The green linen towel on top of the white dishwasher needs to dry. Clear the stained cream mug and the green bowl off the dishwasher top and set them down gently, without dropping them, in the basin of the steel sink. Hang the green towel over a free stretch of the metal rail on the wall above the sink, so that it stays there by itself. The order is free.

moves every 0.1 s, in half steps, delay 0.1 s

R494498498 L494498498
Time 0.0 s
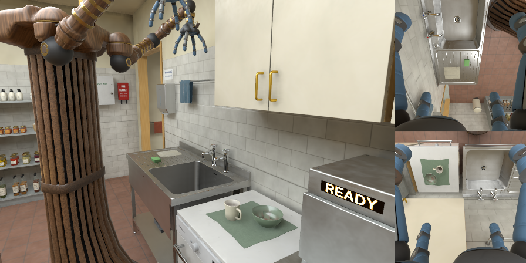C510 R466417581500600500527500596195t500390679i609500679m500609679r391500679e431395495 L489439676500600500473500404195t500610679i610500679m500390679r390500679e414409737

R495500496 L495500496
R495506496e503510505 L497504497e507508498
R495514496e503518505 L496510499e507516498
R496520499e503524505 L494518498e507524498
R496524499e503528505 L495524496e507528498
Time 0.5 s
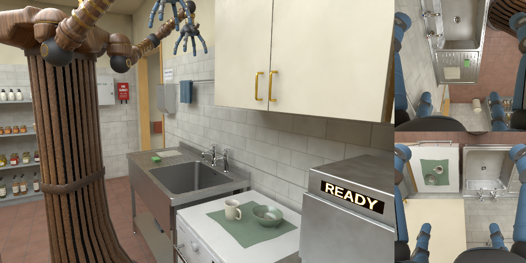C510 R466419581500600500527500596195t500390679i609500679m500609679r391500679e431397495 L489441676500600500473500404195t500610679i610500679m500390679r390500679e414411737

R494530498e503536505 L497530497e507534498
R495536496e503542505 L496536499e507542498
R495544496e505546504 L494542498e506546499
R495548496e506548502 L495548496e507548501
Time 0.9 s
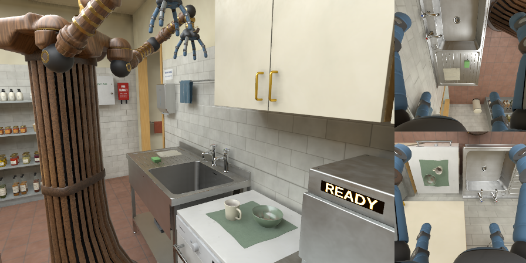C510 R466426581500600500527500596195t500390679i609500679m500609679r391500679e431404495 L489448676500600500473500404195t500610679i610500679m500390679r390500679e414418737

R494548498e506548502 L497548497e507548501
R494544498e505546504 L497544497e507546501
R497540497e503544505 L494538498e506542499
R497540497e505544504 L494540498e506544499
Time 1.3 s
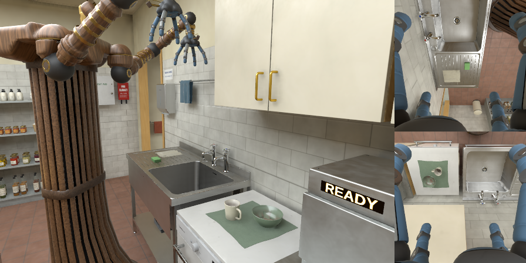C510 R466437581500600500527500596195t500390679i609500679m500609679r391500679e431414495 L489459676500600500473500404195t500610679i610500679m500390679r390500679e414428737

R494538498e503542505 L494536498e507542498
R494538498e503542505 L496536499e507542498
R495540496e505544504 L497538497e507542498
R495538496e503544505 L497538497e507542498
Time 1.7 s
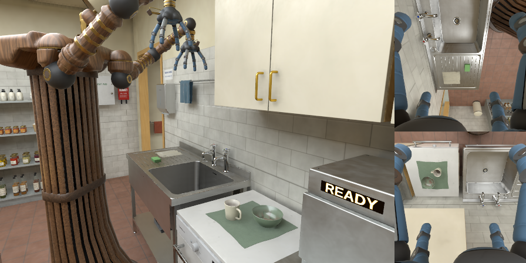C510 R466446581500600500527500596195t500390679i609500679m500609679r391500679e431423495 L489468676500600500473500404195t500610679i610500679m500390679r390500679e414437737

R497538497e503544505 L495538496e507544498
R496538499e505544507 L494538498e507544498
R494540498e505544504 L496540499e506544499
R494540498e505542504 L496538499e506542499
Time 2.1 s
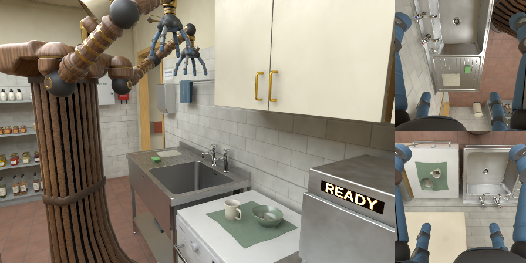C510 R466455581500600500527500596195t500390679i609500679m500609679r391500679e431432495 L489477676500600500473500404195t500610679i610500679m500390679r390500679e414446737

R497538497e503542505 L495536496e507540498
R497536497e503542505 L495536496e507542498
R495536496e503542505 L497536497e507542498
R494538498e503542505 L497536497e506540499
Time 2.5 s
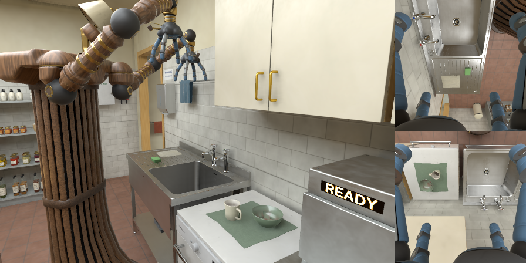C510 R466464581500600500527500596195t500390679i609500679m500609679r391500679e431441495 L489486676500600500473500404195t500610679i610500679m500390679r390500679e414455737

R494538498e503540505 L496536499e506540499
R496536499e503540505 L494536498e506540499
R497536497e503540505 L494536498e506540499
R495536496e502540504 L497536497e507540498
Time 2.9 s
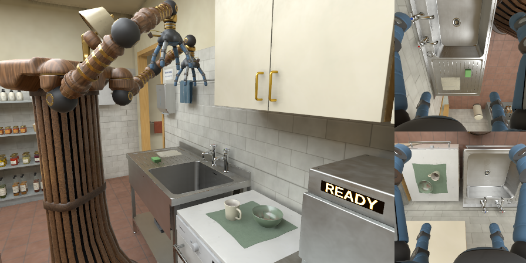C510 R466472581500600500527500596195t500390679i609500679m500609679r391500679e431450495 L489495676500600500473500404195t500610679i610500679m500390679r390500679e414464737

R495540496e503542503 L497538497e507542498
R497538497e503542505 L497536497e507542498
R497538497e503544505 L496538499e506542499
R496540499e505544504 L496540499e506544499
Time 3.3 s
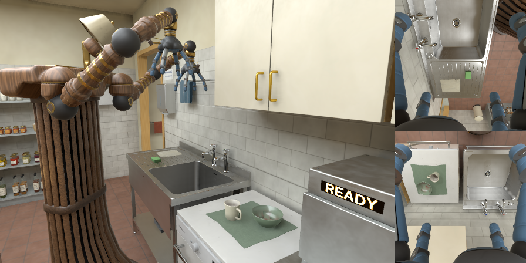C510 R466481581500600500527500596195t500390679i609500679m500609679r391500679e431458495 L489503676500600500473500404195t500610679i610500679m500390679r390500679e414473737

R494540498e505544504 L496540499e506542499
R494538498e505542504 L495538496e507542498
R497538497e503542505 L495536496e507540498
R497536497e503540505 L497534497e507540498
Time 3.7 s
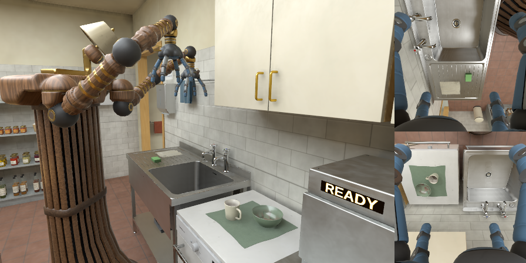C510 R466490581500600500527500596195t500390679i609500679m500609679r391500679e431468495 L489512676500600500473500404195t500610679i610500679m500390679r390500679e414482737

R495536496e502540504 L497536497e506540499
R494536498e502540504 L496536499e506542499
R496538499e503542505 L496538499e506542499
R496538499e503542505 L496536499e506540499
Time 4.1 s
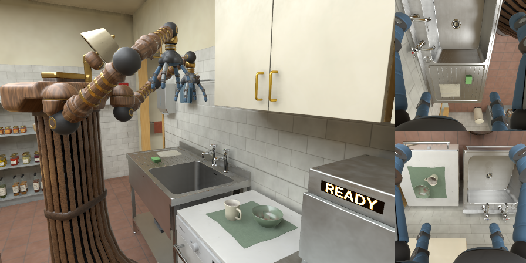C510 R466499581500600500527500596195t500390679i609500679m500609679r391500679e431476495 L489521676500600500473500404195t500610679i610500679m500390679r390500679e414490737

R497538497e503542505 L497536497e505540497
R497534497e502542507 L497534497e505540497
R495530496e501540508 L495530496e505540497
R494526498e501534506 L495524496e505534497
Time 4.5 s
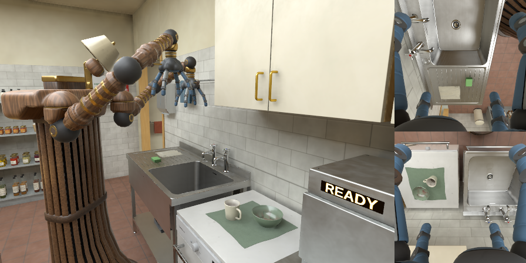C510 R466507581500600500527500596195t500390679i609500679m500609679r391500679e431485495 L489529676500600500473500404195t500610679i610500679m500390679r390500679e414499737

R496520499e503524505 L496518499e507524498
R496512499e503514505 L496510499e506514499
Re503508503 L497504497
hold
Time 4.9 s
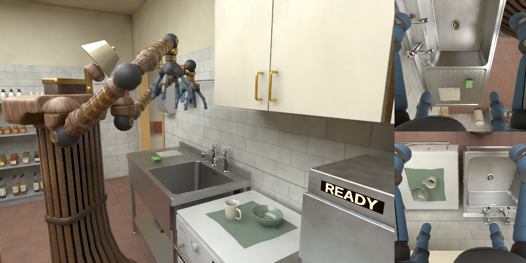C510 R466512581500600500527500596195t500390679i609500679m500609679r391500679e431490495 L489534676500600500473500404195t500610679i610500679m500390679r390500679e414504737

hold
hold
R494504488 L498506490t500496500i496500500m500504500r504500500
R491508477 L498516480t500490500i490500500m500510500r510500500
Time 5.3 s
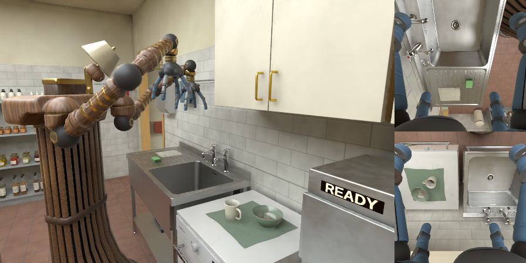C510 R466512581500600500527500596195t500390679i609500679m500609679r391500679e431490495 L489534676500600500473500404195t500610679i610500679m500390679r390500679e414504736

R484512456 L498530462t500488500i488500500m500512500r512500500
R478518435 L497544446500498500500t500490500i489500500m500511500r511500500
R473524419e480524427 L500556430t500493500i489500500m500511500r511500500
R469528408e472526418 L502564422t500495500i489500500m500511500r511500500
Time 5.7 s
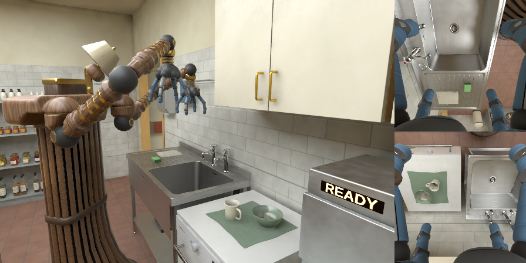C510 R463516570501600500527500596195t500390679i609500679m500609679r391500679e429493486 L489542667499600500474500403172t500596679i596500679m500404679r404500679e418505736

R466530405e470532416 L503568420500498500500t500495500i489500500m500511500r511500500
R468530407e469538418 L502568422t500494500i489500500m500511500r511500500
R468532407e466540421 L503568423498498499500t500493500i489500500m500511500r511500500
R468532407e458538422 L505568421t500492500i488500500m500512500r511500500
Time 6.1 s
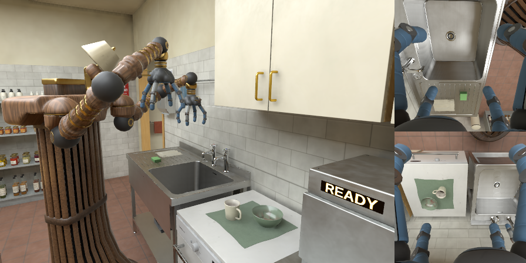C510 R457523549501600501527499596195t500390679i609500679m500609679r391500679e421500466 L490558649499600501475501403152t500589679i582500679m500418679r418500679e428507731

R468532407e451536424 L506568420t500491500i488500500m500512500r512500500
R469534405e446536427 L509566419498498499500t500491500i495500500m500505500r505500500e582552466
R469536405e427522428 L514564419t500491500i495500500m500505500r505500500e588560461
R469536408e396494431 L516568420t500491500i497500500m500503500r504500500e578542452
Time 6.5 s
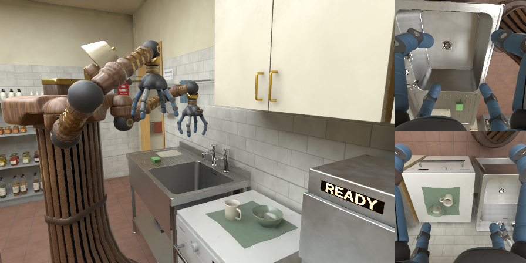C510 R450530529501600501527499596195t500390679i609500679m500609679r391500679e410508449 L493573632499600500477500403130t500578679i571500679m500429679r429500679e442512724

R466536408e394494437 L518566421500498497500t500491500
R465534410e402506446 L519564423t500494499i487500498m500513498r513500498
R472530420e415506459 L526562423498498499500t500499500i499500500m500501500r501500500
R481526435e438516468 L533564424t500499500
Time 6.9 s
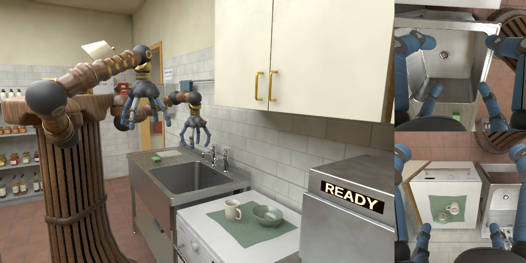C510 R444538509500600500527500596195t500390679i609500679m500609679r391500679e387508434 L498589614500600501478501402112t500568679i564500678m500436678r437500678e458519713

R487518456e469522478 L539564426
R492512475e487518487 L542562429498498499500
R495504491e497506495 L547560433
L550558435498498496500
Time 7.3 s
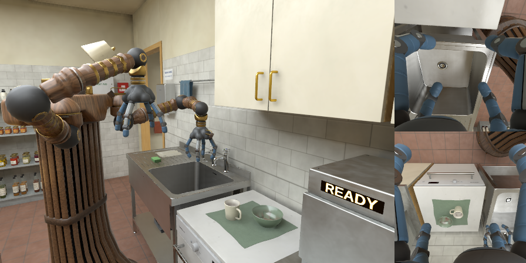C510 R442542500500600500527500596195t500390679i609500679m500609679r391500679e376512429 L507603597499600501479500402116t500568679i568500679m500432679r433500679e471526698

R495498503 L553556435
L556554435
L559552434500498497500
L562552437
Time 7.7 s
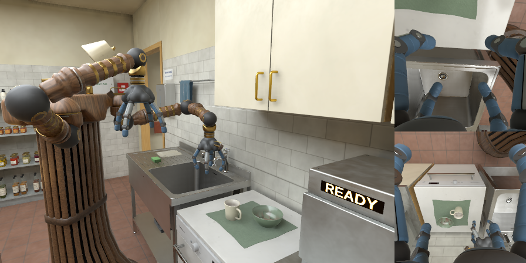C510 R441542500500600500527500596195t500390679i609500679m500609679r391500679e376511429 L519616582499600501480500402116t500568679i568500679m500432679r433500679e481534681

L563552438498498499500
L565550439
L566548438498498496500
L565548442
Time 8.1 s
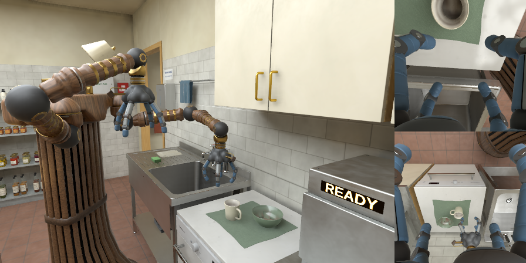C510 R441542500500600500527500596195t500390679i609500679m500609679r391500679e376511429 L533628568498600501482500402116t500568679i568500679m500432679r433500679e488543663

L557542449498498496500
L550534458
L536522472
L521512486
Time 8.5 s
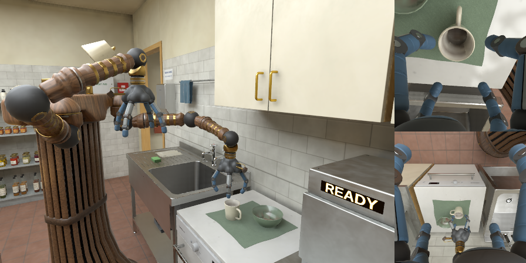C510 R441542499500600500527500596195t500390679i609500679m500609679r391500679e376511429 L544637556499600501483500402116t500568679i568500679m500432679r433500679e490551645

L510502498
hold
hold
L500498503
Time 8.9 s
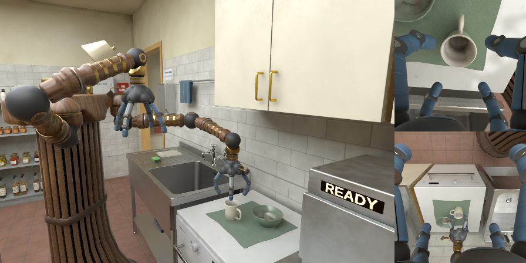C510 R441542500500600500527500596195t500390679i609500679m500609679r391500679e376511429 L546638555500600500483500402116t500568679i568500679m500432679r433500679e490553642

hold
hold
hold
R496496505 L498496506
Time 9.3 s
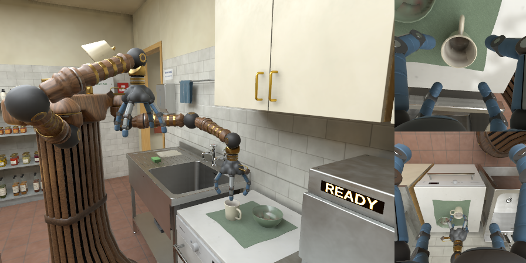C510 R441542499500600500527500596195t500390679i609500679m500609679r391500679e376511429 L547638555500600500483500402116t500568679i568500679m500432679r433500679e490553642

hold
R498498506
hold
hold
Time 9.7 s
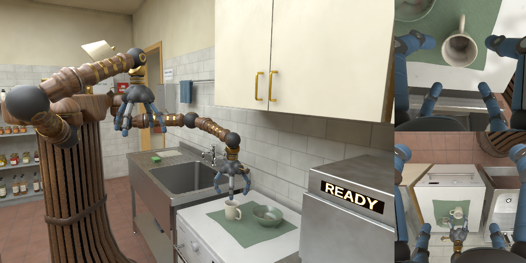C510 R441542500500600500527500596195t500390679i609500679m500609679r391500679e376511429 L547638555500600500483500402116t500568679i568500679m500432679r433500679e490552642

L500506500
L501516498
L501534498
R497498503 L503548497
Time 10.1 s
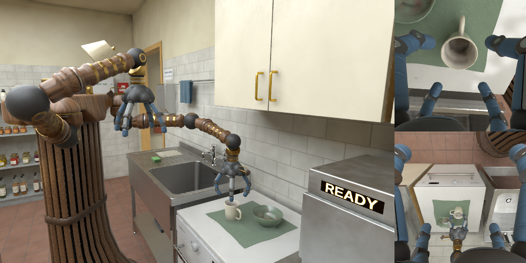C510 R441542500500600500527500596195t500390679i609500679m500609679r391500679e376511429 L547641554500600500483500402116t500568679i568500679m500432679r433500679e490554641

L501558498
L499564502
L497560503
L497552503t500497500i497500500m500503500r503500500
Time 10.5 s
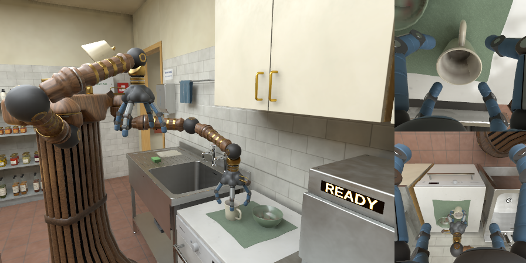C510 R441542500500600500527500596195t500390679i609500679m500609679r391500679e376511429 L548655554500600500483500402116t500568679i568500679m500432679r433500679e490561639

L497538503t500495500i495500500m500505500r505500500
L497524503t500495500i495500500m500505500r505500500
Lt500495500i495500500m500505500r505500500
Lt500496499i495500499m500505499r505500499
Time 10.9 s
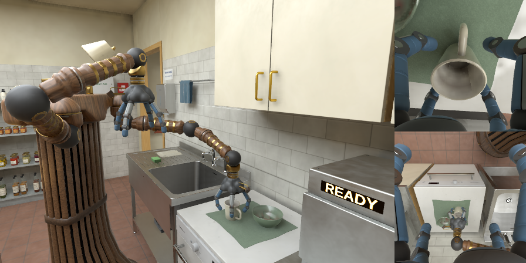C510 R441542500500600500527500596195t500390679i609500679m500609679r391500679e376511429 L548662554500600500483500402107t500563679i563500679m500437679r437500679e489566637

Lt500488498i483500497m500517497r517500497
L499498502t500496500i496500500m500504500r504500500
Lt500496501i496500501m500504501r504500501
Lt500497501i498500501m500502501r502500501
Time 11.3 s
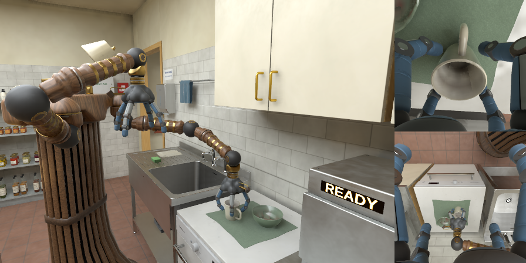C510 R441542500500600500527500596195t500390679i609500679m500609679r391500679e376511429 L548662554500600500483500402089t500555678i554500678m500447678r447500678e489566637

L497498503
Lt500495500i495500500m500505500r505500500
Lt500495500i495500500m500505500r505500500
Lt500495500m500501500
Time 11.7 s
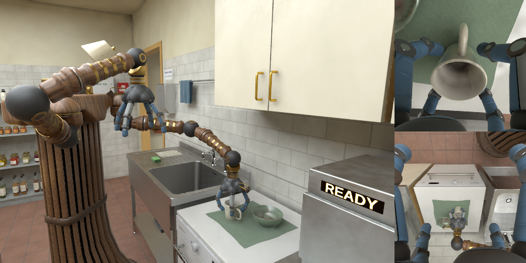C510 R441542500500600500527500596195t500390679i609500679m500609679r391500679e376511429 L548662554500600500483500402083t500551679i551500679m500449679r450500679e489566638

Lt500495500i495500500m500499500r505500500
Lt500495500i495500500r499500500
Lt500495500i500500501r499500500
Lt500495500i501500500
Lt500494498i490500497m500510498r511500497
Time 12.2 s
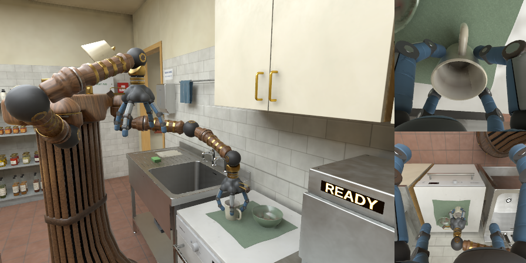C510 R441542500500600500527500596195t500390679i609500679m500609679r391500679e376511429 L548662554500600500483500402076t500544679i547500679m500449679r451500679e489566638

Lt500483492i471500488m500529489r529500489
Lt500472486i457500478m500545479r543500479
Lt500469484i454500475m500547476r546499476
L497494503i455499476
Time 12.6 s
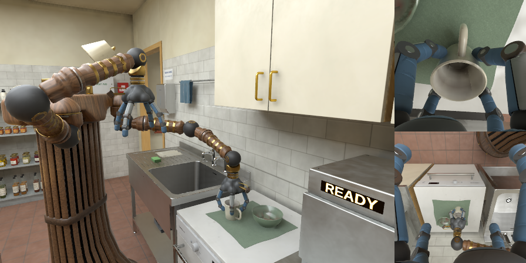C510 R441542500500600500527500596195t500390679i609500679m500609679r391500679e376511429 L548663554500600500483500402070t500540678i544500678m500451678r454501678e489566637

L497486503
L499472502t500471485
L499450502
L499430502
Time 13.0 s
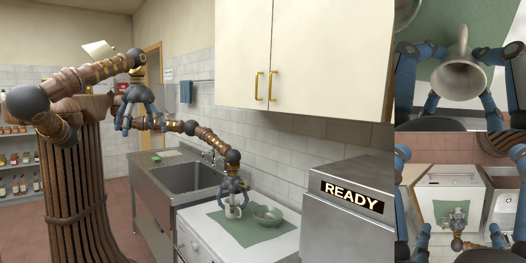C510 R441542500500600500527500596195t500390679i609500679m500609679r391500679e376511429 L548660554500600500483500402070t500540678i544500678m500451678r455501678e489564638

L497424503
L497426503
L499444502
L497466503
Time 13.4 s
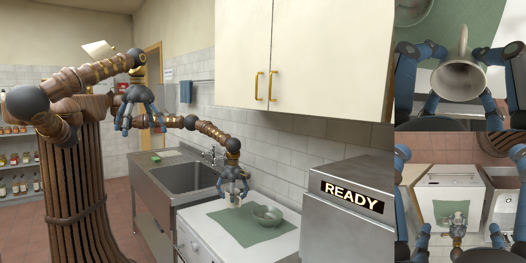C510 R441542500500600500527500596195t500390679i609500679m500609679r391500679e376511429 L548645554501600500483500402070t500540678i544500678m500451678r455501678e490556640

L497486503
hold
hold
L497496503
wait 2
L497496503i456498476r544498476
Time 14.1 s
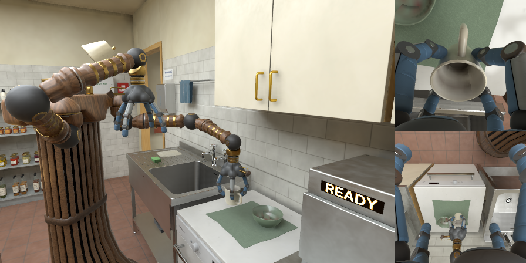C510 R441542500500600500527500596195t500390679i609500679m500609679r391500679e376511429 L547641554500600500483500402070t500540677i544500678m500451678r455500678e490554640

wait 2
L490496512
L481496523
L469494542
L456496557
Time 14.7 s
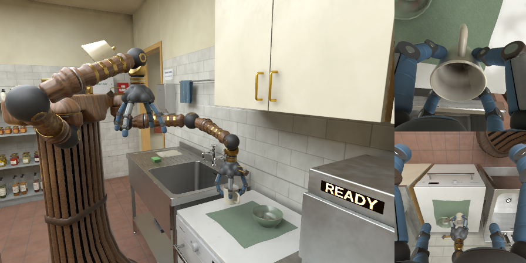C510 R441542500500600500527500596195t500390679i609500679m500609679r391500679e376511429 L545641557500600500483500402070t500540677i544500678m500451678r455500678e490553644

L443496573
L434496581
L432494587e483498594
L431496585e479500589
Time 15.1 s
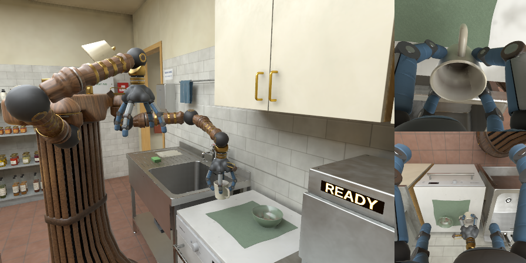C510 R441542500500600500527500596195t500390679i609500679m500609679r391500679e376511429 L532640573501600500483500402070t500540677i544500678m500451678r455500678e488550663

L432496584
L432496584i456497476r544497477
L431496585
L432496587
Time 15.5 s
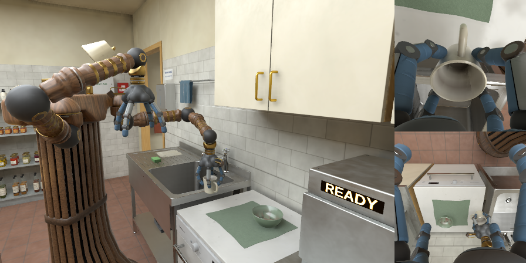C510 R441542500500600500527500596195t500390679i609500679m500609679r391500679e376511429 L517640591501600500483500402069t500540677i544500678m500451678r455500678e482548685

L432496587
L432496584
L432496584
L432496584
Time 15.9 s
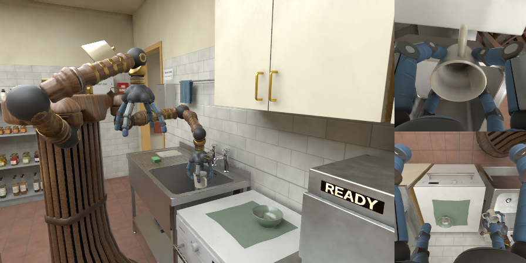C510 R441542500500600500527500596195t500390679i609500679m500609679r391500679e376511429 L503640610501600499483500402069t500540677i544500678m500451678r455500678e471545704

L432500584
L432506584
L433518582
L437530578
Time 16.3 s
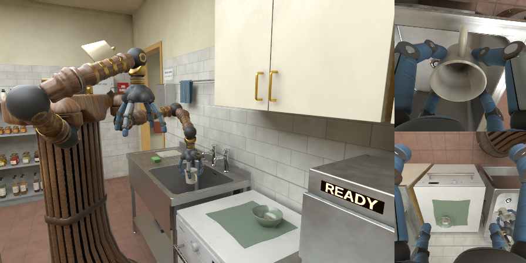C510 R441542500500600500527500596195t500390679i609500679m500609679r391500679e376511429 L488641629501600500483500402069t500540677i544500678m500451678r455500678e457542722

L442548569t500472486i456496476m499547476
L449566559
L461582545e467552528
L472592531e483562515
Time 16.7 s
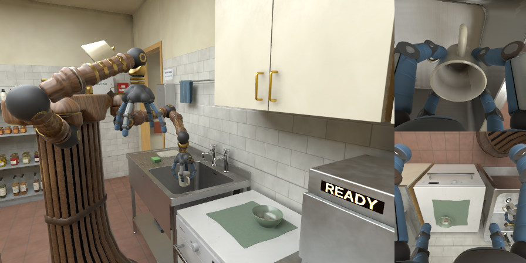C510 R441542500500600500527500596195t500390679i609500679m500609679r391500679e376511429 L477652642501600500483500402069t500540677i544500678m500451678r455500678e443546734

L482598519e496568502
L490600510e505570494
L495600503e509576486
L497600500
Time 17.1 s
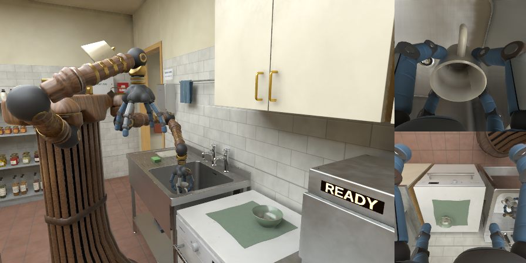C510 R441542500500600500527500596195t500390679i609500679m500609679r391500679e376512429 L473677647500600500483500402069t500540677i544500678m500451678r455500678e440561736

L497602497
L498600499
L498594499
L497584500
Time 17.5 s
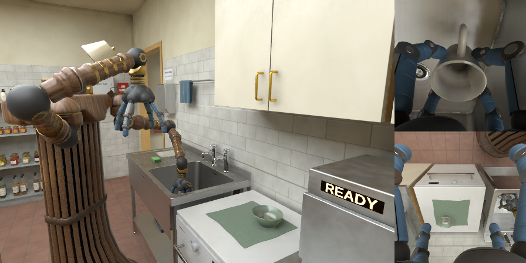C510 R441542500500600500527500596195t500390679i609500679m500609679r391500679e376511429 L473701647500600500483500402069t500540677i544500678m500451678r455500678e441577733

L497564500e497550485
L497542500
L498528499
L498520499
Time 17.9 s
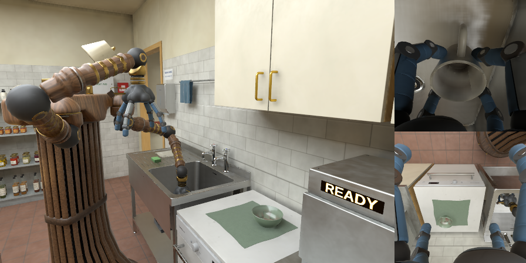C510 R441542500500600500527500596195t500390679i609500679m500609679r391500679e376511429 L473714647500600500483500402069t500540677i544500678m500451678r455500678e441588730

L498516499
L499516502
L497514500
L498508499
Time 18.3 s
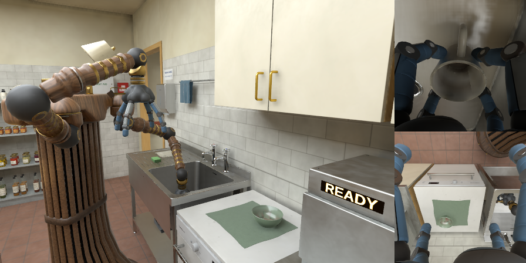C510 R441542500500600500527500596195t500390679i609500679m500609679r391500679e376511429 L473719647500600500483500402069t500540677i544500678m500451678r455500678e441591729

Lt500473486m500547476r544496476
hold
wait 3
L500498497
hold
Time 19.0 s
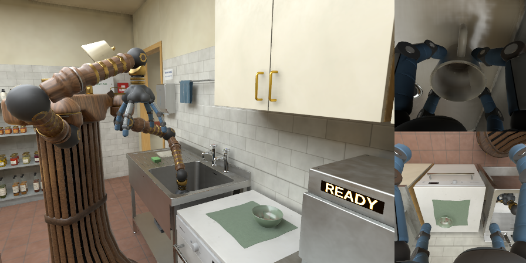C510 R441542500500600500527500596195t500390679i609500679m500609679r391500679e376511429 L473720647500600500483500402069t500540677i544500678m500451678r455500678e441592728

hold
hold
L498502499
L498508499
hold
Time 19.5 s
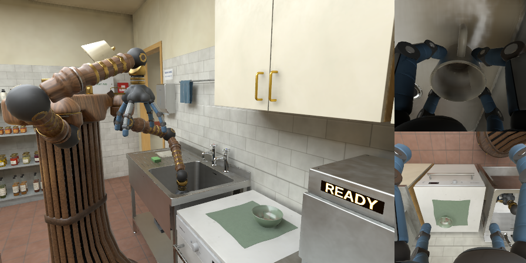C510 R441542500500600500527500596195t500390679i609500679m500609679r391500679e376511429 L473721647500600500483500402069t500540677i544500678m500451678r455500678e441593728

L497500500
hold
hold
Lt500480491i465497484m500537484r535497484
Lt500493497i487499496m500514496r513499496
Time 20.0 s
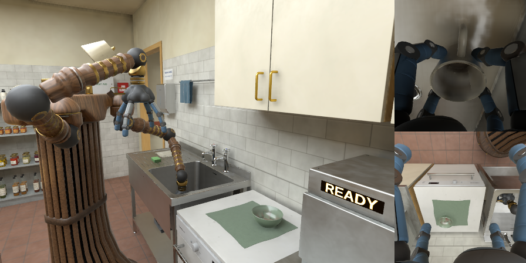C510 R441542500500600500527500596195t500390679i609500679m500609679r391500679e376511429 L473721646500600500483500402069t500540677i544500678m500451678r455500678e441593727

L499502502t500501500i500500501m500500501r500500501
Lt500501500i501500500m500499500r499500500
Lt500501500i501499500m500498500r499499500
Lt500501499i501499499m500498499r499499499
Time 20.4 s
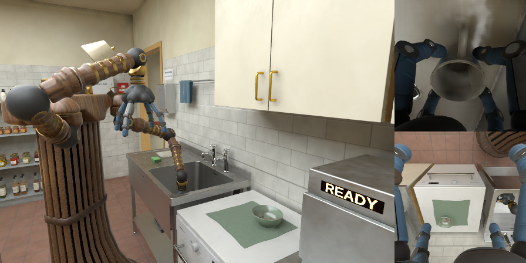C510 R441542500500600500527500596195t500390679i609500679m500609679r391500679e376511429 L473721646500600500483500402074t500542678i546500679m500449679r452500679e441593727

Lt500507500i506499500m500495500r495499500
Lt500513501i510500500m500492500r491500500
Lt500511501m500495500
Lt500506501i504500500m500498500r497500500
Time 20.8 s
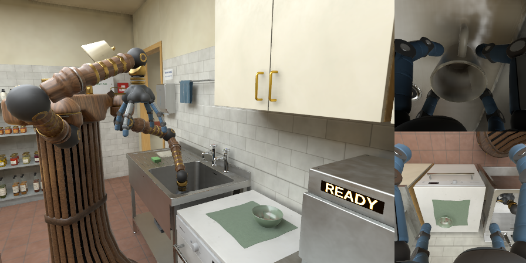C510 R441542500500600500527500596195t500390679i609500679m500609679r391500679e376511429 L473722647500600500483500402089t500552678i553500679m500443678r446500678e441593727

L497496500t500504500i503500500m500499500r498500500
L497486500t500506500i506500500m500496500r495500500
L498474499t500506500m500497500
L498452499
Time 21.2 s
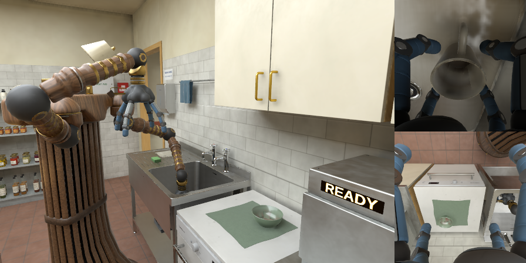C510 R441542500500600500527500596195t500390679i609500679m500609679r391500679e376511429 L473720647500600500483500402099t500559678i558500679m500440678r442500678e441593728

L500430500
L499410502e502448517
L497398500t500498500i498500500m500502500r502500500e500440518
L497394500t500492500i492500500m500508500r508500500e503434515
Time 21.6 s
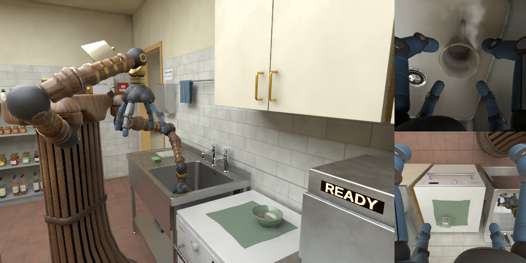C510 R441542500500600500527500596195t500390679i609500679m500609679r391500679e376511429 L473703647501600500483500402102t500561678i561500679m500439678r439500678e441583731

L498392499t500489500i489500500m500511500r511500500e504426514
L500392500t500489500i489500500m500511500r511500500e502428510
L500392500t500489500i489500500m500511500r511500500
L498394499t500489500i489500500m500511500r511500500
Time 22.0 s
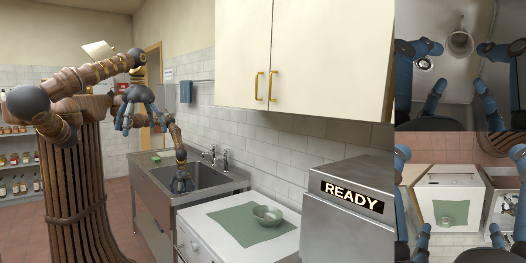C510 R441542500500600500527500596195t500390679i609500679m500609679r391500679e376511429 L473679647501600500483500402079t500549678i550500679m500450678r450500678e441567735

L500392497t500490500i489500500m500511500r511500500
L508394491500498500500t500493498i489500497m500511497r511500497
L518398481498496499500t500499500i499500500m500500501r500500501
L535412464498494499500t500499500i498500500m500501500r501500500e524460483
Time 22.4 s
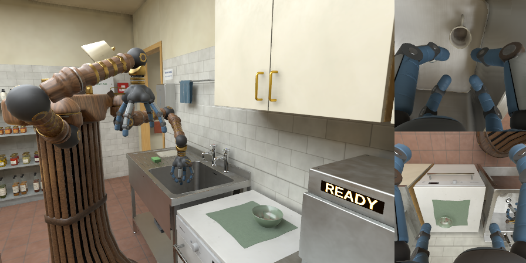C510 R441542500500600500527500596195t500390679i609500679m500609679r391500679e376511429 L474656645501600500484500401055t500538678i537500677m500463677r463500677e439550737

L550430448497492497500t500489496i484500494m500516494r516500494e542480470
L564456434494490495500t500500501i500500501m500501501r501500501e558494454
L572476427494488492500t500496499i494500498m500506498r506500498e563506451
L573490426494488492500t500506503i508500504m500492504r492500504
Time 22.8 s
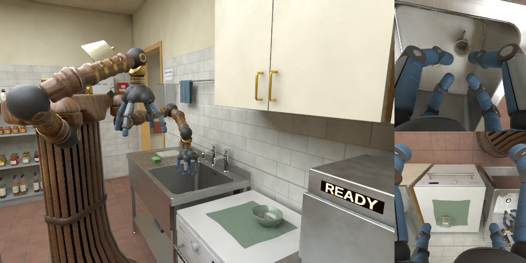C510 R441542500500600500527500596195t500390679i609500679m500609679r391500679e377511429 L487643633505600497490497401046t500534677i531500676m500469676r469500676e447544731

L572498424494488492500i505500502
L572502424494488492500
L572500424494488492500
L573500426494488492500
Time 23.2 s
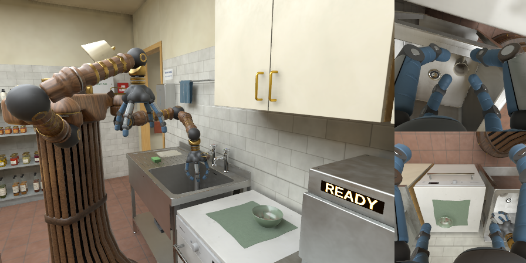C510 R441542500500600500527500596195t500390679i609500679m500609679r391500679e376511429 L503643616509599493499493400055t500537679i537500679m500463679r463500679e461548718

L575500424493488489500
L573502423493488489500
L572502424493488489500
L573500426493488489500
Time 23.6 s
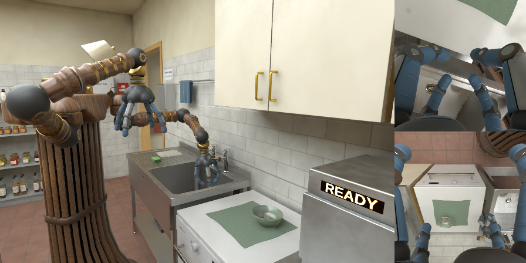C510 R441542500500600500527500596195t500390679i609500679m500609679r391500679e376511429 L520643599516598490508489401055t500538679i537500679m500463679r463500679e472551704

L573500426492488491500
L573502426492488491500
L573502426493488489500
L573500426495488491500
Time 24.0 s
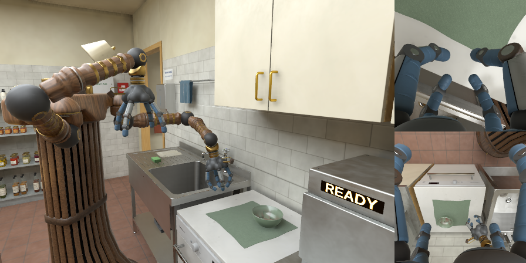C510 R441542500500600500527500596195t500390679i609500679m500609679r391500679e376511429 L537644582522597487517483403055t500538679i537500679m500463679r463500679e481555688

L573500426495488491500
L573502426493486489500
L571502429493488489500
L565500437492490491500
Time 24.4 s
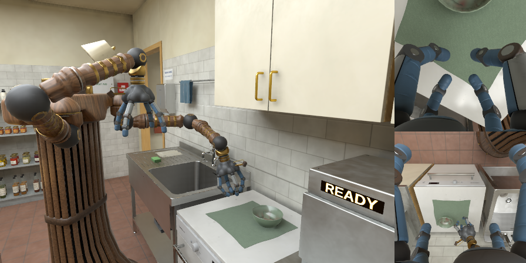C510 R441542500500600500527500596195t500390679i609500679m500609679r391500679e376511429 L554644565528595486525479406055t500538679i537500679m500463679r463500679e487558670

L553500448494490492500
L536500465
L522500479498496493500
L511498493
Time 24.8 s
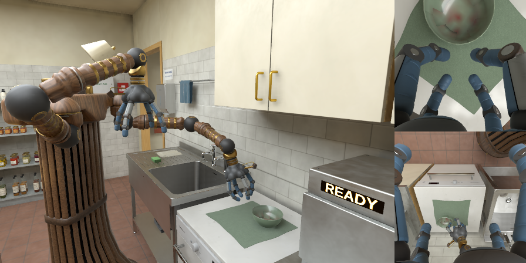C510 R441542500500600500527500596195t500390679i609500679m500609679r391500679e376511429 L564644555532593485529475408055t500538679i537500679m500463679r463500679e489561656

hold
hold
hold
hold
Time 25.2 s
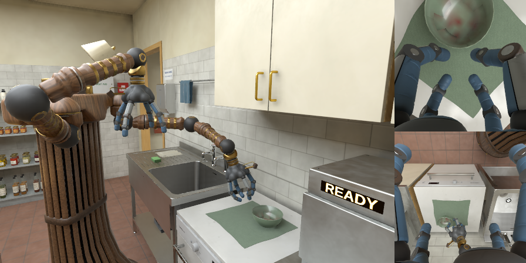C510 R441542500500600500527500596195t500390679i609500679m500609679r391500679e376511429 L565644554534593485530474408055t500538679i537500679m500463679r463500679e489561654

hold
L499500504
hold
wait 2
L503508500
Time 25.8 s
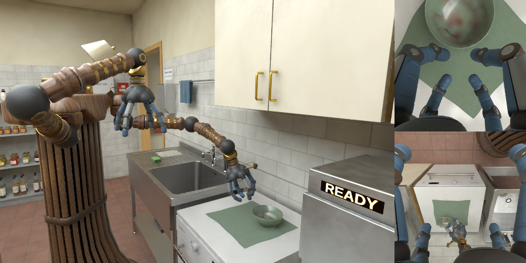C510 R441542500500600500527500596195t500390679i609500679m500609679r391500679e376511429 L565645554534593485530474408055t500538679i537500679m500463679r463500679e489561655

L510520498
L519540492
L526556487
L527564486
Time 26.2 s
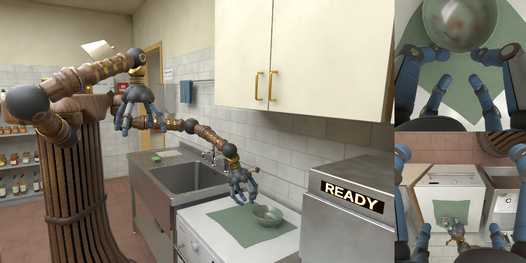C510 R441542500500600500527500596195t500390679i609500679m500609679r391500679e376511429 L569651553534593485530474408055t500538679i537500679m500463679r463500679e489564652

L527560489t500497500i498500500m500503500r503500500
L519546492t500495500i496500500m500505500r505500500
L511528496t500495500
L506510499t500499500i499500500m500502500r502500500
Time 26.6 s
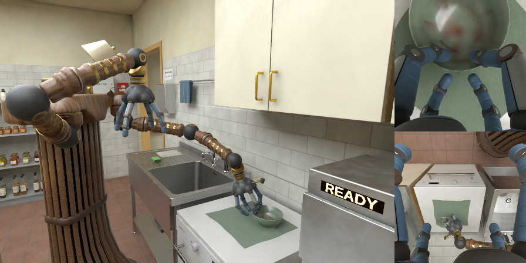C510 R441542500500600500527500596195t500390679i609500679m500609679r391500679e376511429 L574663550534593485530474408049t500534679i535500679m500466679r466500679e489572643

Lt500495498i492500497m500509497r509500497
Lt500499500i498500500m500501500r501500500
Lt500496498i495500498m500506497r506500497
Lt500487494i483500492m500518491r518500491
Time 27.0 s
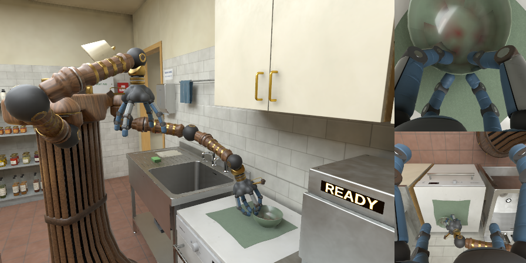C510 R441542500500600500527500596195t500390679i609500679m500609679r391500679e376511429 L575664550534593485530474408040t500531678i531500678m500471678r471500678e488573641

L497498503t500497501i498500501m500503501r503500501
hold
Lt500503504i505500505m500495505r495500505
Lt500497501i499500502m500501502r501500502
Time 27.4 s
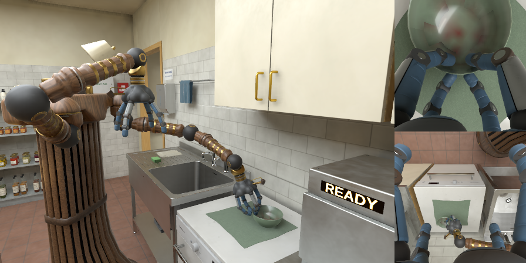C510 R441542500500600500527500596195t500390679i609500679m500609679r391500679e376511429 L575664550534593485530474408031t500527678i527500678m500476678r476500678e488573642

Lt500495500i496500501m500504501r504500501
Lt500495500i495500500m500505500r505500500
Lt500495500i495500500m500505500r505500500
Lt500495500i494500500m500506500r506500500
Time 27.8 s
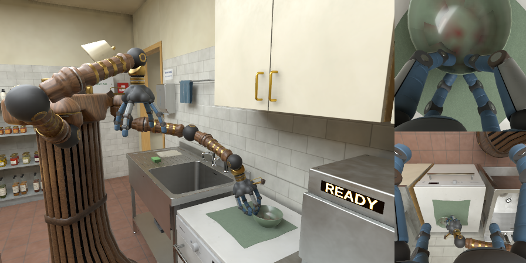C510 R441542500500600500527500596195t500390679i609500679m500609679r391500679e376511429 L575664550534593485530474408023t500522679i523500679m500479679r479500679e488573642

Lt500495500i495500500m500505500r505500500
Lt500495500i494500500m500506500r506500500
Lt500495500i494500500m500506500r506500500
Lt500494499i494500499m500501499r506500499
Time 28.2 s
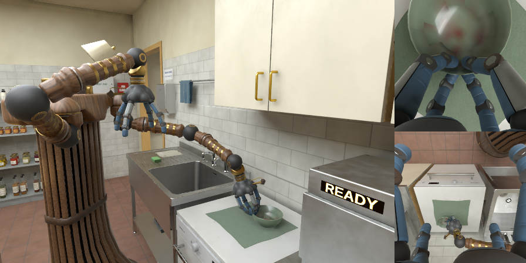C510 R441542500500600500527500596195t500390679i609500679m500609679r391500679e376511429 L575664550534593485530474408012t500516679i517500679m500485680r485500680e488573642

Lt500493499i493500499r501500499
Lt500493499i493500499
Lt500493499
Lt500494498i494500498m500504498r504501498
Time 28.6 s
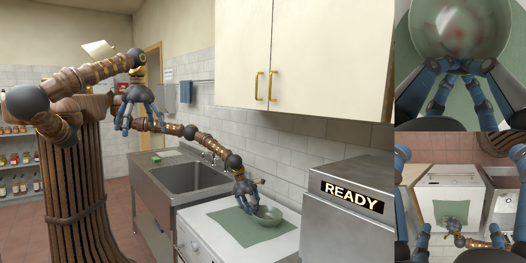C510 R441542500500600500527500596195t500390679i609500679m500609679r391500679e376511429 L575664550534593485530474408009t500512680i512500680m500483680r485499680e488573642

Lt500484490i479500486m500521487r522501487
Lt500474480i464500471m500537473r537502472
Lt500468474i456501460m500544463r545502462
L499488502t500473480i463501470m500538472r538502471
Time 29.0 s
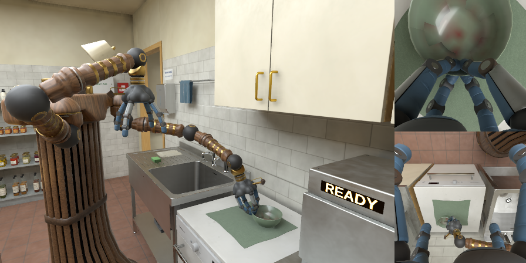C510 R441542500500600500527500596195t500390679i609500679m500609679r391500679e376511429 L575664550534593485530474408004t500510679i509499678m500486678r488498678e488573642

L499474502498500499500t500478485i469501476m500532478r532502477
L497452503498500496500
L497434503498500493500t500477484i469500476m500531478
L497424503496500492500t500474482i465500472m500535474r536502473
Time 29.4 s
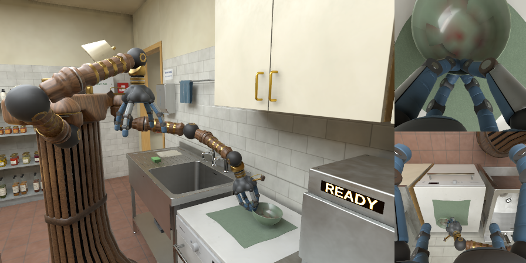C510 R441542500500600500527500596195t500390679i609500679m500609679r391500679e376511429 L575657550536592484529473408004t500510679i509500678m500487678r488498678e489570643

L497430503497500495500t500471478i461500467m500539469r539502468
L497448503498500496500t500469476i458500463m500542465r542502464
L499468502497500497500
L499484502
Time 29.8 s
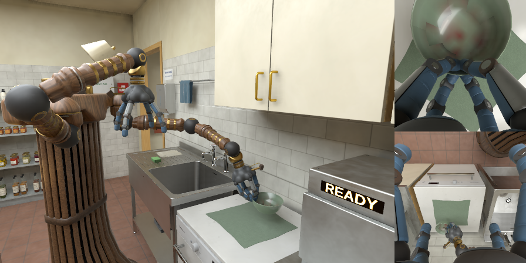C510 R441542500500600500527500596195t500390679i609500679m500609679r391500679e376511429 L575645550539590483528470409003t500510679i509500678m500487678r489498678e490563648

Lt500469476
hold
L496498502500500497500
hold
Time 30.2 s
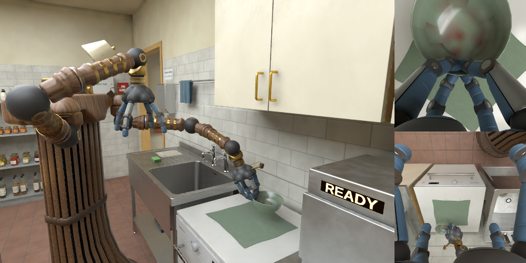C510 R441542500500600500527500596195t500390679i609500679m500609679r391500679e376511429 L575644550539590482528469409003t500510679i509500678m500487678r489498678e490562649

hold
L493496512e499512507
L484496526498502499500
L472496547498504499500
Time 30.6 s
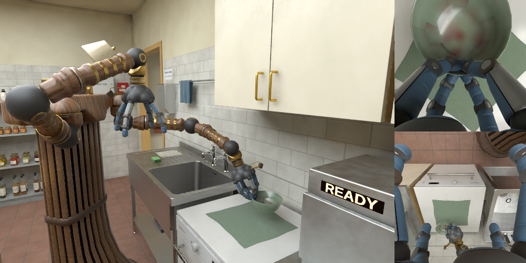C510 R441542500500600500527500596195t500390679i609500679m500609679r391500679e376511429 L574644551540590482528469409003t500510679i509500678m500487678r489498678e489563650

L460494565500504500500
L449498582500504500500
L441498591500506500500
L440496596500506500500
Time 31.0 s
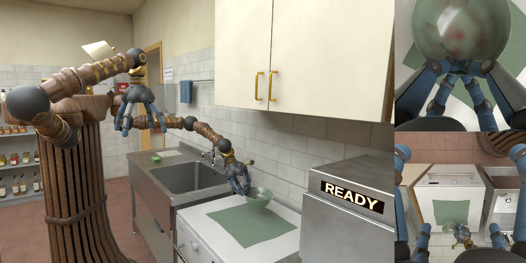C510 R441542500500600500527500596195t500390679i609500679m500609679r391500679e376512429 L565644566540590481525469408003t500510679i509500678m500487678r489498678e487561667

L440496596499506502500
L440498596499506502500
L439498594500506500500
L440498593500506500500
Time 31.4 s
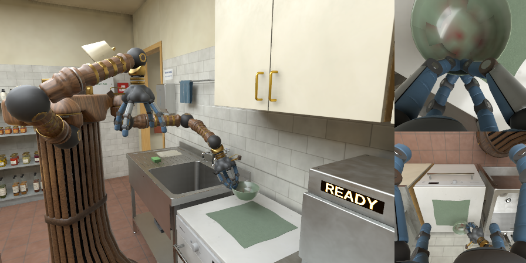C510 R441542500500600500527500596195t500390679i609500679m500609679r391500679e376512429 L552643587539590478520469407003t500510679i509500678m500487678r489498678e479560691

L440498593500506503500
L439496594500506503500
L439496594500506500500
L439498594500506500500
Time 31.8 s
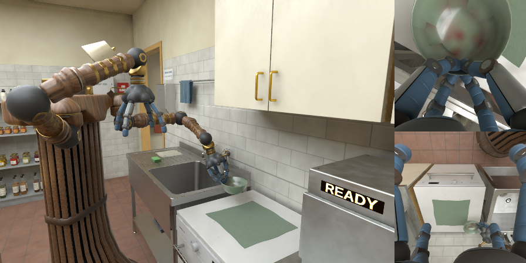C510 R441542500500600500527500596195t500390679i609500679m500609679r391500679e376512429 L538643607538590477516469406003t500510679i509500678m500487678r489498678e467557712

L440498593500506500500
L440498593500506500500
L440498593499506502500
L440498593499506502500
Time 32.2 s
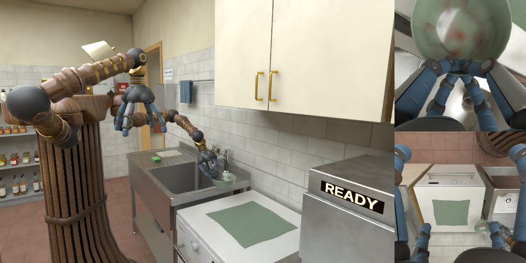C510 R441542500500600500527500596195t500390679i609500679m500609679r391500679e376512429 L525643628537590475512469406003t500510679i509500678m500487678r489498678e449555730

L440498593500506500500
L440504593500506500500
L441514591500506500500
L443530585500506500500
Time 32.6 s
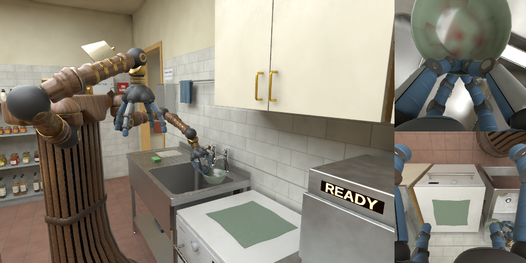C510 R441542500500600500527500596195t500390679i609500679m500609679r391500679e376512429 L512644648536590473508469405003t500510679i509500678m500487678r489498678e427552744

L448546579500506500500
L454568566
L464584553502502501500
L475594537
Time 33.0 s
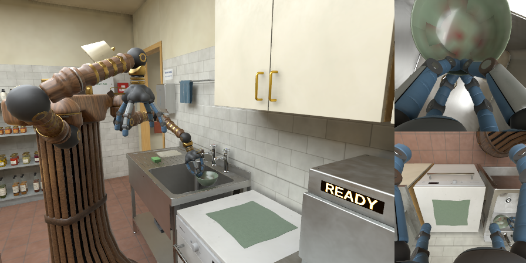C510 R441542500500600500527500596195t500390679i609500679m500609679r391500679e377512429 L502657665535590472504469405003t500510679i509500678m500487678r489498678e408555751

L484600523500502500500
L490604510
L493604502
L496604499
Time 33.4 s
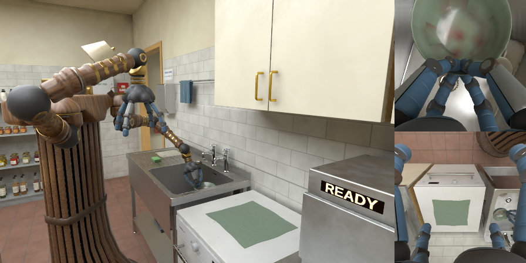C510 R441542500500600500527500596195t500390679i609500679m500609679r391500679e377512429 L499680669534590472503469405003t500510679i509500678m500487678r489498678e405569751

L497604500
L497604500
L497602497
L497588497
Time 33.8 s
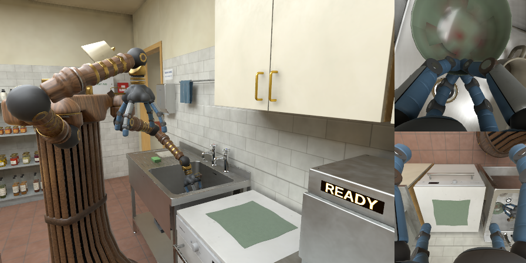C510 R441542500500600500527500596195t500390679i609500679m500609679r391500679e377512429 L499704670533590472503469405003t500510679i509500678m500487678r489498678e406586748

L497572500
L497550500
L497532500
L498520499
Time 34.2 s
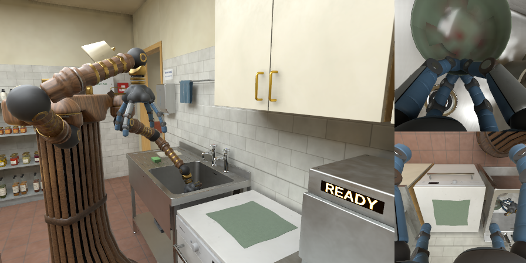C510 R441542500500600500527500596195t500390679i609500679m500609679r391500679e377512429 L499720669533590472503469405003t500510679i509500678m500487678r489498678e407597743

L498518499
L498514499
L497508500
L497504500
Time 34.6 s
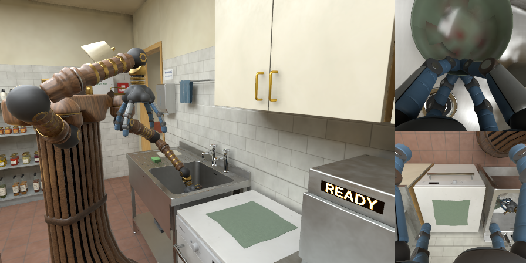C510 R441542500500600500527500596195t500390679i609500679m500609679r391500679e377512429 L499723669534590472503469405003t500510679i509500678m500487678r489498678e408600742

hold
hold
L498504499t500476483i466500474m499533476r533501475
Lt500491495i487500492m500512493r512501493
Lt500501500i501500500m500499500r499500500
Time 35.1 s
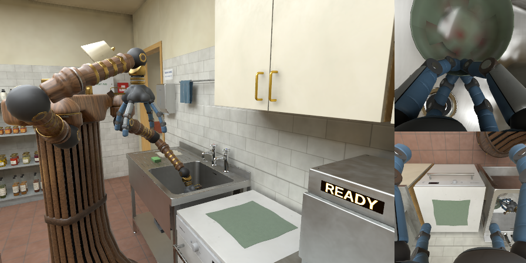C510 R441542500500600500527500596195t500390679i609500679m500609679r391500679e377512429 L499723670534590472503469405004t500510679i509500678m500487678r489498678e407600742

Lt500501500i501500500r499500500
Lt500501499i501500499m500499499r499500499
Lt500501499i502499499m500498499r498500499
Lt500506499i507499499m500495500r495501500
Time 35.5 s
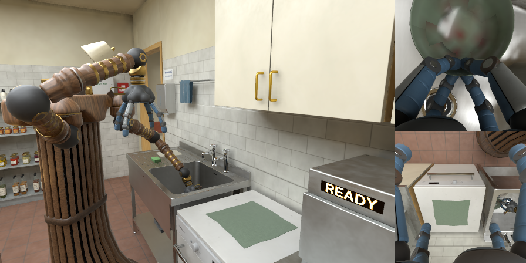C510 R441542500500600500527500596195t500390679i609500679m500609679r391500679e377512429 L499724669534590472503469405009t500513679i512501679m500484678r486498678e407601742

Lt500513499i514499500m500487501r487502501
Lt500520499i521499500m500483501r483502501
Lt500513500i515500501m500488501r488501501
Lt500505501i507500501m500496501r494501501
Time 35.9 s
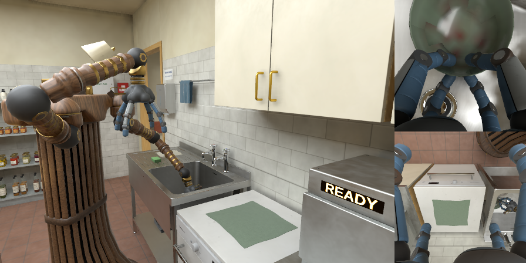C510 R441542500500600500527500596195t500390679i609500679m500609679r391500679e377512429 L499724669534590472503469405038t500529678i527500678m500471678r474499678e407601741

Lt500499501
hold
Li499500500
L497496500t500503500i502500500m500497500r497500500
L495488503t500506500i505500500m500494500r494500500
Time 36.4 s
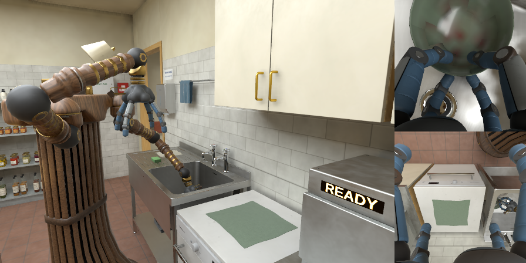C510 R441542500500600500527500596195t500390679i609500679m500609679r391500679e377512429 L499724669534590472503469405041t500530679i530500679m500470679r470500679e407601741

L489476507
L483454512
L480432515t500502500i503500500m500498500r497500500
L484410513t500507500i507500500m500493500r493500500
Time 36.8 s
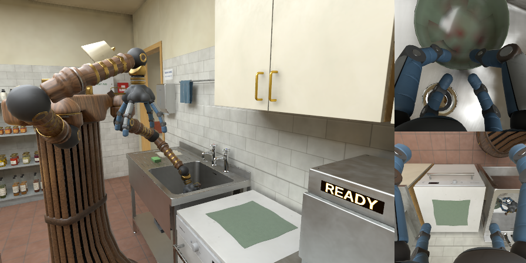C510 R441542500500600500527500596195t500390679i609500679m500609679r391500679e377512429 L497719671534590472503469405052t500536679i535500679m500465679r465500679e405597744

L491396505t500512500i513500500m500488500r488500500
L496390502t500516500i517500500m500483500r484500500
L498390499t500517500i518500500m500482500r482500500
L500390497t500517500i519500500m500481500r481500500
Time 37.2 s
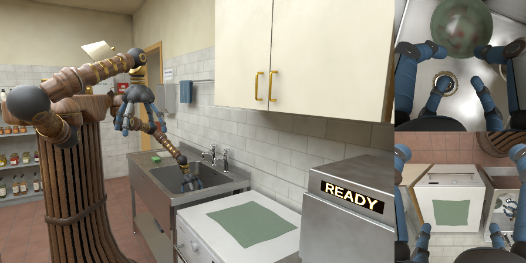C510 R441542500500600500527500596195t500390679i609500679m500609679r391500679e377512429 L495697673534590472503469405074t500547679i546500679m500454679r454500679e401581750

L500390497t500517500i519500500m500481500r481500500
L500388497499500502500t500518500i519500500m500481500r481500500
L501388493499498502500t500516500i517500500m500483500r483500500
L505392484499494502500
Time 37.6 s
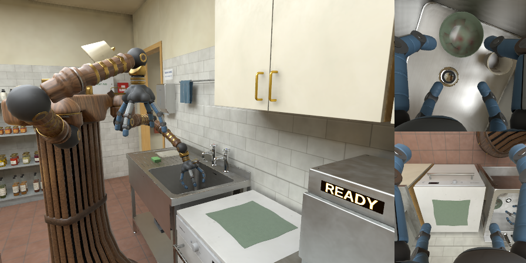C510 R441542500500600500527500596195t500390679i609500679m500609679r391500679e377512429 L495673673534590472504469405118t500569679i569500679m500431679r432500679e400563753

L511396470497490503500
L520406450498482506500
L529422433499474507500
L534444420498470509500
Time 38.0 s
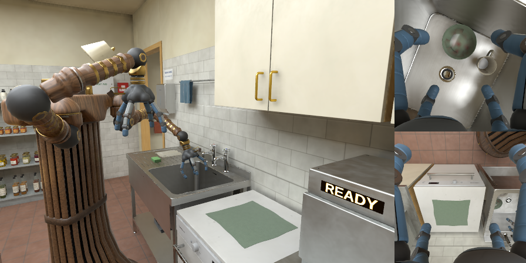C510 R441542500500600500527500596195t500390679i609500679m500609679r391500679e377512429 L497651667534591474513469406139t500579679i579500679m500421679r421500679e404549752

L537462414496466507500
L536478411496464507500
L536490411496464507500
L536496411496466507500
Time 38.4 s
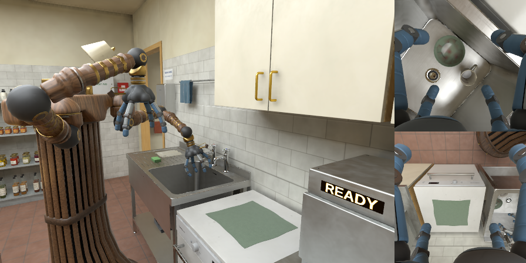C510 R441542500500600500527500596195t500390679i609500679m500609679r391500679e377512429 L506642649533592482539469413139t500579679i580500679m500421679r421500679e425550745

L535500413498466509500
L535498413498466509500
L536500411498464509500
L538500412496464507500
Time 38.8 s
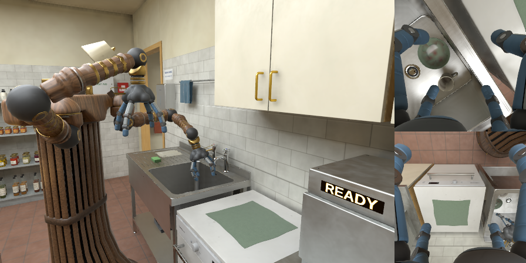C510 R441542500500600500527500596195t500390679i609500679m500609679r391500679e376512429 L514642630530595488563471428139t500579679i580500679m500421679r421500679e449555730

L537498414496466507500
L535498415496466507500
L537498414496466507500
L537500414498466509500
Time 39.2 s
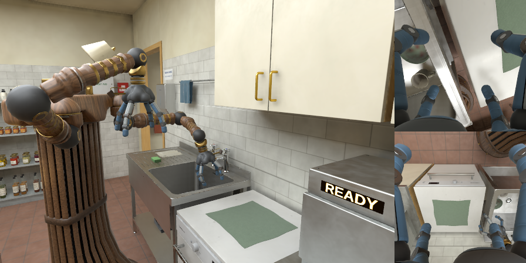C510 R441542500500600500527500596195t500390679i609500679m500609679r391500679e376512429 L523642611526596494582475449139t500579679i580500679m500421679r421500679e467559711

L537500414498464509500
L537500414496464507500
L537500414496466507500
L537498414496466507500
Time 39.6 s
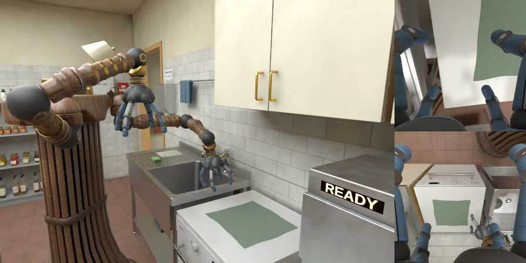C510 R441542500500600500527500596195t500390679i609500679m500609679r391500679e376512429 L530642594520598498594480471139t500579679i580500679m500421679r421500679e480562689

L535498415496466507500
L537500417498466506500
L538500415498466506500
L538498415496466507500
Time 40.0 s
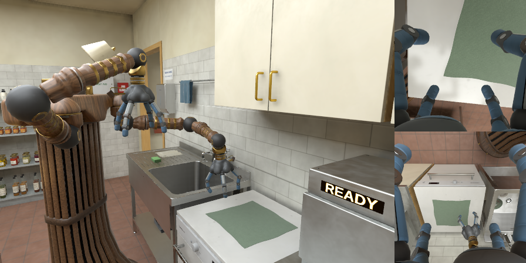C510 R441542500500600500527500596195t500390679i609500679m500609679r391500679e376511429 L540643572512599501599488501139t500579679i580500679m500421679r421500679e487564666

L537498417496464507500
L537498417496464507500
L537500419496466505500
L532500428496470505500
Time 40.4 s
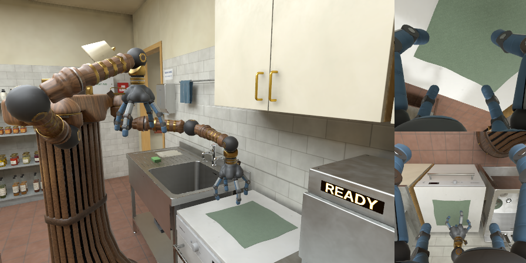C510 R441542500500600500527500596195t500390679i609500679m500609679r391500679e376511429 L548643553504600502596496528139t500579679i580500679m500421679r421500679e489565640

L528498440497474503500
L520498460499482502500
L512498479498490499500
L505498494
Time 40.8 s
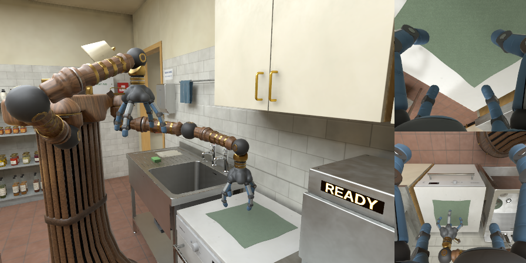C510 R441542500500600500527500596195t500390679i609500679m500609679r391500679e376511429 L554643539499600501589500546139t500579679i580500679m500421679r421500679e487565618

L500498503498500499500
L499498504
hold
Li501500500r499500500
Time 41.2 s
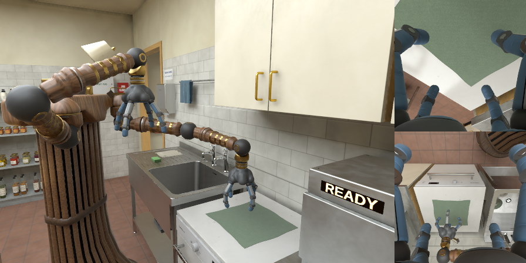C510 R441542500500600500527500596195t500390679i609500679m500609679r391500679e376511429 L555643537499600500588501548139t500579679i580500679m500421679r421500679e486565616

Lt500505501i510500500m500495501r490500500
Lt500514502i529500498m500486501r473500498
Lt500523501i544500492m500476500r452500491
Lt500525499i553500481m500475499r454500486
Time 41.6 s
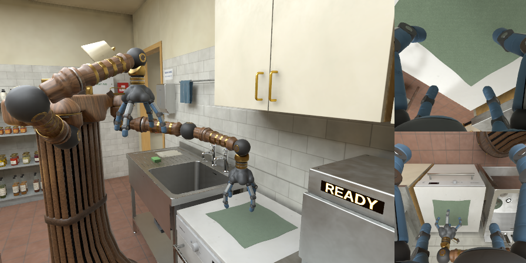C510 R441542500500600500527500596195t500390679i609500679m500609679r391500679e376511429 L555643537499600500588500548151t500585680i590500679m500415680r410500679e486565616

Lt500515498i536500483r467500485
Lt500508499i521500486r484500489
Li509500493r488500491
Lt500501500r492500494
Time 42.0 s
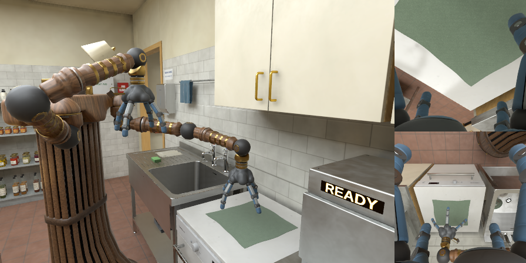C510 R441542500500600500527500596195t500390679i609500679m500609679r391500679e376511429 L555643537499600500588500548195t500609679i641500662m500390679r363500665e486565616

Lt500494500m500503500r493500495
L497506503t500488500m500509500
L497516503t500489500m500511500r499500499
L497524503t500491499m500511499
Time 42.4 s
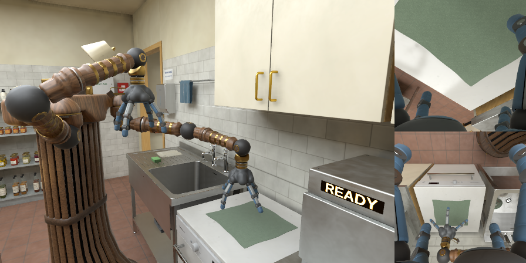C510 R441542500500600500527500596195t500390679i609500679m500609679r391500679e376511429 L555644537499600500588500548190t500604680i646500657m500394679r354500657e486566616

L497526503t500494499m500510499
L497528503t500495500m500511500
L497528503t500495500m500512500
L497528503t500494500m500513500
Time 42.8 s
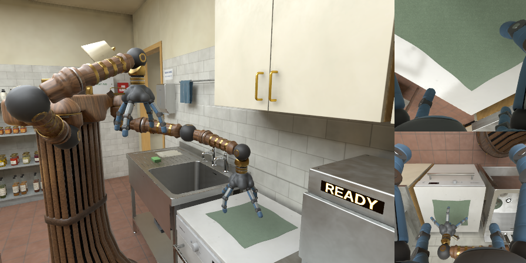C510 R441542500500600500527500596195t500390679i609500679m500609679r391500679e376511429 L555650537499600500588500548166t500594679i646500657m500408679r354500658e485569615

L497528503t500492500m500512500
L497528503t500492500m500512500
L497528503498498499500t500492500m500510500
L496528502t500492500m500505500
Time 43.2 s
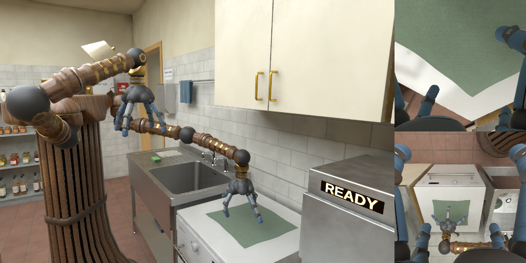C510 R441542500500600500527500596195t500390679i609500679m500609679r391500679e376511429 L555657537499600500588500548142t500585679i646500657m500423679r354500657e484572613

L496528505t500492500m500504500
L497528503t500492500
L497528503t500503500m500501500
L496526502t500493500i497500502m500514499r503500503
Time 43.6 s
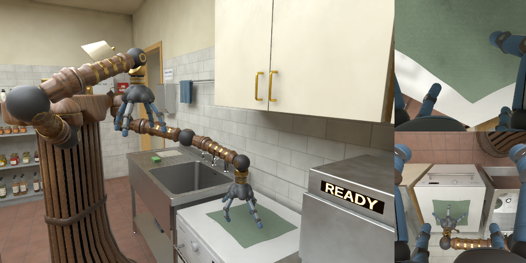C510 R441542500500600500527500596195t500390679i609500679m500609679r391500679e376511429 L555663537499600500587500549128t500576679i646500657m500429679r354500657e484576612

L497524503t500498500i499500500m500501500r499500500
L497520503t500495500i501500499
L496516505t500498500r499500499
L496512505
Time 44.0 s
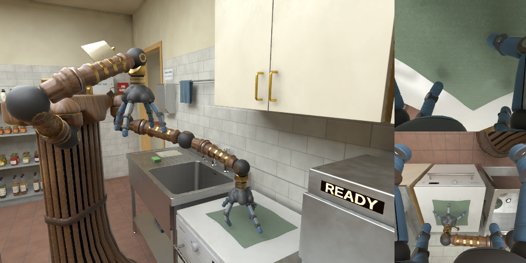C510 R441542500500600500527500596195t500390679i609500679m500609679r391500679e376511429 L555670537499600500587501549119t500572679i645500658m500434679r354500658e482579610

L496510505
Lm500499500
hold
hold
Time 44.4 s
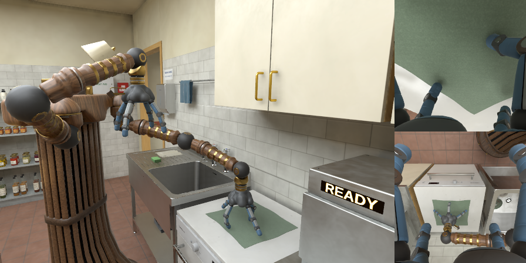C510 R441542500500600500527500596195t500390679i609500679m500609679r391500679e376511429 L555672537500600500587500549119t500570679i647500657m500431679r355500659e482580609

hold
hold
L496496505
hold
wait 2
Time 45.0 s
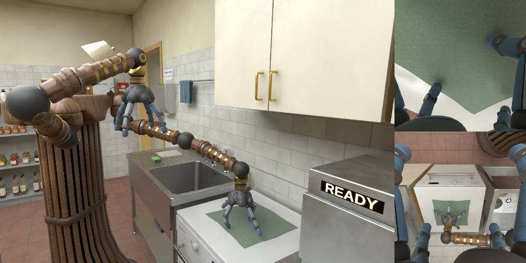C510 R441542500500600500527500596195t500390679i609500679m500609679r391500679e376511429 L555672537500600500587500549120t500570679i647500657m500431679r355500659e482580610

L496502502
L496504502
L496502505
hold
hold
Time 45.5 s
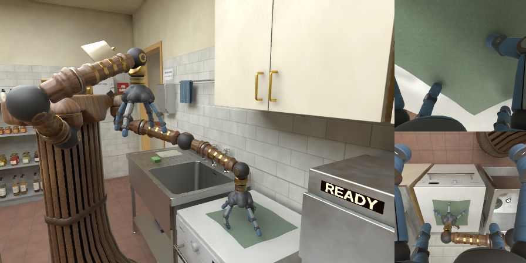C510 R441542500500600500527500596195t500390679i609500679m500609679r391500679e376511429 L555673537500600500587500549120t500570679i647500657m500431679r355500659e482580609

hold
L497502503
L497504503
hold
hold
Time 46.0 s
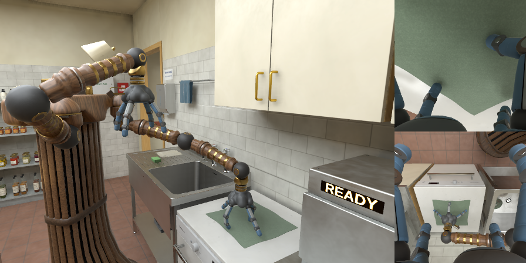C510 R441542500500600500527500596195t500390679i609500679m500609679r391500679e376511429 L555673537500600500587500549120t500570679i647500657m500430679r355500659e482580609

Lt500497500m500503501
Lt500495500m500505500
hold
Lt500495500
Lt500495500m500505500
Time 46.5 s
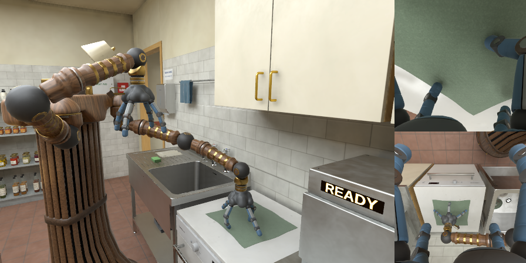C510 R441542500500600500527500596195t500390679i609500679m500609679r391500679e376511429 L555673537500600500587500549115t500567679i647500657m500432679r355500659e482580609

L495504503t500495500
Lt500495500
Lt500495500m500505501
Lt500495500
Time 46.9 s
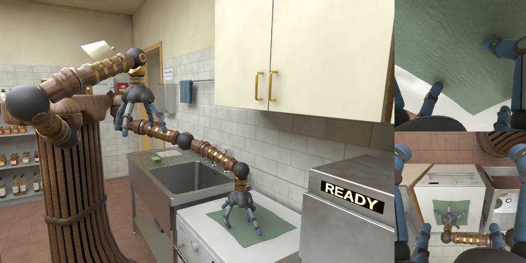C510 R441542500500600500527500596195t500390679i609500679m500609679r391500679e376511429 L555673537500600500587500549109t500563679i647500657m500434679r355500659e482580609

Lt500495500m500505500
Lt500494500m500505500
Lm500505500
Lt500494500m500505500
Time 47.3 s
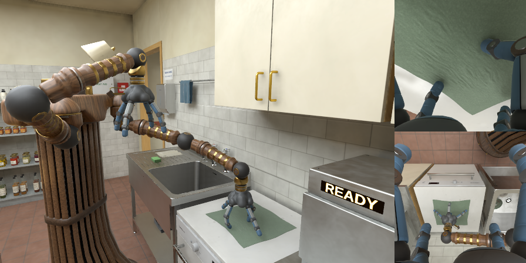C510 R441542500500600500527500596195t500390679i609500679m500609679r391500679e376511429 L555673537500600500587500549102t500559679i647500657m500437679r355500659e482580609

Lt500494500m500505500
Lt500494500m500505500
Lt500494499m500505500
Lt500494499m500505500
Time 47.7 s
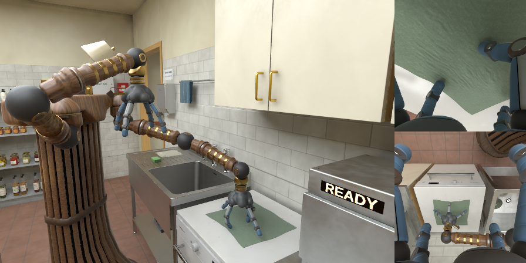C510 R441542500500600500527500596195t500390679i609500679m500609679r391500679e376511429 L555673537500600500587500549095t500554679i647500657m500440679r355500659e482580609

Lt500494500m500505500
Lm500505500
Lt500495500m500505500
Lt500494500m500505500
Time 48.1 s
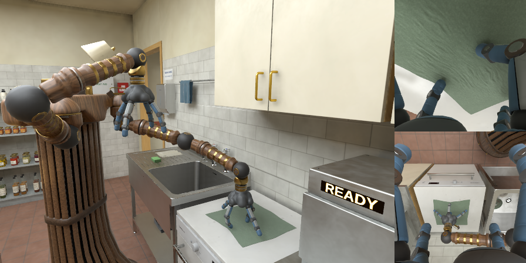C510 R441542500500600500527500596195t500390679i609500679m500609679r391500679e376511429 L555673537500600500587500549086t500549679i647500657m500444679r355500659e482580609

hold
Lt500494499m500505500
Lt500493499m500505500
Lm500505500
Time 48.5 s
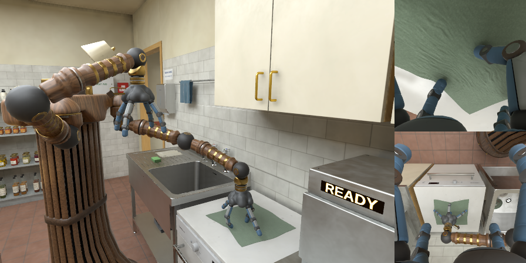C510 R441542500500600500527500596195t500390679i609500679m500609679r391500679e376511429 L555673537500600500587500549078t500544679i647500657m500446679r355500659e482580609

Lt500495500m500505500
Lt500495500m500505500
Lt500495500m500505500
Lt500494500m500505500
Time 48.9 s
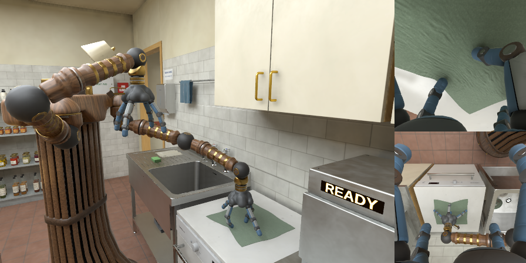C510 R441542500500600500527500596195t500390679i609500679m500609679r391500679e376511429 L555673537500600500587500549070t500540679i647500657m500450679r355500659e482580609

Lt500494500m500505500
Lt500494500m500505500
Lt500493499m500506500
Lt500493499m500506500
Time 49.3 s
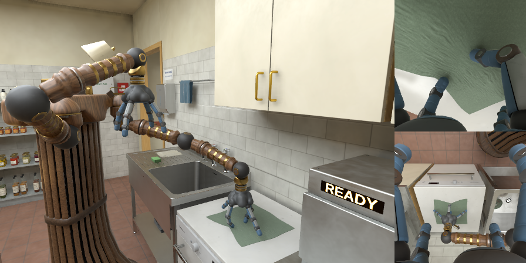C510 R441542500500600500527500596195t500390679i609500679m500609679r391500679e376511429 L556673538500600500587500549063t500535680i647500657m500453679r355500659e482580609

Lt500493499m500506500
Lt500494500m500506500
Lt500494500m500506500
Lt500494499m500506499
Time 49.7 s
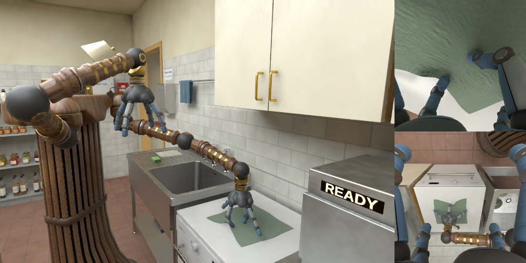C510 R441542500500600500527500596195t500390679i609500679m500609679r391500679e376511429 L555673537500600500587500549052t500529680i647500657m500457680r355500659e482580609

Lt500493499m500507499
Lt500494500m500506500
Lt500495500
Lt500495500m500504500
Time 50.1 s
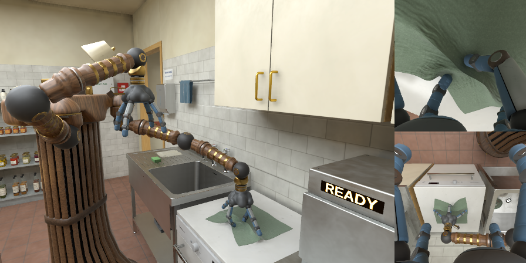C510 R441542500500600500527500596195t500390679i609500679m500609679r391500679e376511429 L556673538500600500587500549038t500522679i647500657m500465679r355500659e482580609

Lt500494500m500505500
Lt500495500m500505500
Lt500495500m500505500
Lt500494500m500505500
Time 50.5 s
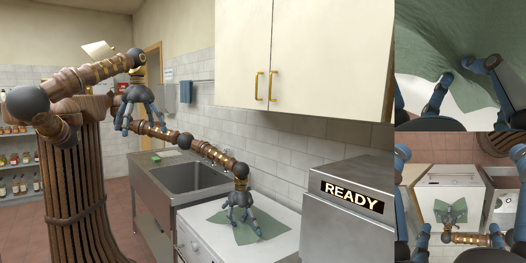C510 R441542500500600500527500596195t500390679i609500679m500609679r391500679e376511429 L556673538500600500587500549026t500516679i647500657m500470679r355500659e482580609

Lm500505500
Lt500495500m500505500
Lt500495500m500505500
Lt500495500m500505500
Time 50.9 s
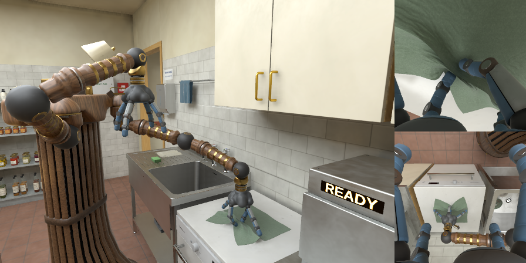C510 R441542500500600500527500596195t500390679i609500679m500609679r391500679e376511429 L556673538500600500587500549016t500510679i647500657m500475679r355500659e482580609

Lt500494500m500505500
Lt500494500m500505500
Lm500505500
Lm500505500
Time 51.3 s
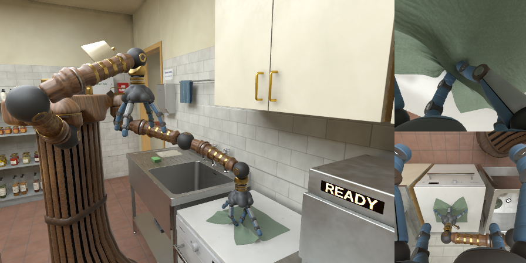C510 R441542500500600500527500596195t500390679i609500679m500609679r391500679e376511429 L556673538500600500587500549003t500503680i647500657m500480679r355500659e482580609

Lm500506499
Lt500496498i499500501m500505497r499500499
L496506502t500490495i494500505m500512493r501500501
L495496503t500485492i493500506m500518489r506500505
L493482502i492500506m500520489r509500507
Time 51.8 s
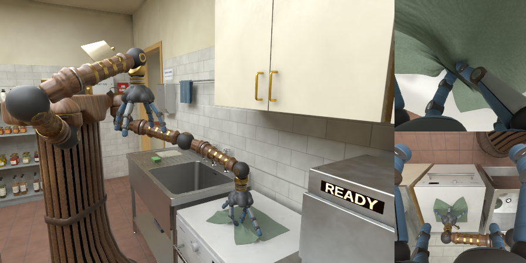C510 R441542500500600500527500596195t500390679i609500679m500609679r391500679e376512429 L556673538500600500587500549001t500502680i645500658m500482679r356500660e482580609

L492462506t500486493i492500506r509500507
L489446514501500498500i492500506r508500506
L483432525503500497500i492500505r508500505
L475422537503500497500i492500505r508500505
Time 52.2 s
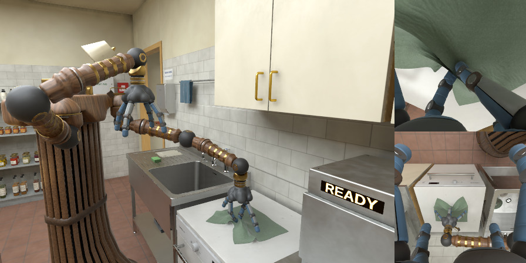C510 R441542500500600500527500596195t500390679i609500679m500609679r391500679e376511429 L554666538501600501587499549000t500501680i635500666m500481680r366500667e484577615

L469414547503500497500i492500505r507500504
L465412552504500495500i492500505r508500504
L463410555504500495500i491500505r507500504e510460573
L463410555504500495500i491500504r506500503e504464571
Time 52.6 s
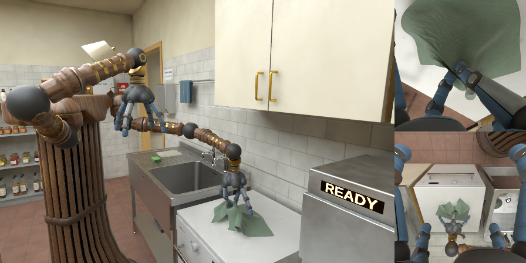C510 R441542500500600500527500596195t500390679i609500679m500609679r391500679e376511429 L549648548505600503587494549000t500501680i626500672m500481680r375500673e489567634

L465410556505500494500i493500503r506500503e502454564
L465410556505500494500i495500502r504500502e500452557
L463410558505500494500r503500501e497452554
L463410558505500494500r502500501
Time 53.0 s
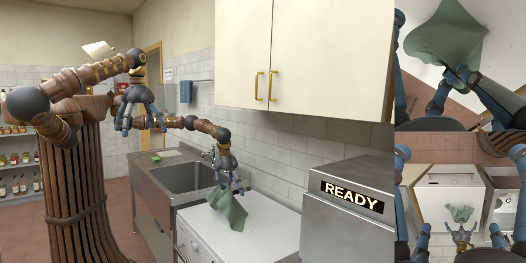C510 R441542500500600500527500596195t500390679i609500679m500609679r391500679e376512429 L541629560512599506586487549000t500501680i617500676m500481680r382500676e490557652

L462414559507500495500
L462414559506500492500r501500500
L462414562506500492500
L461416564506500492500
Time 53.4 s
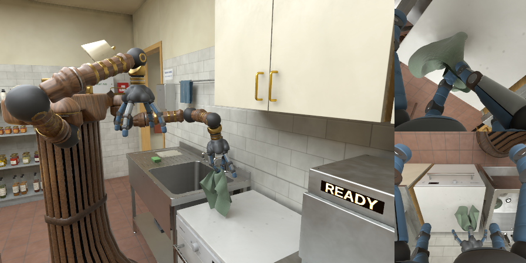C510 R441542500500600500527500596195t500390679i609500679m500609679r391500679e376511428 L534612571518598509586480548000t500501680i616500677m500481680r384500677e487544665

L461418564508500491500
L461418564509500489500
L461420567509498489500
L459422570509498489500
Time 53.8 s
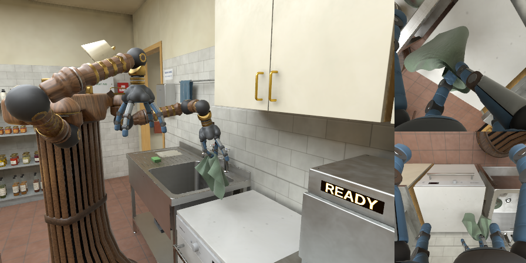C510 R441542500500600500527500596195t500390679i609500679m500609679r391500679e376511428 L525592587527595514583469546000t500501680i615500677m500481680r385500677e482532678

L460424571509500489500
L462424572509500489500e461458551
L461426574509500486500
L462426575509498486500
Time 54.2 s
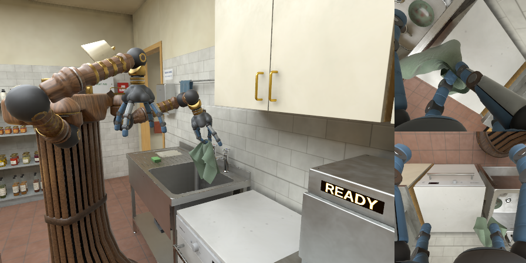C510 R441542500500600500527500596195t500390679i609500679m500609679r391500679e376512429 L517575602536591520579459544000t500501680i615500677m500481680r385500677e473520691

L462426575509498486500
L464428576510500488500
L464430576510500488500
L464430576509498486500
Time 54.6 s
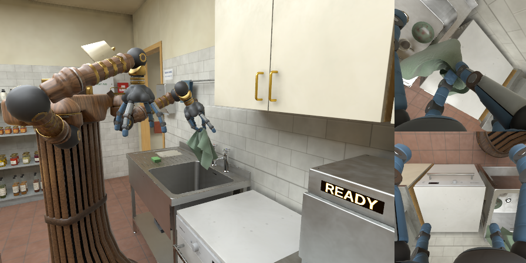C510 R441542500500600500527500596195t500390679i609500679m500609679r391500679e376512429 L509560619546585525574447541000t500501680i615500677m500481680r385500677e461511704

L465430577510498485500e440474552
L465430577510500485500e438482550
L466430580510500485500e434486552
L466432580510498485500
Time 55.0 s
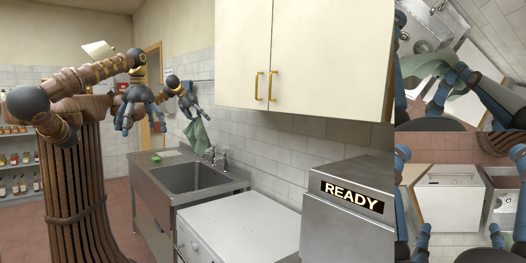C510 R441542500500600500527500596195t500390679i609500679m500609679r391500679e376512429 L502545636556577531567436538000t500501680i615500677m500481680r385500677e446505717

L466432580509498486500
L467434579510500485500
L467434579510498485500
L466434580510498485500
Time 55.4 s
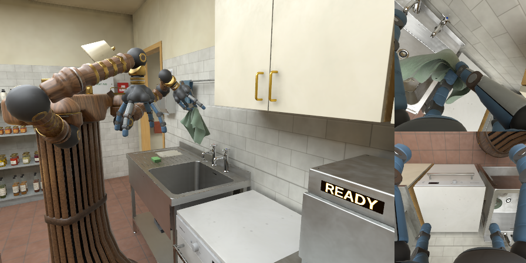C510 R441542500500600500527500596195t500390679i609500679m500609679r391500679e377512429 L496530654564568535559427533000t500501680i615500677m500482680r385500677e429504729

L466434580510498485500
L466436580510498485500
L468436580511500483500
L468436580511500483500e435534535
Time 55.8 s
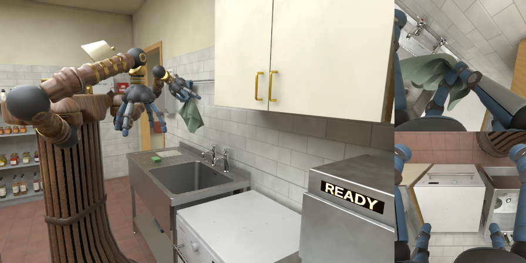C510 R441542500500600500527500596195t500390679i609500679m500609679r391500679e377512429 L489515672571558540550418528000t500501680i615500677m500482680r385500677e412508739

L466436580510498485500
L467436579508498484500
L467436579510498482500
L467438582511498483500
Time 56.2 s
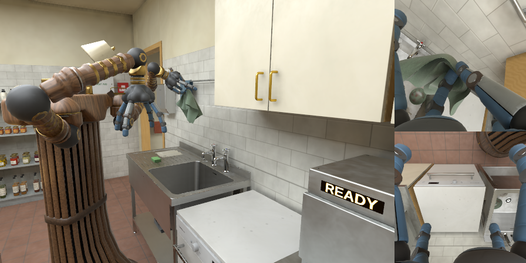C510 R441542500500600500527500596195t500390679i609500679m500609679r391500679e377512429 L482500691578546543540411522000t500501680i615500677m500482680r385500677e397516747

L467436582511500483500
L467436579510500482500
L467436579510498482500e457546514
L470438578510498482500e477550512
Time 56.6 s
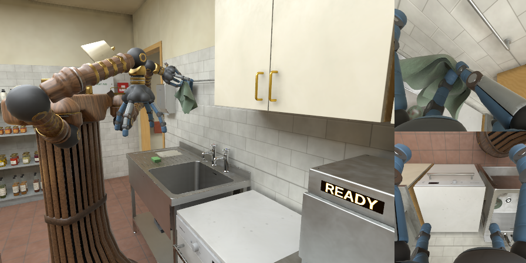C510 R441542500500600500527500596195t500390679i609500679m500609679r391500679e377512429 L476486709583533546529406516000t500501680i615500677m500482680r385500677e383526752

L472446570508500484500e490548510
L476454558507500488500e498540509
L482466542505498491500e501526506
L488478524504498493500e503516503
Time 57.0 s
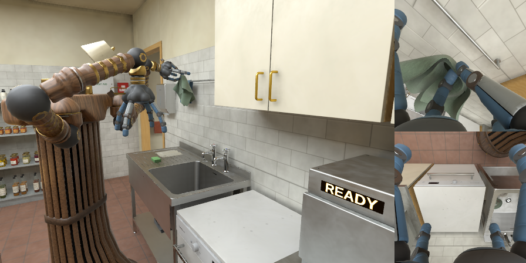C510 R441542500500600500527500596195t500390679i609500679m500609679r391500679e377512429 L470474725585521547519402510000t500501680i615500677m500482680r385500677e379536754

L492490506
hold
hold
hold
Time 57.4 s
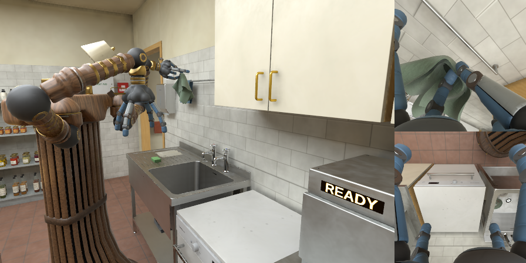C510 R441542500500600500527500596195t500390679i609500679m500609679r391500679e377512429 L469471728586518548516402509000t500501680i615500677m500482680r385500677e379538754

hold
L497498495
L496498492
hold
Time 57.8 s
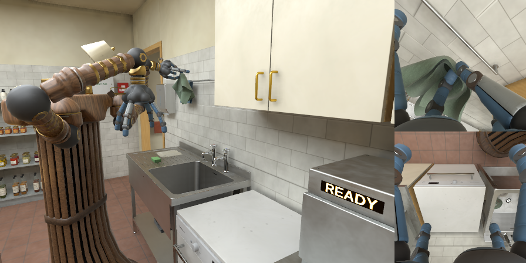C510 R441542500500600500527500596195t500390679i609500679m500609679r391500679e377512429 L469471728586518548516402509000t500501680i615500677m500482680r385500677e379538754

hold
hold
hold
hold
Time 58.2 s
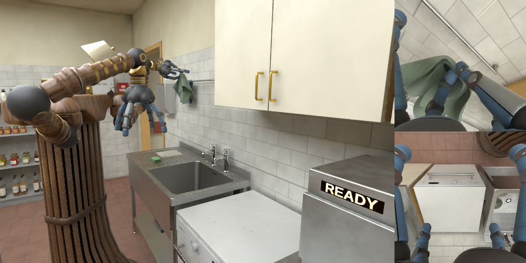C510 R441542500500600500527500596195t500390679i609500679m500609679r391500679e377512429 L469471728586518548516402509000t500501680i615500677m500482680r385500677e379537754

hold
hold
hold
hold
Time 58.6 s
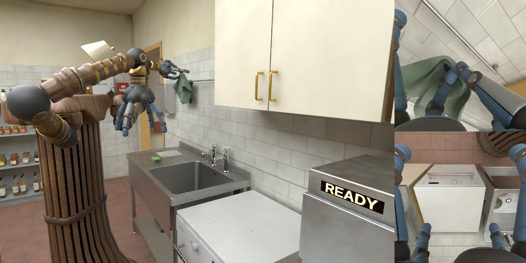C510 R441542500500600500527500596195t500390679i609500679m500609679r391500679e377512429 L469471728586518548516402509000t500501680i615500677m500482680r385500677e379537754

hold
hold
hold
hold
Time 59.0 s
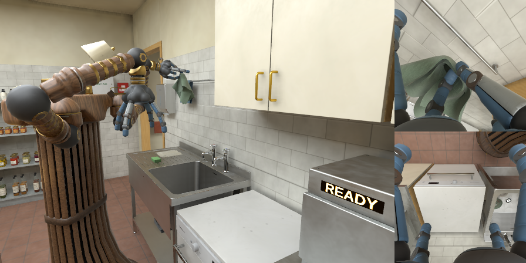C510 R441542500500600500527500596195t500390679i609500679m500609679r391500679e377512429 L469471728586518548516402509000t500501680i615500677m500482680r385500677e379537754

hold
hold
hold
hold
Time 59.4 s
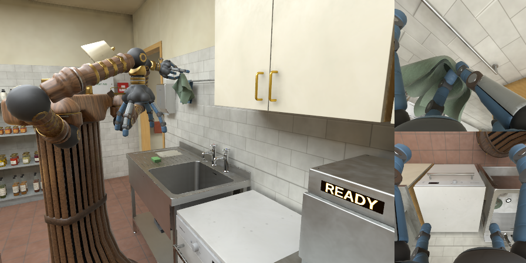C510 R441542500500600500527500596195t500390679i609500679m500609679r391500679e377512429 L469471728586518548516402509000t500501680i615500677m500482680r385500677e379537754

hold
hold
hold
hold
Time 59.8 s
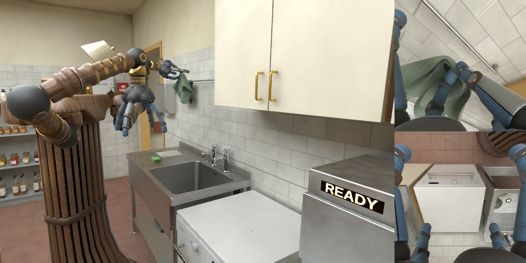C510 R441542500500600500527500596195t500390679i609500679m500609679r391500679e377512429 L469471728586518548516402509000t500501680i615500677m500482680r385500677e379537754

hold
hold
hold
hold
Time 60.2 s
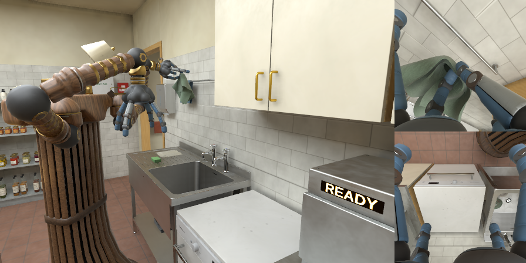C510 R441542500500600500527500596195t500390679i609500679m500609679r391500679e377512429 L469471728586518548516402509000t500501680i615500677m500482680r385500677e379537754

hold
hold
L500488500e517494498
L505474504e537494499
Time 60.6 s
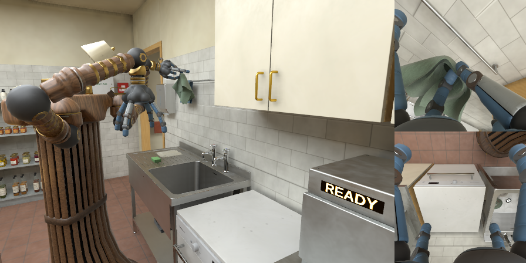C510 R441542500500600500527500596195t500390679i609500679m500609679r391500679e377512429 L469471728586518548516402509000t500501680i615500677m500482680r385500677e379537754

L514456509e551482495
L524436512e542460490
L530418514e530442486
L532406518
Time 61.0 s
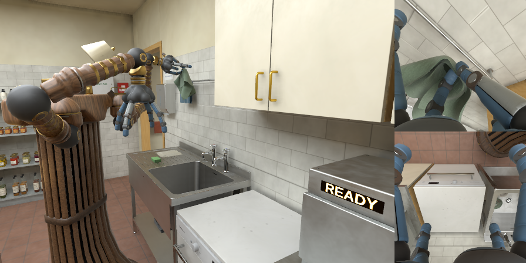C510 R441542500500600500527500596195t500390679i609500679m500609679r391500679e377512429 L473462730586518548516402509000t500501680i615500677m500482680r385500677e388532753

L532400521
L533400519
L533402519
L536402519
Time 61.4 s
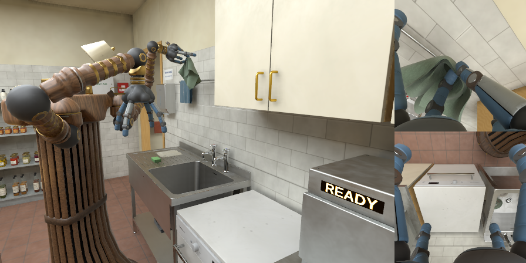C510 R441542500500600500527500596195t500390679i609500679m500609679r391500679e377512429 L483439735586519548517402510000t500501680i615500677m500482680r385500677e393516747

L536402522e552440462
L541404523e568446457
L553414527e554448456
L562428535e540452458
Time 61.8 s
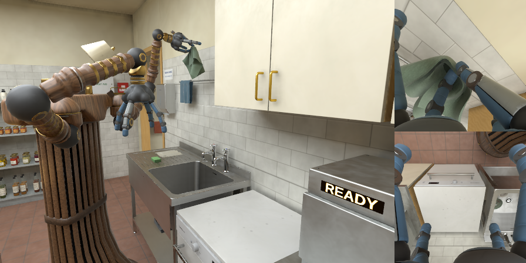C510 R441542500500600500527500596195t500390679i609500679m500609679r391500679e377512429 L493418740586520547517402510000t500501680i615500677m500482680r385500677e403501739

L571448542e540466463
L580466547e545478470
L586482552e547488474
L588496551e547496477
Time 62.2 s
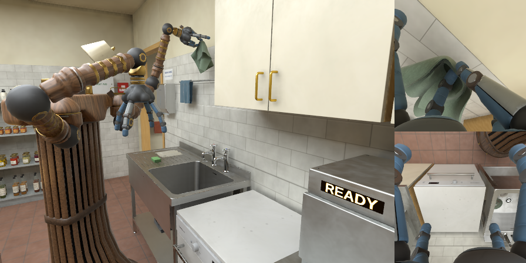C510 R441542500500600500527500596195t500390679i609500679m500609679r391500679e377512429 L510408750586519548517402510000t500501680i615500677m500482680r385500677e412491729

L580510547e545506483
L567522539
L539544524
L512562510
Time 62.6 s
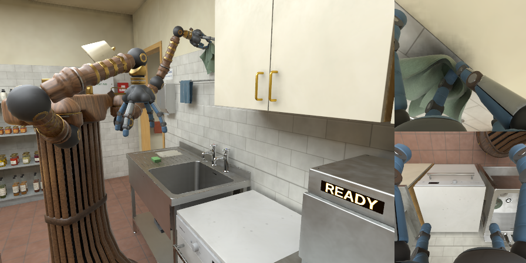C510 R441542500500600500527500596195t500390679i609500679m500609679r391500679e377512429 L527412760586519548516402509000t500501680i615500677m500482680r385500677e421491725

L497570503
L493572499
L495572496
L494570495e496564533
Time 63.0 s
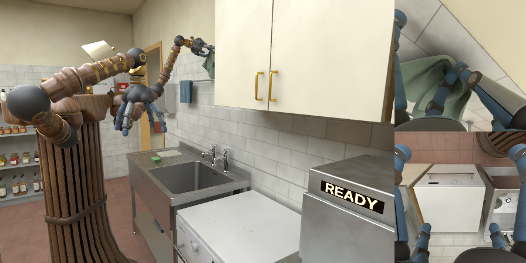C510 R441542501500600500527500596195t500390679i609500679m500609679r391500679e376512429 L528428761586517549515402509000t500501680i615500677m500482680r385500677e419505735

L489568491497502503500e499558527
L485566490498502506500
L479560488498500506500
L475556487496500507500
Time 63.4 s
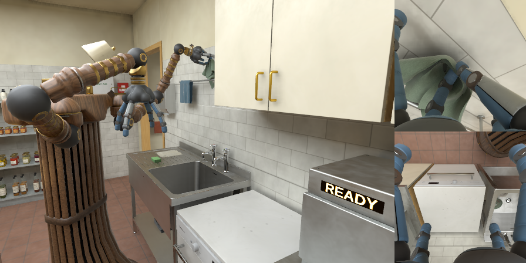C510 R441542500500600500527500596195t500390679i609500679m500609679r391500679e377512429 L526444759585519548517402509000t500501680i615500677m500482680r385500677e417518742

L471554484494500508500
L471554484494500511500
L470552483494502511500
L467552481494502511500
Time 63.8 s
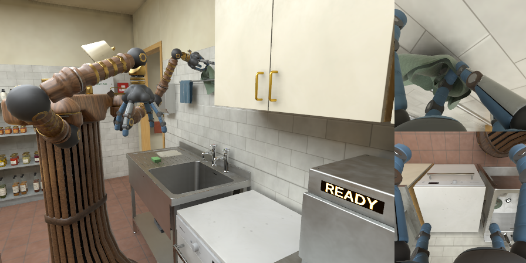C510 R441542500500600500527500596195t500390679i609500679m500609679r391500679e377512429 L520456756584526548523403513000t500501680i615500677m500482680r385500677e413526746

L462548480493500512500
L459542477491500514500
L455536473491500514500
L452534471492500516500e479492504
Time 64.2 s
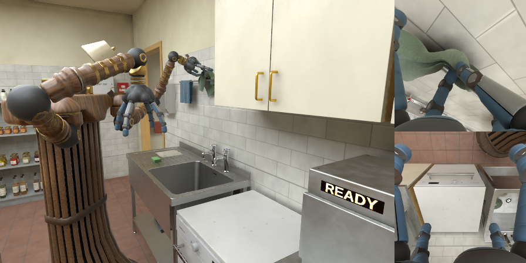C510 R441542500500600500527500596195t500390679i609500679m500609679r391500679e377512429 L513468752582535546531406517000t500501680i615500677m500482680r385500677e408531748

L456538475492500516500e475496505
L464546481490500515500
L476554488490502515500
L488558496492500516500
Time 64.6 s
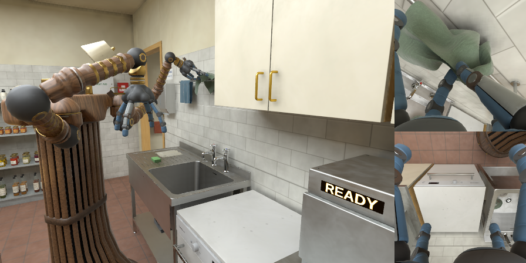C510 R441542500500600500527500596195t500390679i609500679m500609679r391500679e377512429 L504478747577547544541412523000t500501680i615500677m500482680r385500677e403531750

L503558503493500515500
L513552506493500512500
L513540506495500509500
L507524504498500506500
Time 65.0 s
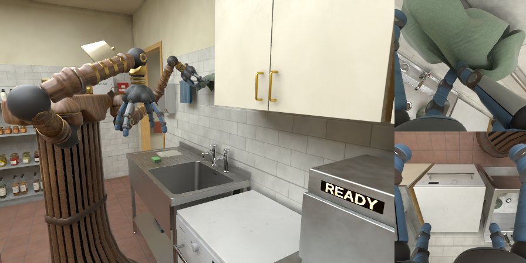C510 R441542500500600500527500596195t500390679i609500679m500609679r391500679e377512429 L506491748572556541549417528000t500501680i615500677m500482680r385500677e403536751

L500508500
hold
hold
L496498499
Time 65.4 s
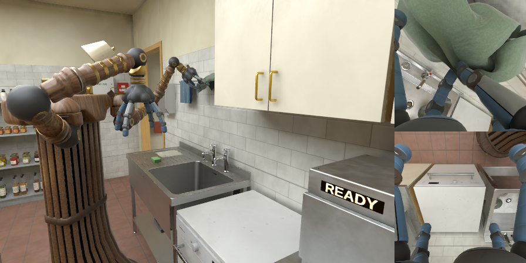C510 R441542500500600500527500596195t500390679i609500679m500609679r391500679e377512429 L507493749571558540551418528000t500501680i615500677m500482680r385500677e404537751

hold
hold
L497496497
hold
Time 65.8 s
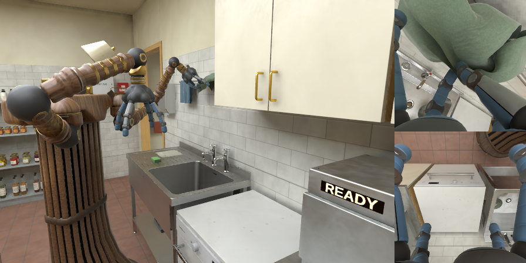C510 R441542500500600500527500596195t500390679i609500679m500609679r391500679e377512429 L507494749571558540551418528000t500501680i615500677m500482680r385500677e404537751

hold
hold
hold
hold
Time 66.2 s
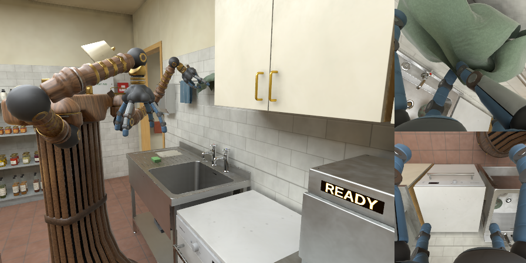C510 R441542500500600500527500596195t500390679i609500679m500609679r391500679e377512429 L507493749571558540551418528000t500501680i615500677m500482680r385500677e404537751

L494486498
L493474496
L489458494
L489448494
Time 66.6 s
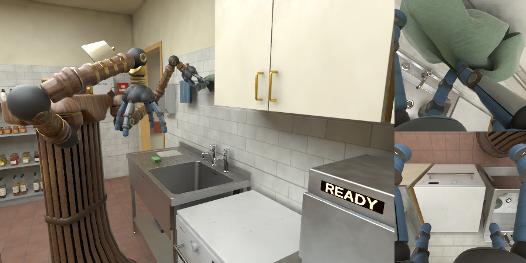C510 R441542500500600500527500596195t500390679i609500679m500609679r391500679e377512429 L506491749571558540551418528000t500501680i615500677m500482680r385500677e404535750

L492442494e517456485
L495440496
L503440500
L505442504
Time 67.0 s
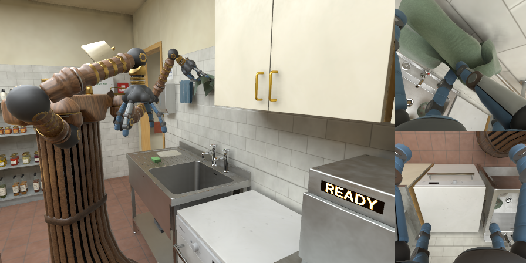C510 R441542500500600500527500596195t500390679i609500679m500609679r391500679e377512429 L506479748571558540551419528000t500501680i615500677m500482680r385500677e406525748

L511444506
L516446508
L523452513
L527460517
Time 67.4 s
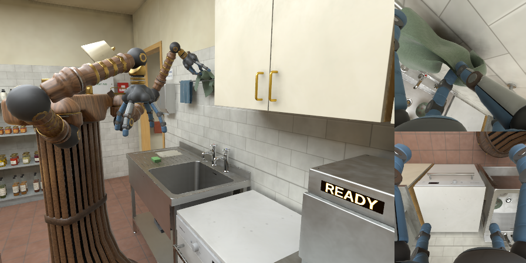C510 R441542500500600500527500596195t500390679i609500679m500609679r391500679e377512429 L510466750571558540551419528000t500501680i615500677m500482680r385500677e409514743

L533474519
L533490517
L520514511
L506532505e508536512
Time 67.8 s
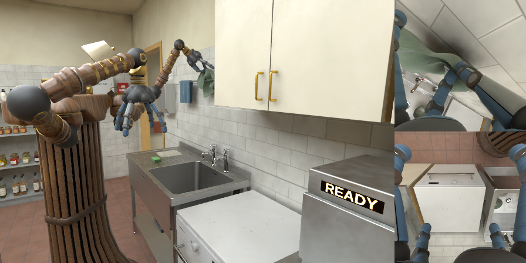C510 R441542500500600500527500596195t500390679i609500679m500609679r391500679e377512429 L517462754571558540551419528000t500501680i615500677m500482680r385500677e413509739

L499540502
L498540499
L497532497
L497524497
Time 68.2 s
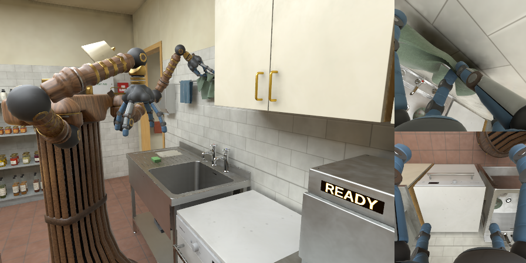C510 R441542501500600500527500596195t500390679i609500679m500609679r391500679e377512429 L518471755571558541550418528000t500501680i615500677m500482680r385500677e413517742

L497510497
L496502499
hold
hold
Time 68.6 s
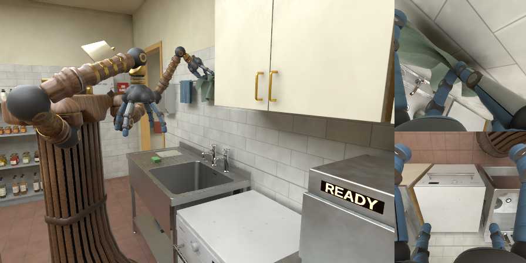C510 R441542500500600500527500596195t500390679i609500679m500609679r391500679e377512429 L518474755571558541550418528000t500501680i615500677m500482680r385500677e413519744

hold
L497498497
hold
hold
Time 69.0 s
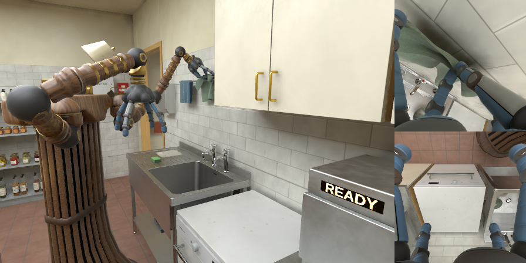C510 R441542500500600500527500596195t500390679i609500679m500609679r391500679e377512429 L518474755571558540551418528000t500501680i615500677m500482680r385500677e413519744

hold
hold
hold
hold
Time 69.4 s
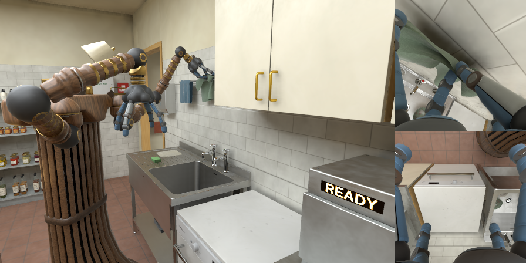C510 R441542500500600500527500596195t500390679i609500679m500609679r391500679e377512429 L518474755571558540551418528000t500501680i615500677m500482680r385500677e413519744

hold
hold
hold
hold
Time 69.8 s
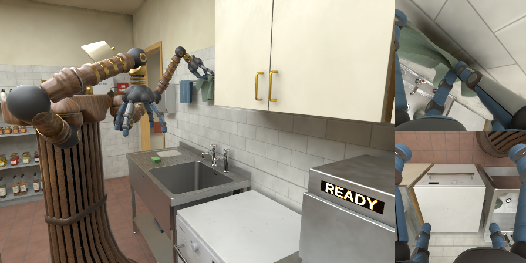C510 R441542500500600500527500596195t500390679i609500679m500609679r391500679e377512429 L518474755571558540551418528000t500501680i615500677m500482680r385500677e413519744

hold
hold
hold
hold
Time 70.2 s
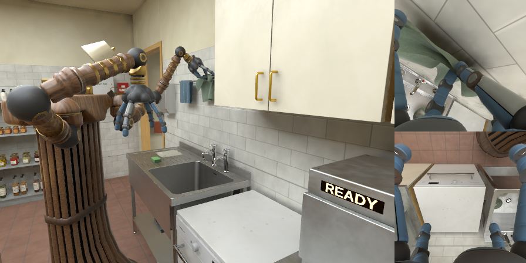C510 R441542500500600500527500596195t500390679i609500679m500609679r391500679e377512429 L518474755571558540551418528000t500501680i615500677m500482680r385500677e413519744

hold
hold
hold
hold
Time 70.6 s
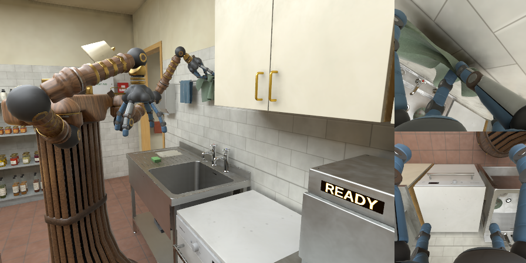C510 R441542500500600500527500596195t500390679i609500679m500609679r391500679e377512429 L518474755571558540551418528000t500501680i615500677m500482680r385500677e413519744

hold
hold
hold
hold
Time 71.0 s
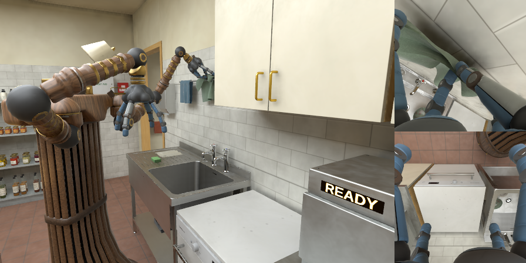C510 R441542500500600500527500596195t500390679i609500679m500609679r391500679e377512429 L518474755571558540551418528000t500501680i615500677m500482680r385500677e413519744

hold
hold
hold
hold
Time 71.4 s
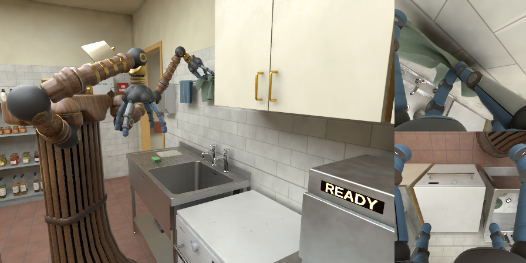C510 R441542500500600500527500596195t500390679i609500679m500609679r391500679e377512429 L518474755571558540551418528000t500501680i615500677m500482680r385500677e413519744

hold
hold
L489500494
L482502490
L473506486
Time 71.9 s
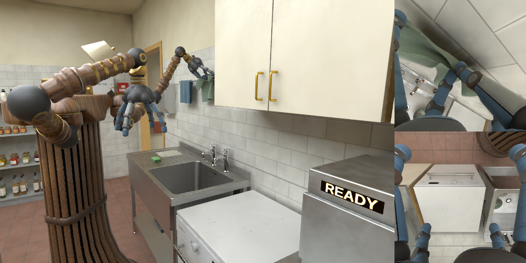C510 R441542500500600500527500596195t500390679i609500679m500609679r391500679e377512429 L518474755571558540551418528000t500501680i615500677m500482680r385500677e412520744

L470512483
L471518482
L476526485
L482530490
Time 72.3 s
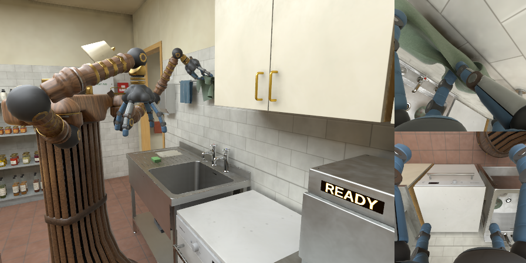C510 R441542500500600500527500596195t500390679i609500679m500609679r391500679e377512429 L513477752571557541550418528000t500501680i615500677m500482680r385500677e409523746

L488532493
L491526495
L491516495
L493508496
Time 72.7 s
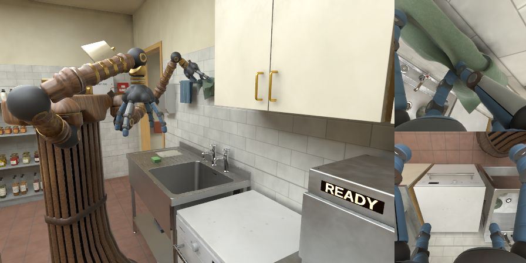C510 R441542500500600500527500596195t500390679i609500679m500609679r391500679e377512429 L510484751571557541550418528000t500501680i615500677m500482680r385500677e407529749

hold
hold
hold
hold
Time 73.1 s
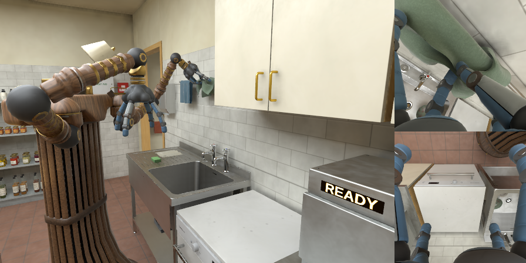C510 R441542500500600500527500596195t500390679i609500679m500609679r391500679e377512429 L510486751571558540550418528000t500501680i615500677m500482680r385500677e406530749

hold
hold
L494494498
hold
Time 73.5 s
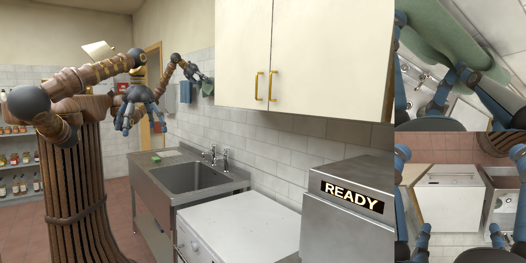C510 R441542500500600500527500596195t500390679i609500679m500609679r391500679e377512429 L510486751571558540551418528000t500501680i615500677m500482680r385500677e406530749

L497496497
L497498497
hold
hold
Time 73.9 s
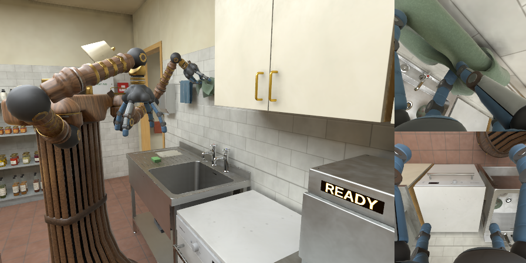C510 R441542500500600500527500596195t500390679i609500679m500609679r391500679e377512429 L510485751571558540551418528000t500501680i615500677m500482680r385500677e406530749

hold
hold
hold
hold
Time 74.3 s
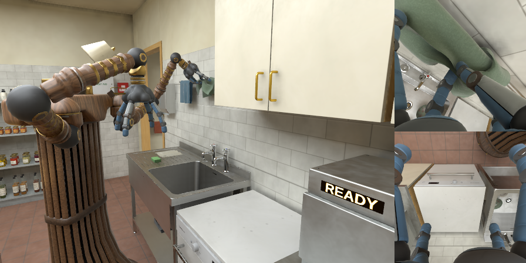C510 R441542500500600500527500596195t500390679i609500679m500609679r391500679e377512429 L510486751571558540551418528000t500501680i615500677m500482680r385500677e406530749

hold
hold
hold
hold
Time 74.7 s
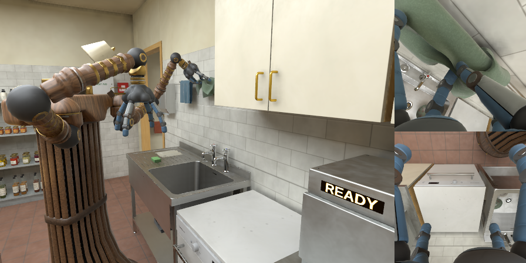C510 R441542500500600500527500596195t500390679i609500679m500609679r391500679e377512429 L510486751571558540551418528000t500501680i615500677m500482680r385500677e406530749

hold
hold
hold
hold
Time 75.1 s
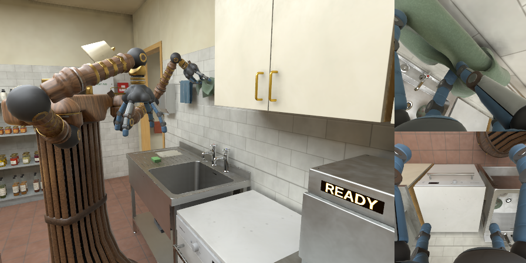C510 R441542500500600500527500596195t500390679i609500679m500609679r391500679e377512429 L510486751571558540551418528000t500501680i615500677m500482680r385500677e406530749

hold
hold
hold
hold
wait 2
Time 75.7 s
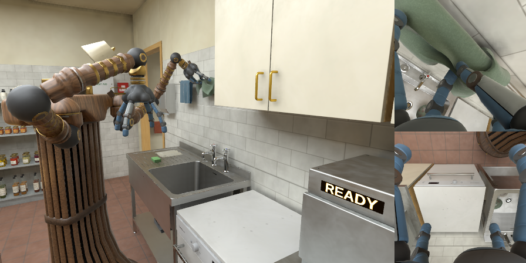C510 R441542500500600500527500596195t500390679i609500679m500609679r391500679e377512429 L510486751571558540551418528000t500501680i615500677m500482680r385500677e406530749

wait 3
Lt500489494i502500499m500518490r498500499
Lt500501499i512500494m500509494r487500493
Lt500515500i523500487m500498498r474500485
Lt500524500i522500487m500492499r478500487
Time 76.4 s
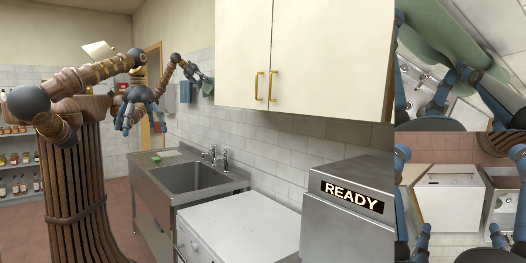C510 R441542500500600500527500596195t500390679i609500679m500609679r391500679e377512429 L510486751571558540551418528001t500503680i622500674m500482679r378500674e406530749

Lt500524500i516500489m500490501r484500489
Lt500513499i511500491m500493502r491500492
Lt500503499
hold
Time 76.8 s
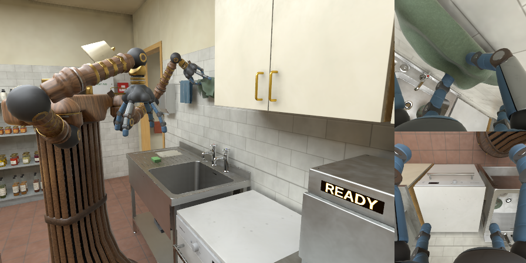C510 R441542500500600500527500596195t500390679i609500679m500609679r391500679e377512429 L510486751571558540551418528033t500527679i643500660m500474679r357500660e406530749

L491498495t500504500m500496500r495500496
L482496490t500510500m500490500r495500496
L467494481t500511500m500489500e496502502
L446492469t500507500m500492500r499500499e489504504
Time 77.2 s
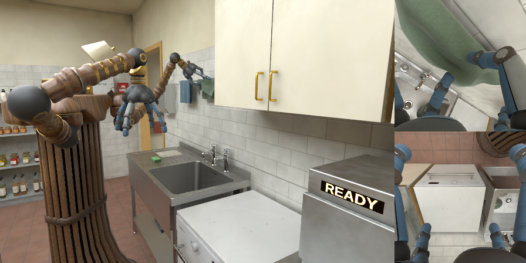C510 R441542500500600500527500596195t500390679i609500679m500609679r391500679e377512429 L508485749571558540550418528045t500533679i645500658m500468679r354500657e405530749

L428490459
L413488452
L410488450e441478506
L419490454e435472504
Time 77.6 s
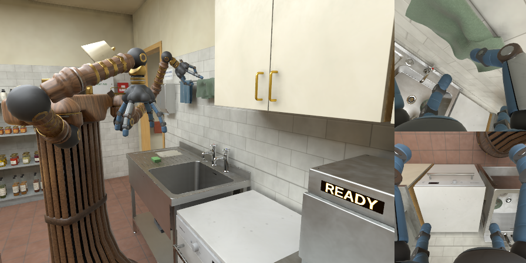C510 R441542500500600500527500596195t500390679i609500679m500609679r391500679e377512429 L492484740571557541550418528055t500537679i646500658m500463679r355500659e400530750

L432492463
L456496475
L479496485
hold
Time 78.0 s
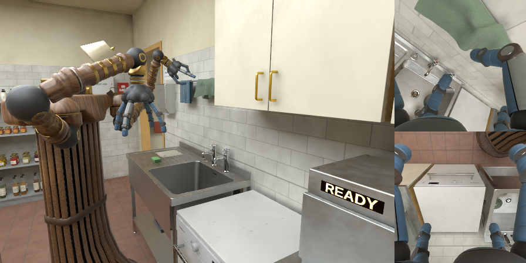C510 R441542500500600500527500596195t500390679i609500679m500609679r391500679e377512429 L480482734571557541550418528055t500537679i646500658m500463679r355500659e390526751

L496498499
hold
hold
hold
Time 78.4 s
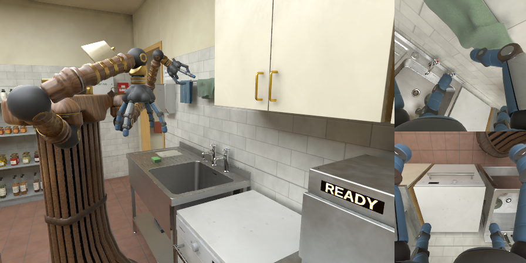C510 R441542500500600500527500596195t500390679i609500679m500609679r391500679e377512429 L480483734571558540551418528055t500537679i646500658m500463679r355500659e389526751

hold
hold
hold
hold
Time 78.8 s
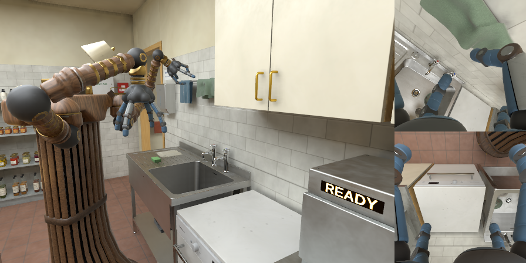C510 R441542500500600500527500596195t500390679i609500679m500609679r391500679e377512429 L480482734571558540551418528055t500537679i646500658m500463679r355500659e389526751

hold
hold
hold
hold
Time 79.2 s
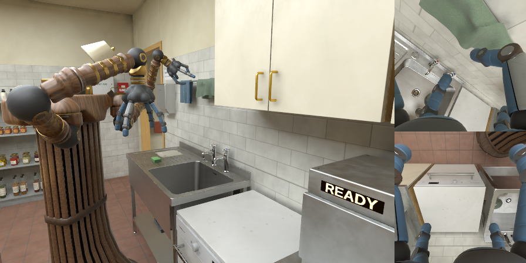C510 R441542500500600500527500596195t500390679i609500679m500609679r391500679e377512429 L479482734571558540551418528055t500537679i646500658m500463679r355500659e389526751

hold
hold
hold
hold
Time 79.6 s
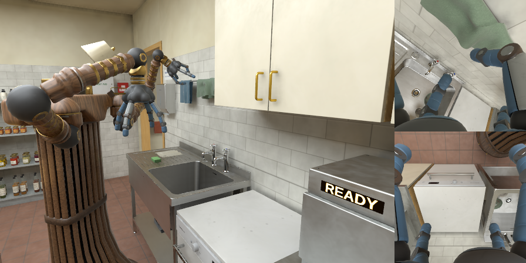C510 R441542500500600500527500596195t500390679i609500679m500609679r391500679e377512429 L480482734571558540551418528055t500537679i646500658m500463679r355500659e389526751

hold
hold
hold
hold
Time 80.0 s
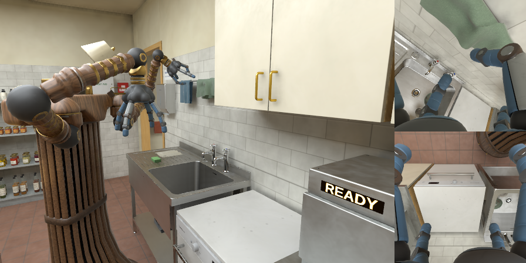C510 R441542500500600500527500596195t500390679i609500679m500609679r391500679e377512429 L480482734571558540551418528055t500537679i646500658m500463679r355500659e389526751

hold
hold
hold
hold
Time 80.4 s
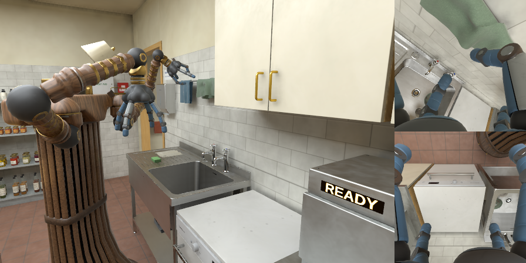C510 R441542500500600500527500596195t500390679i609500679m500609679r391500679e377512429 L480482734571558540551418528055t500537679i646500658m500463679r355500659e389526751

done
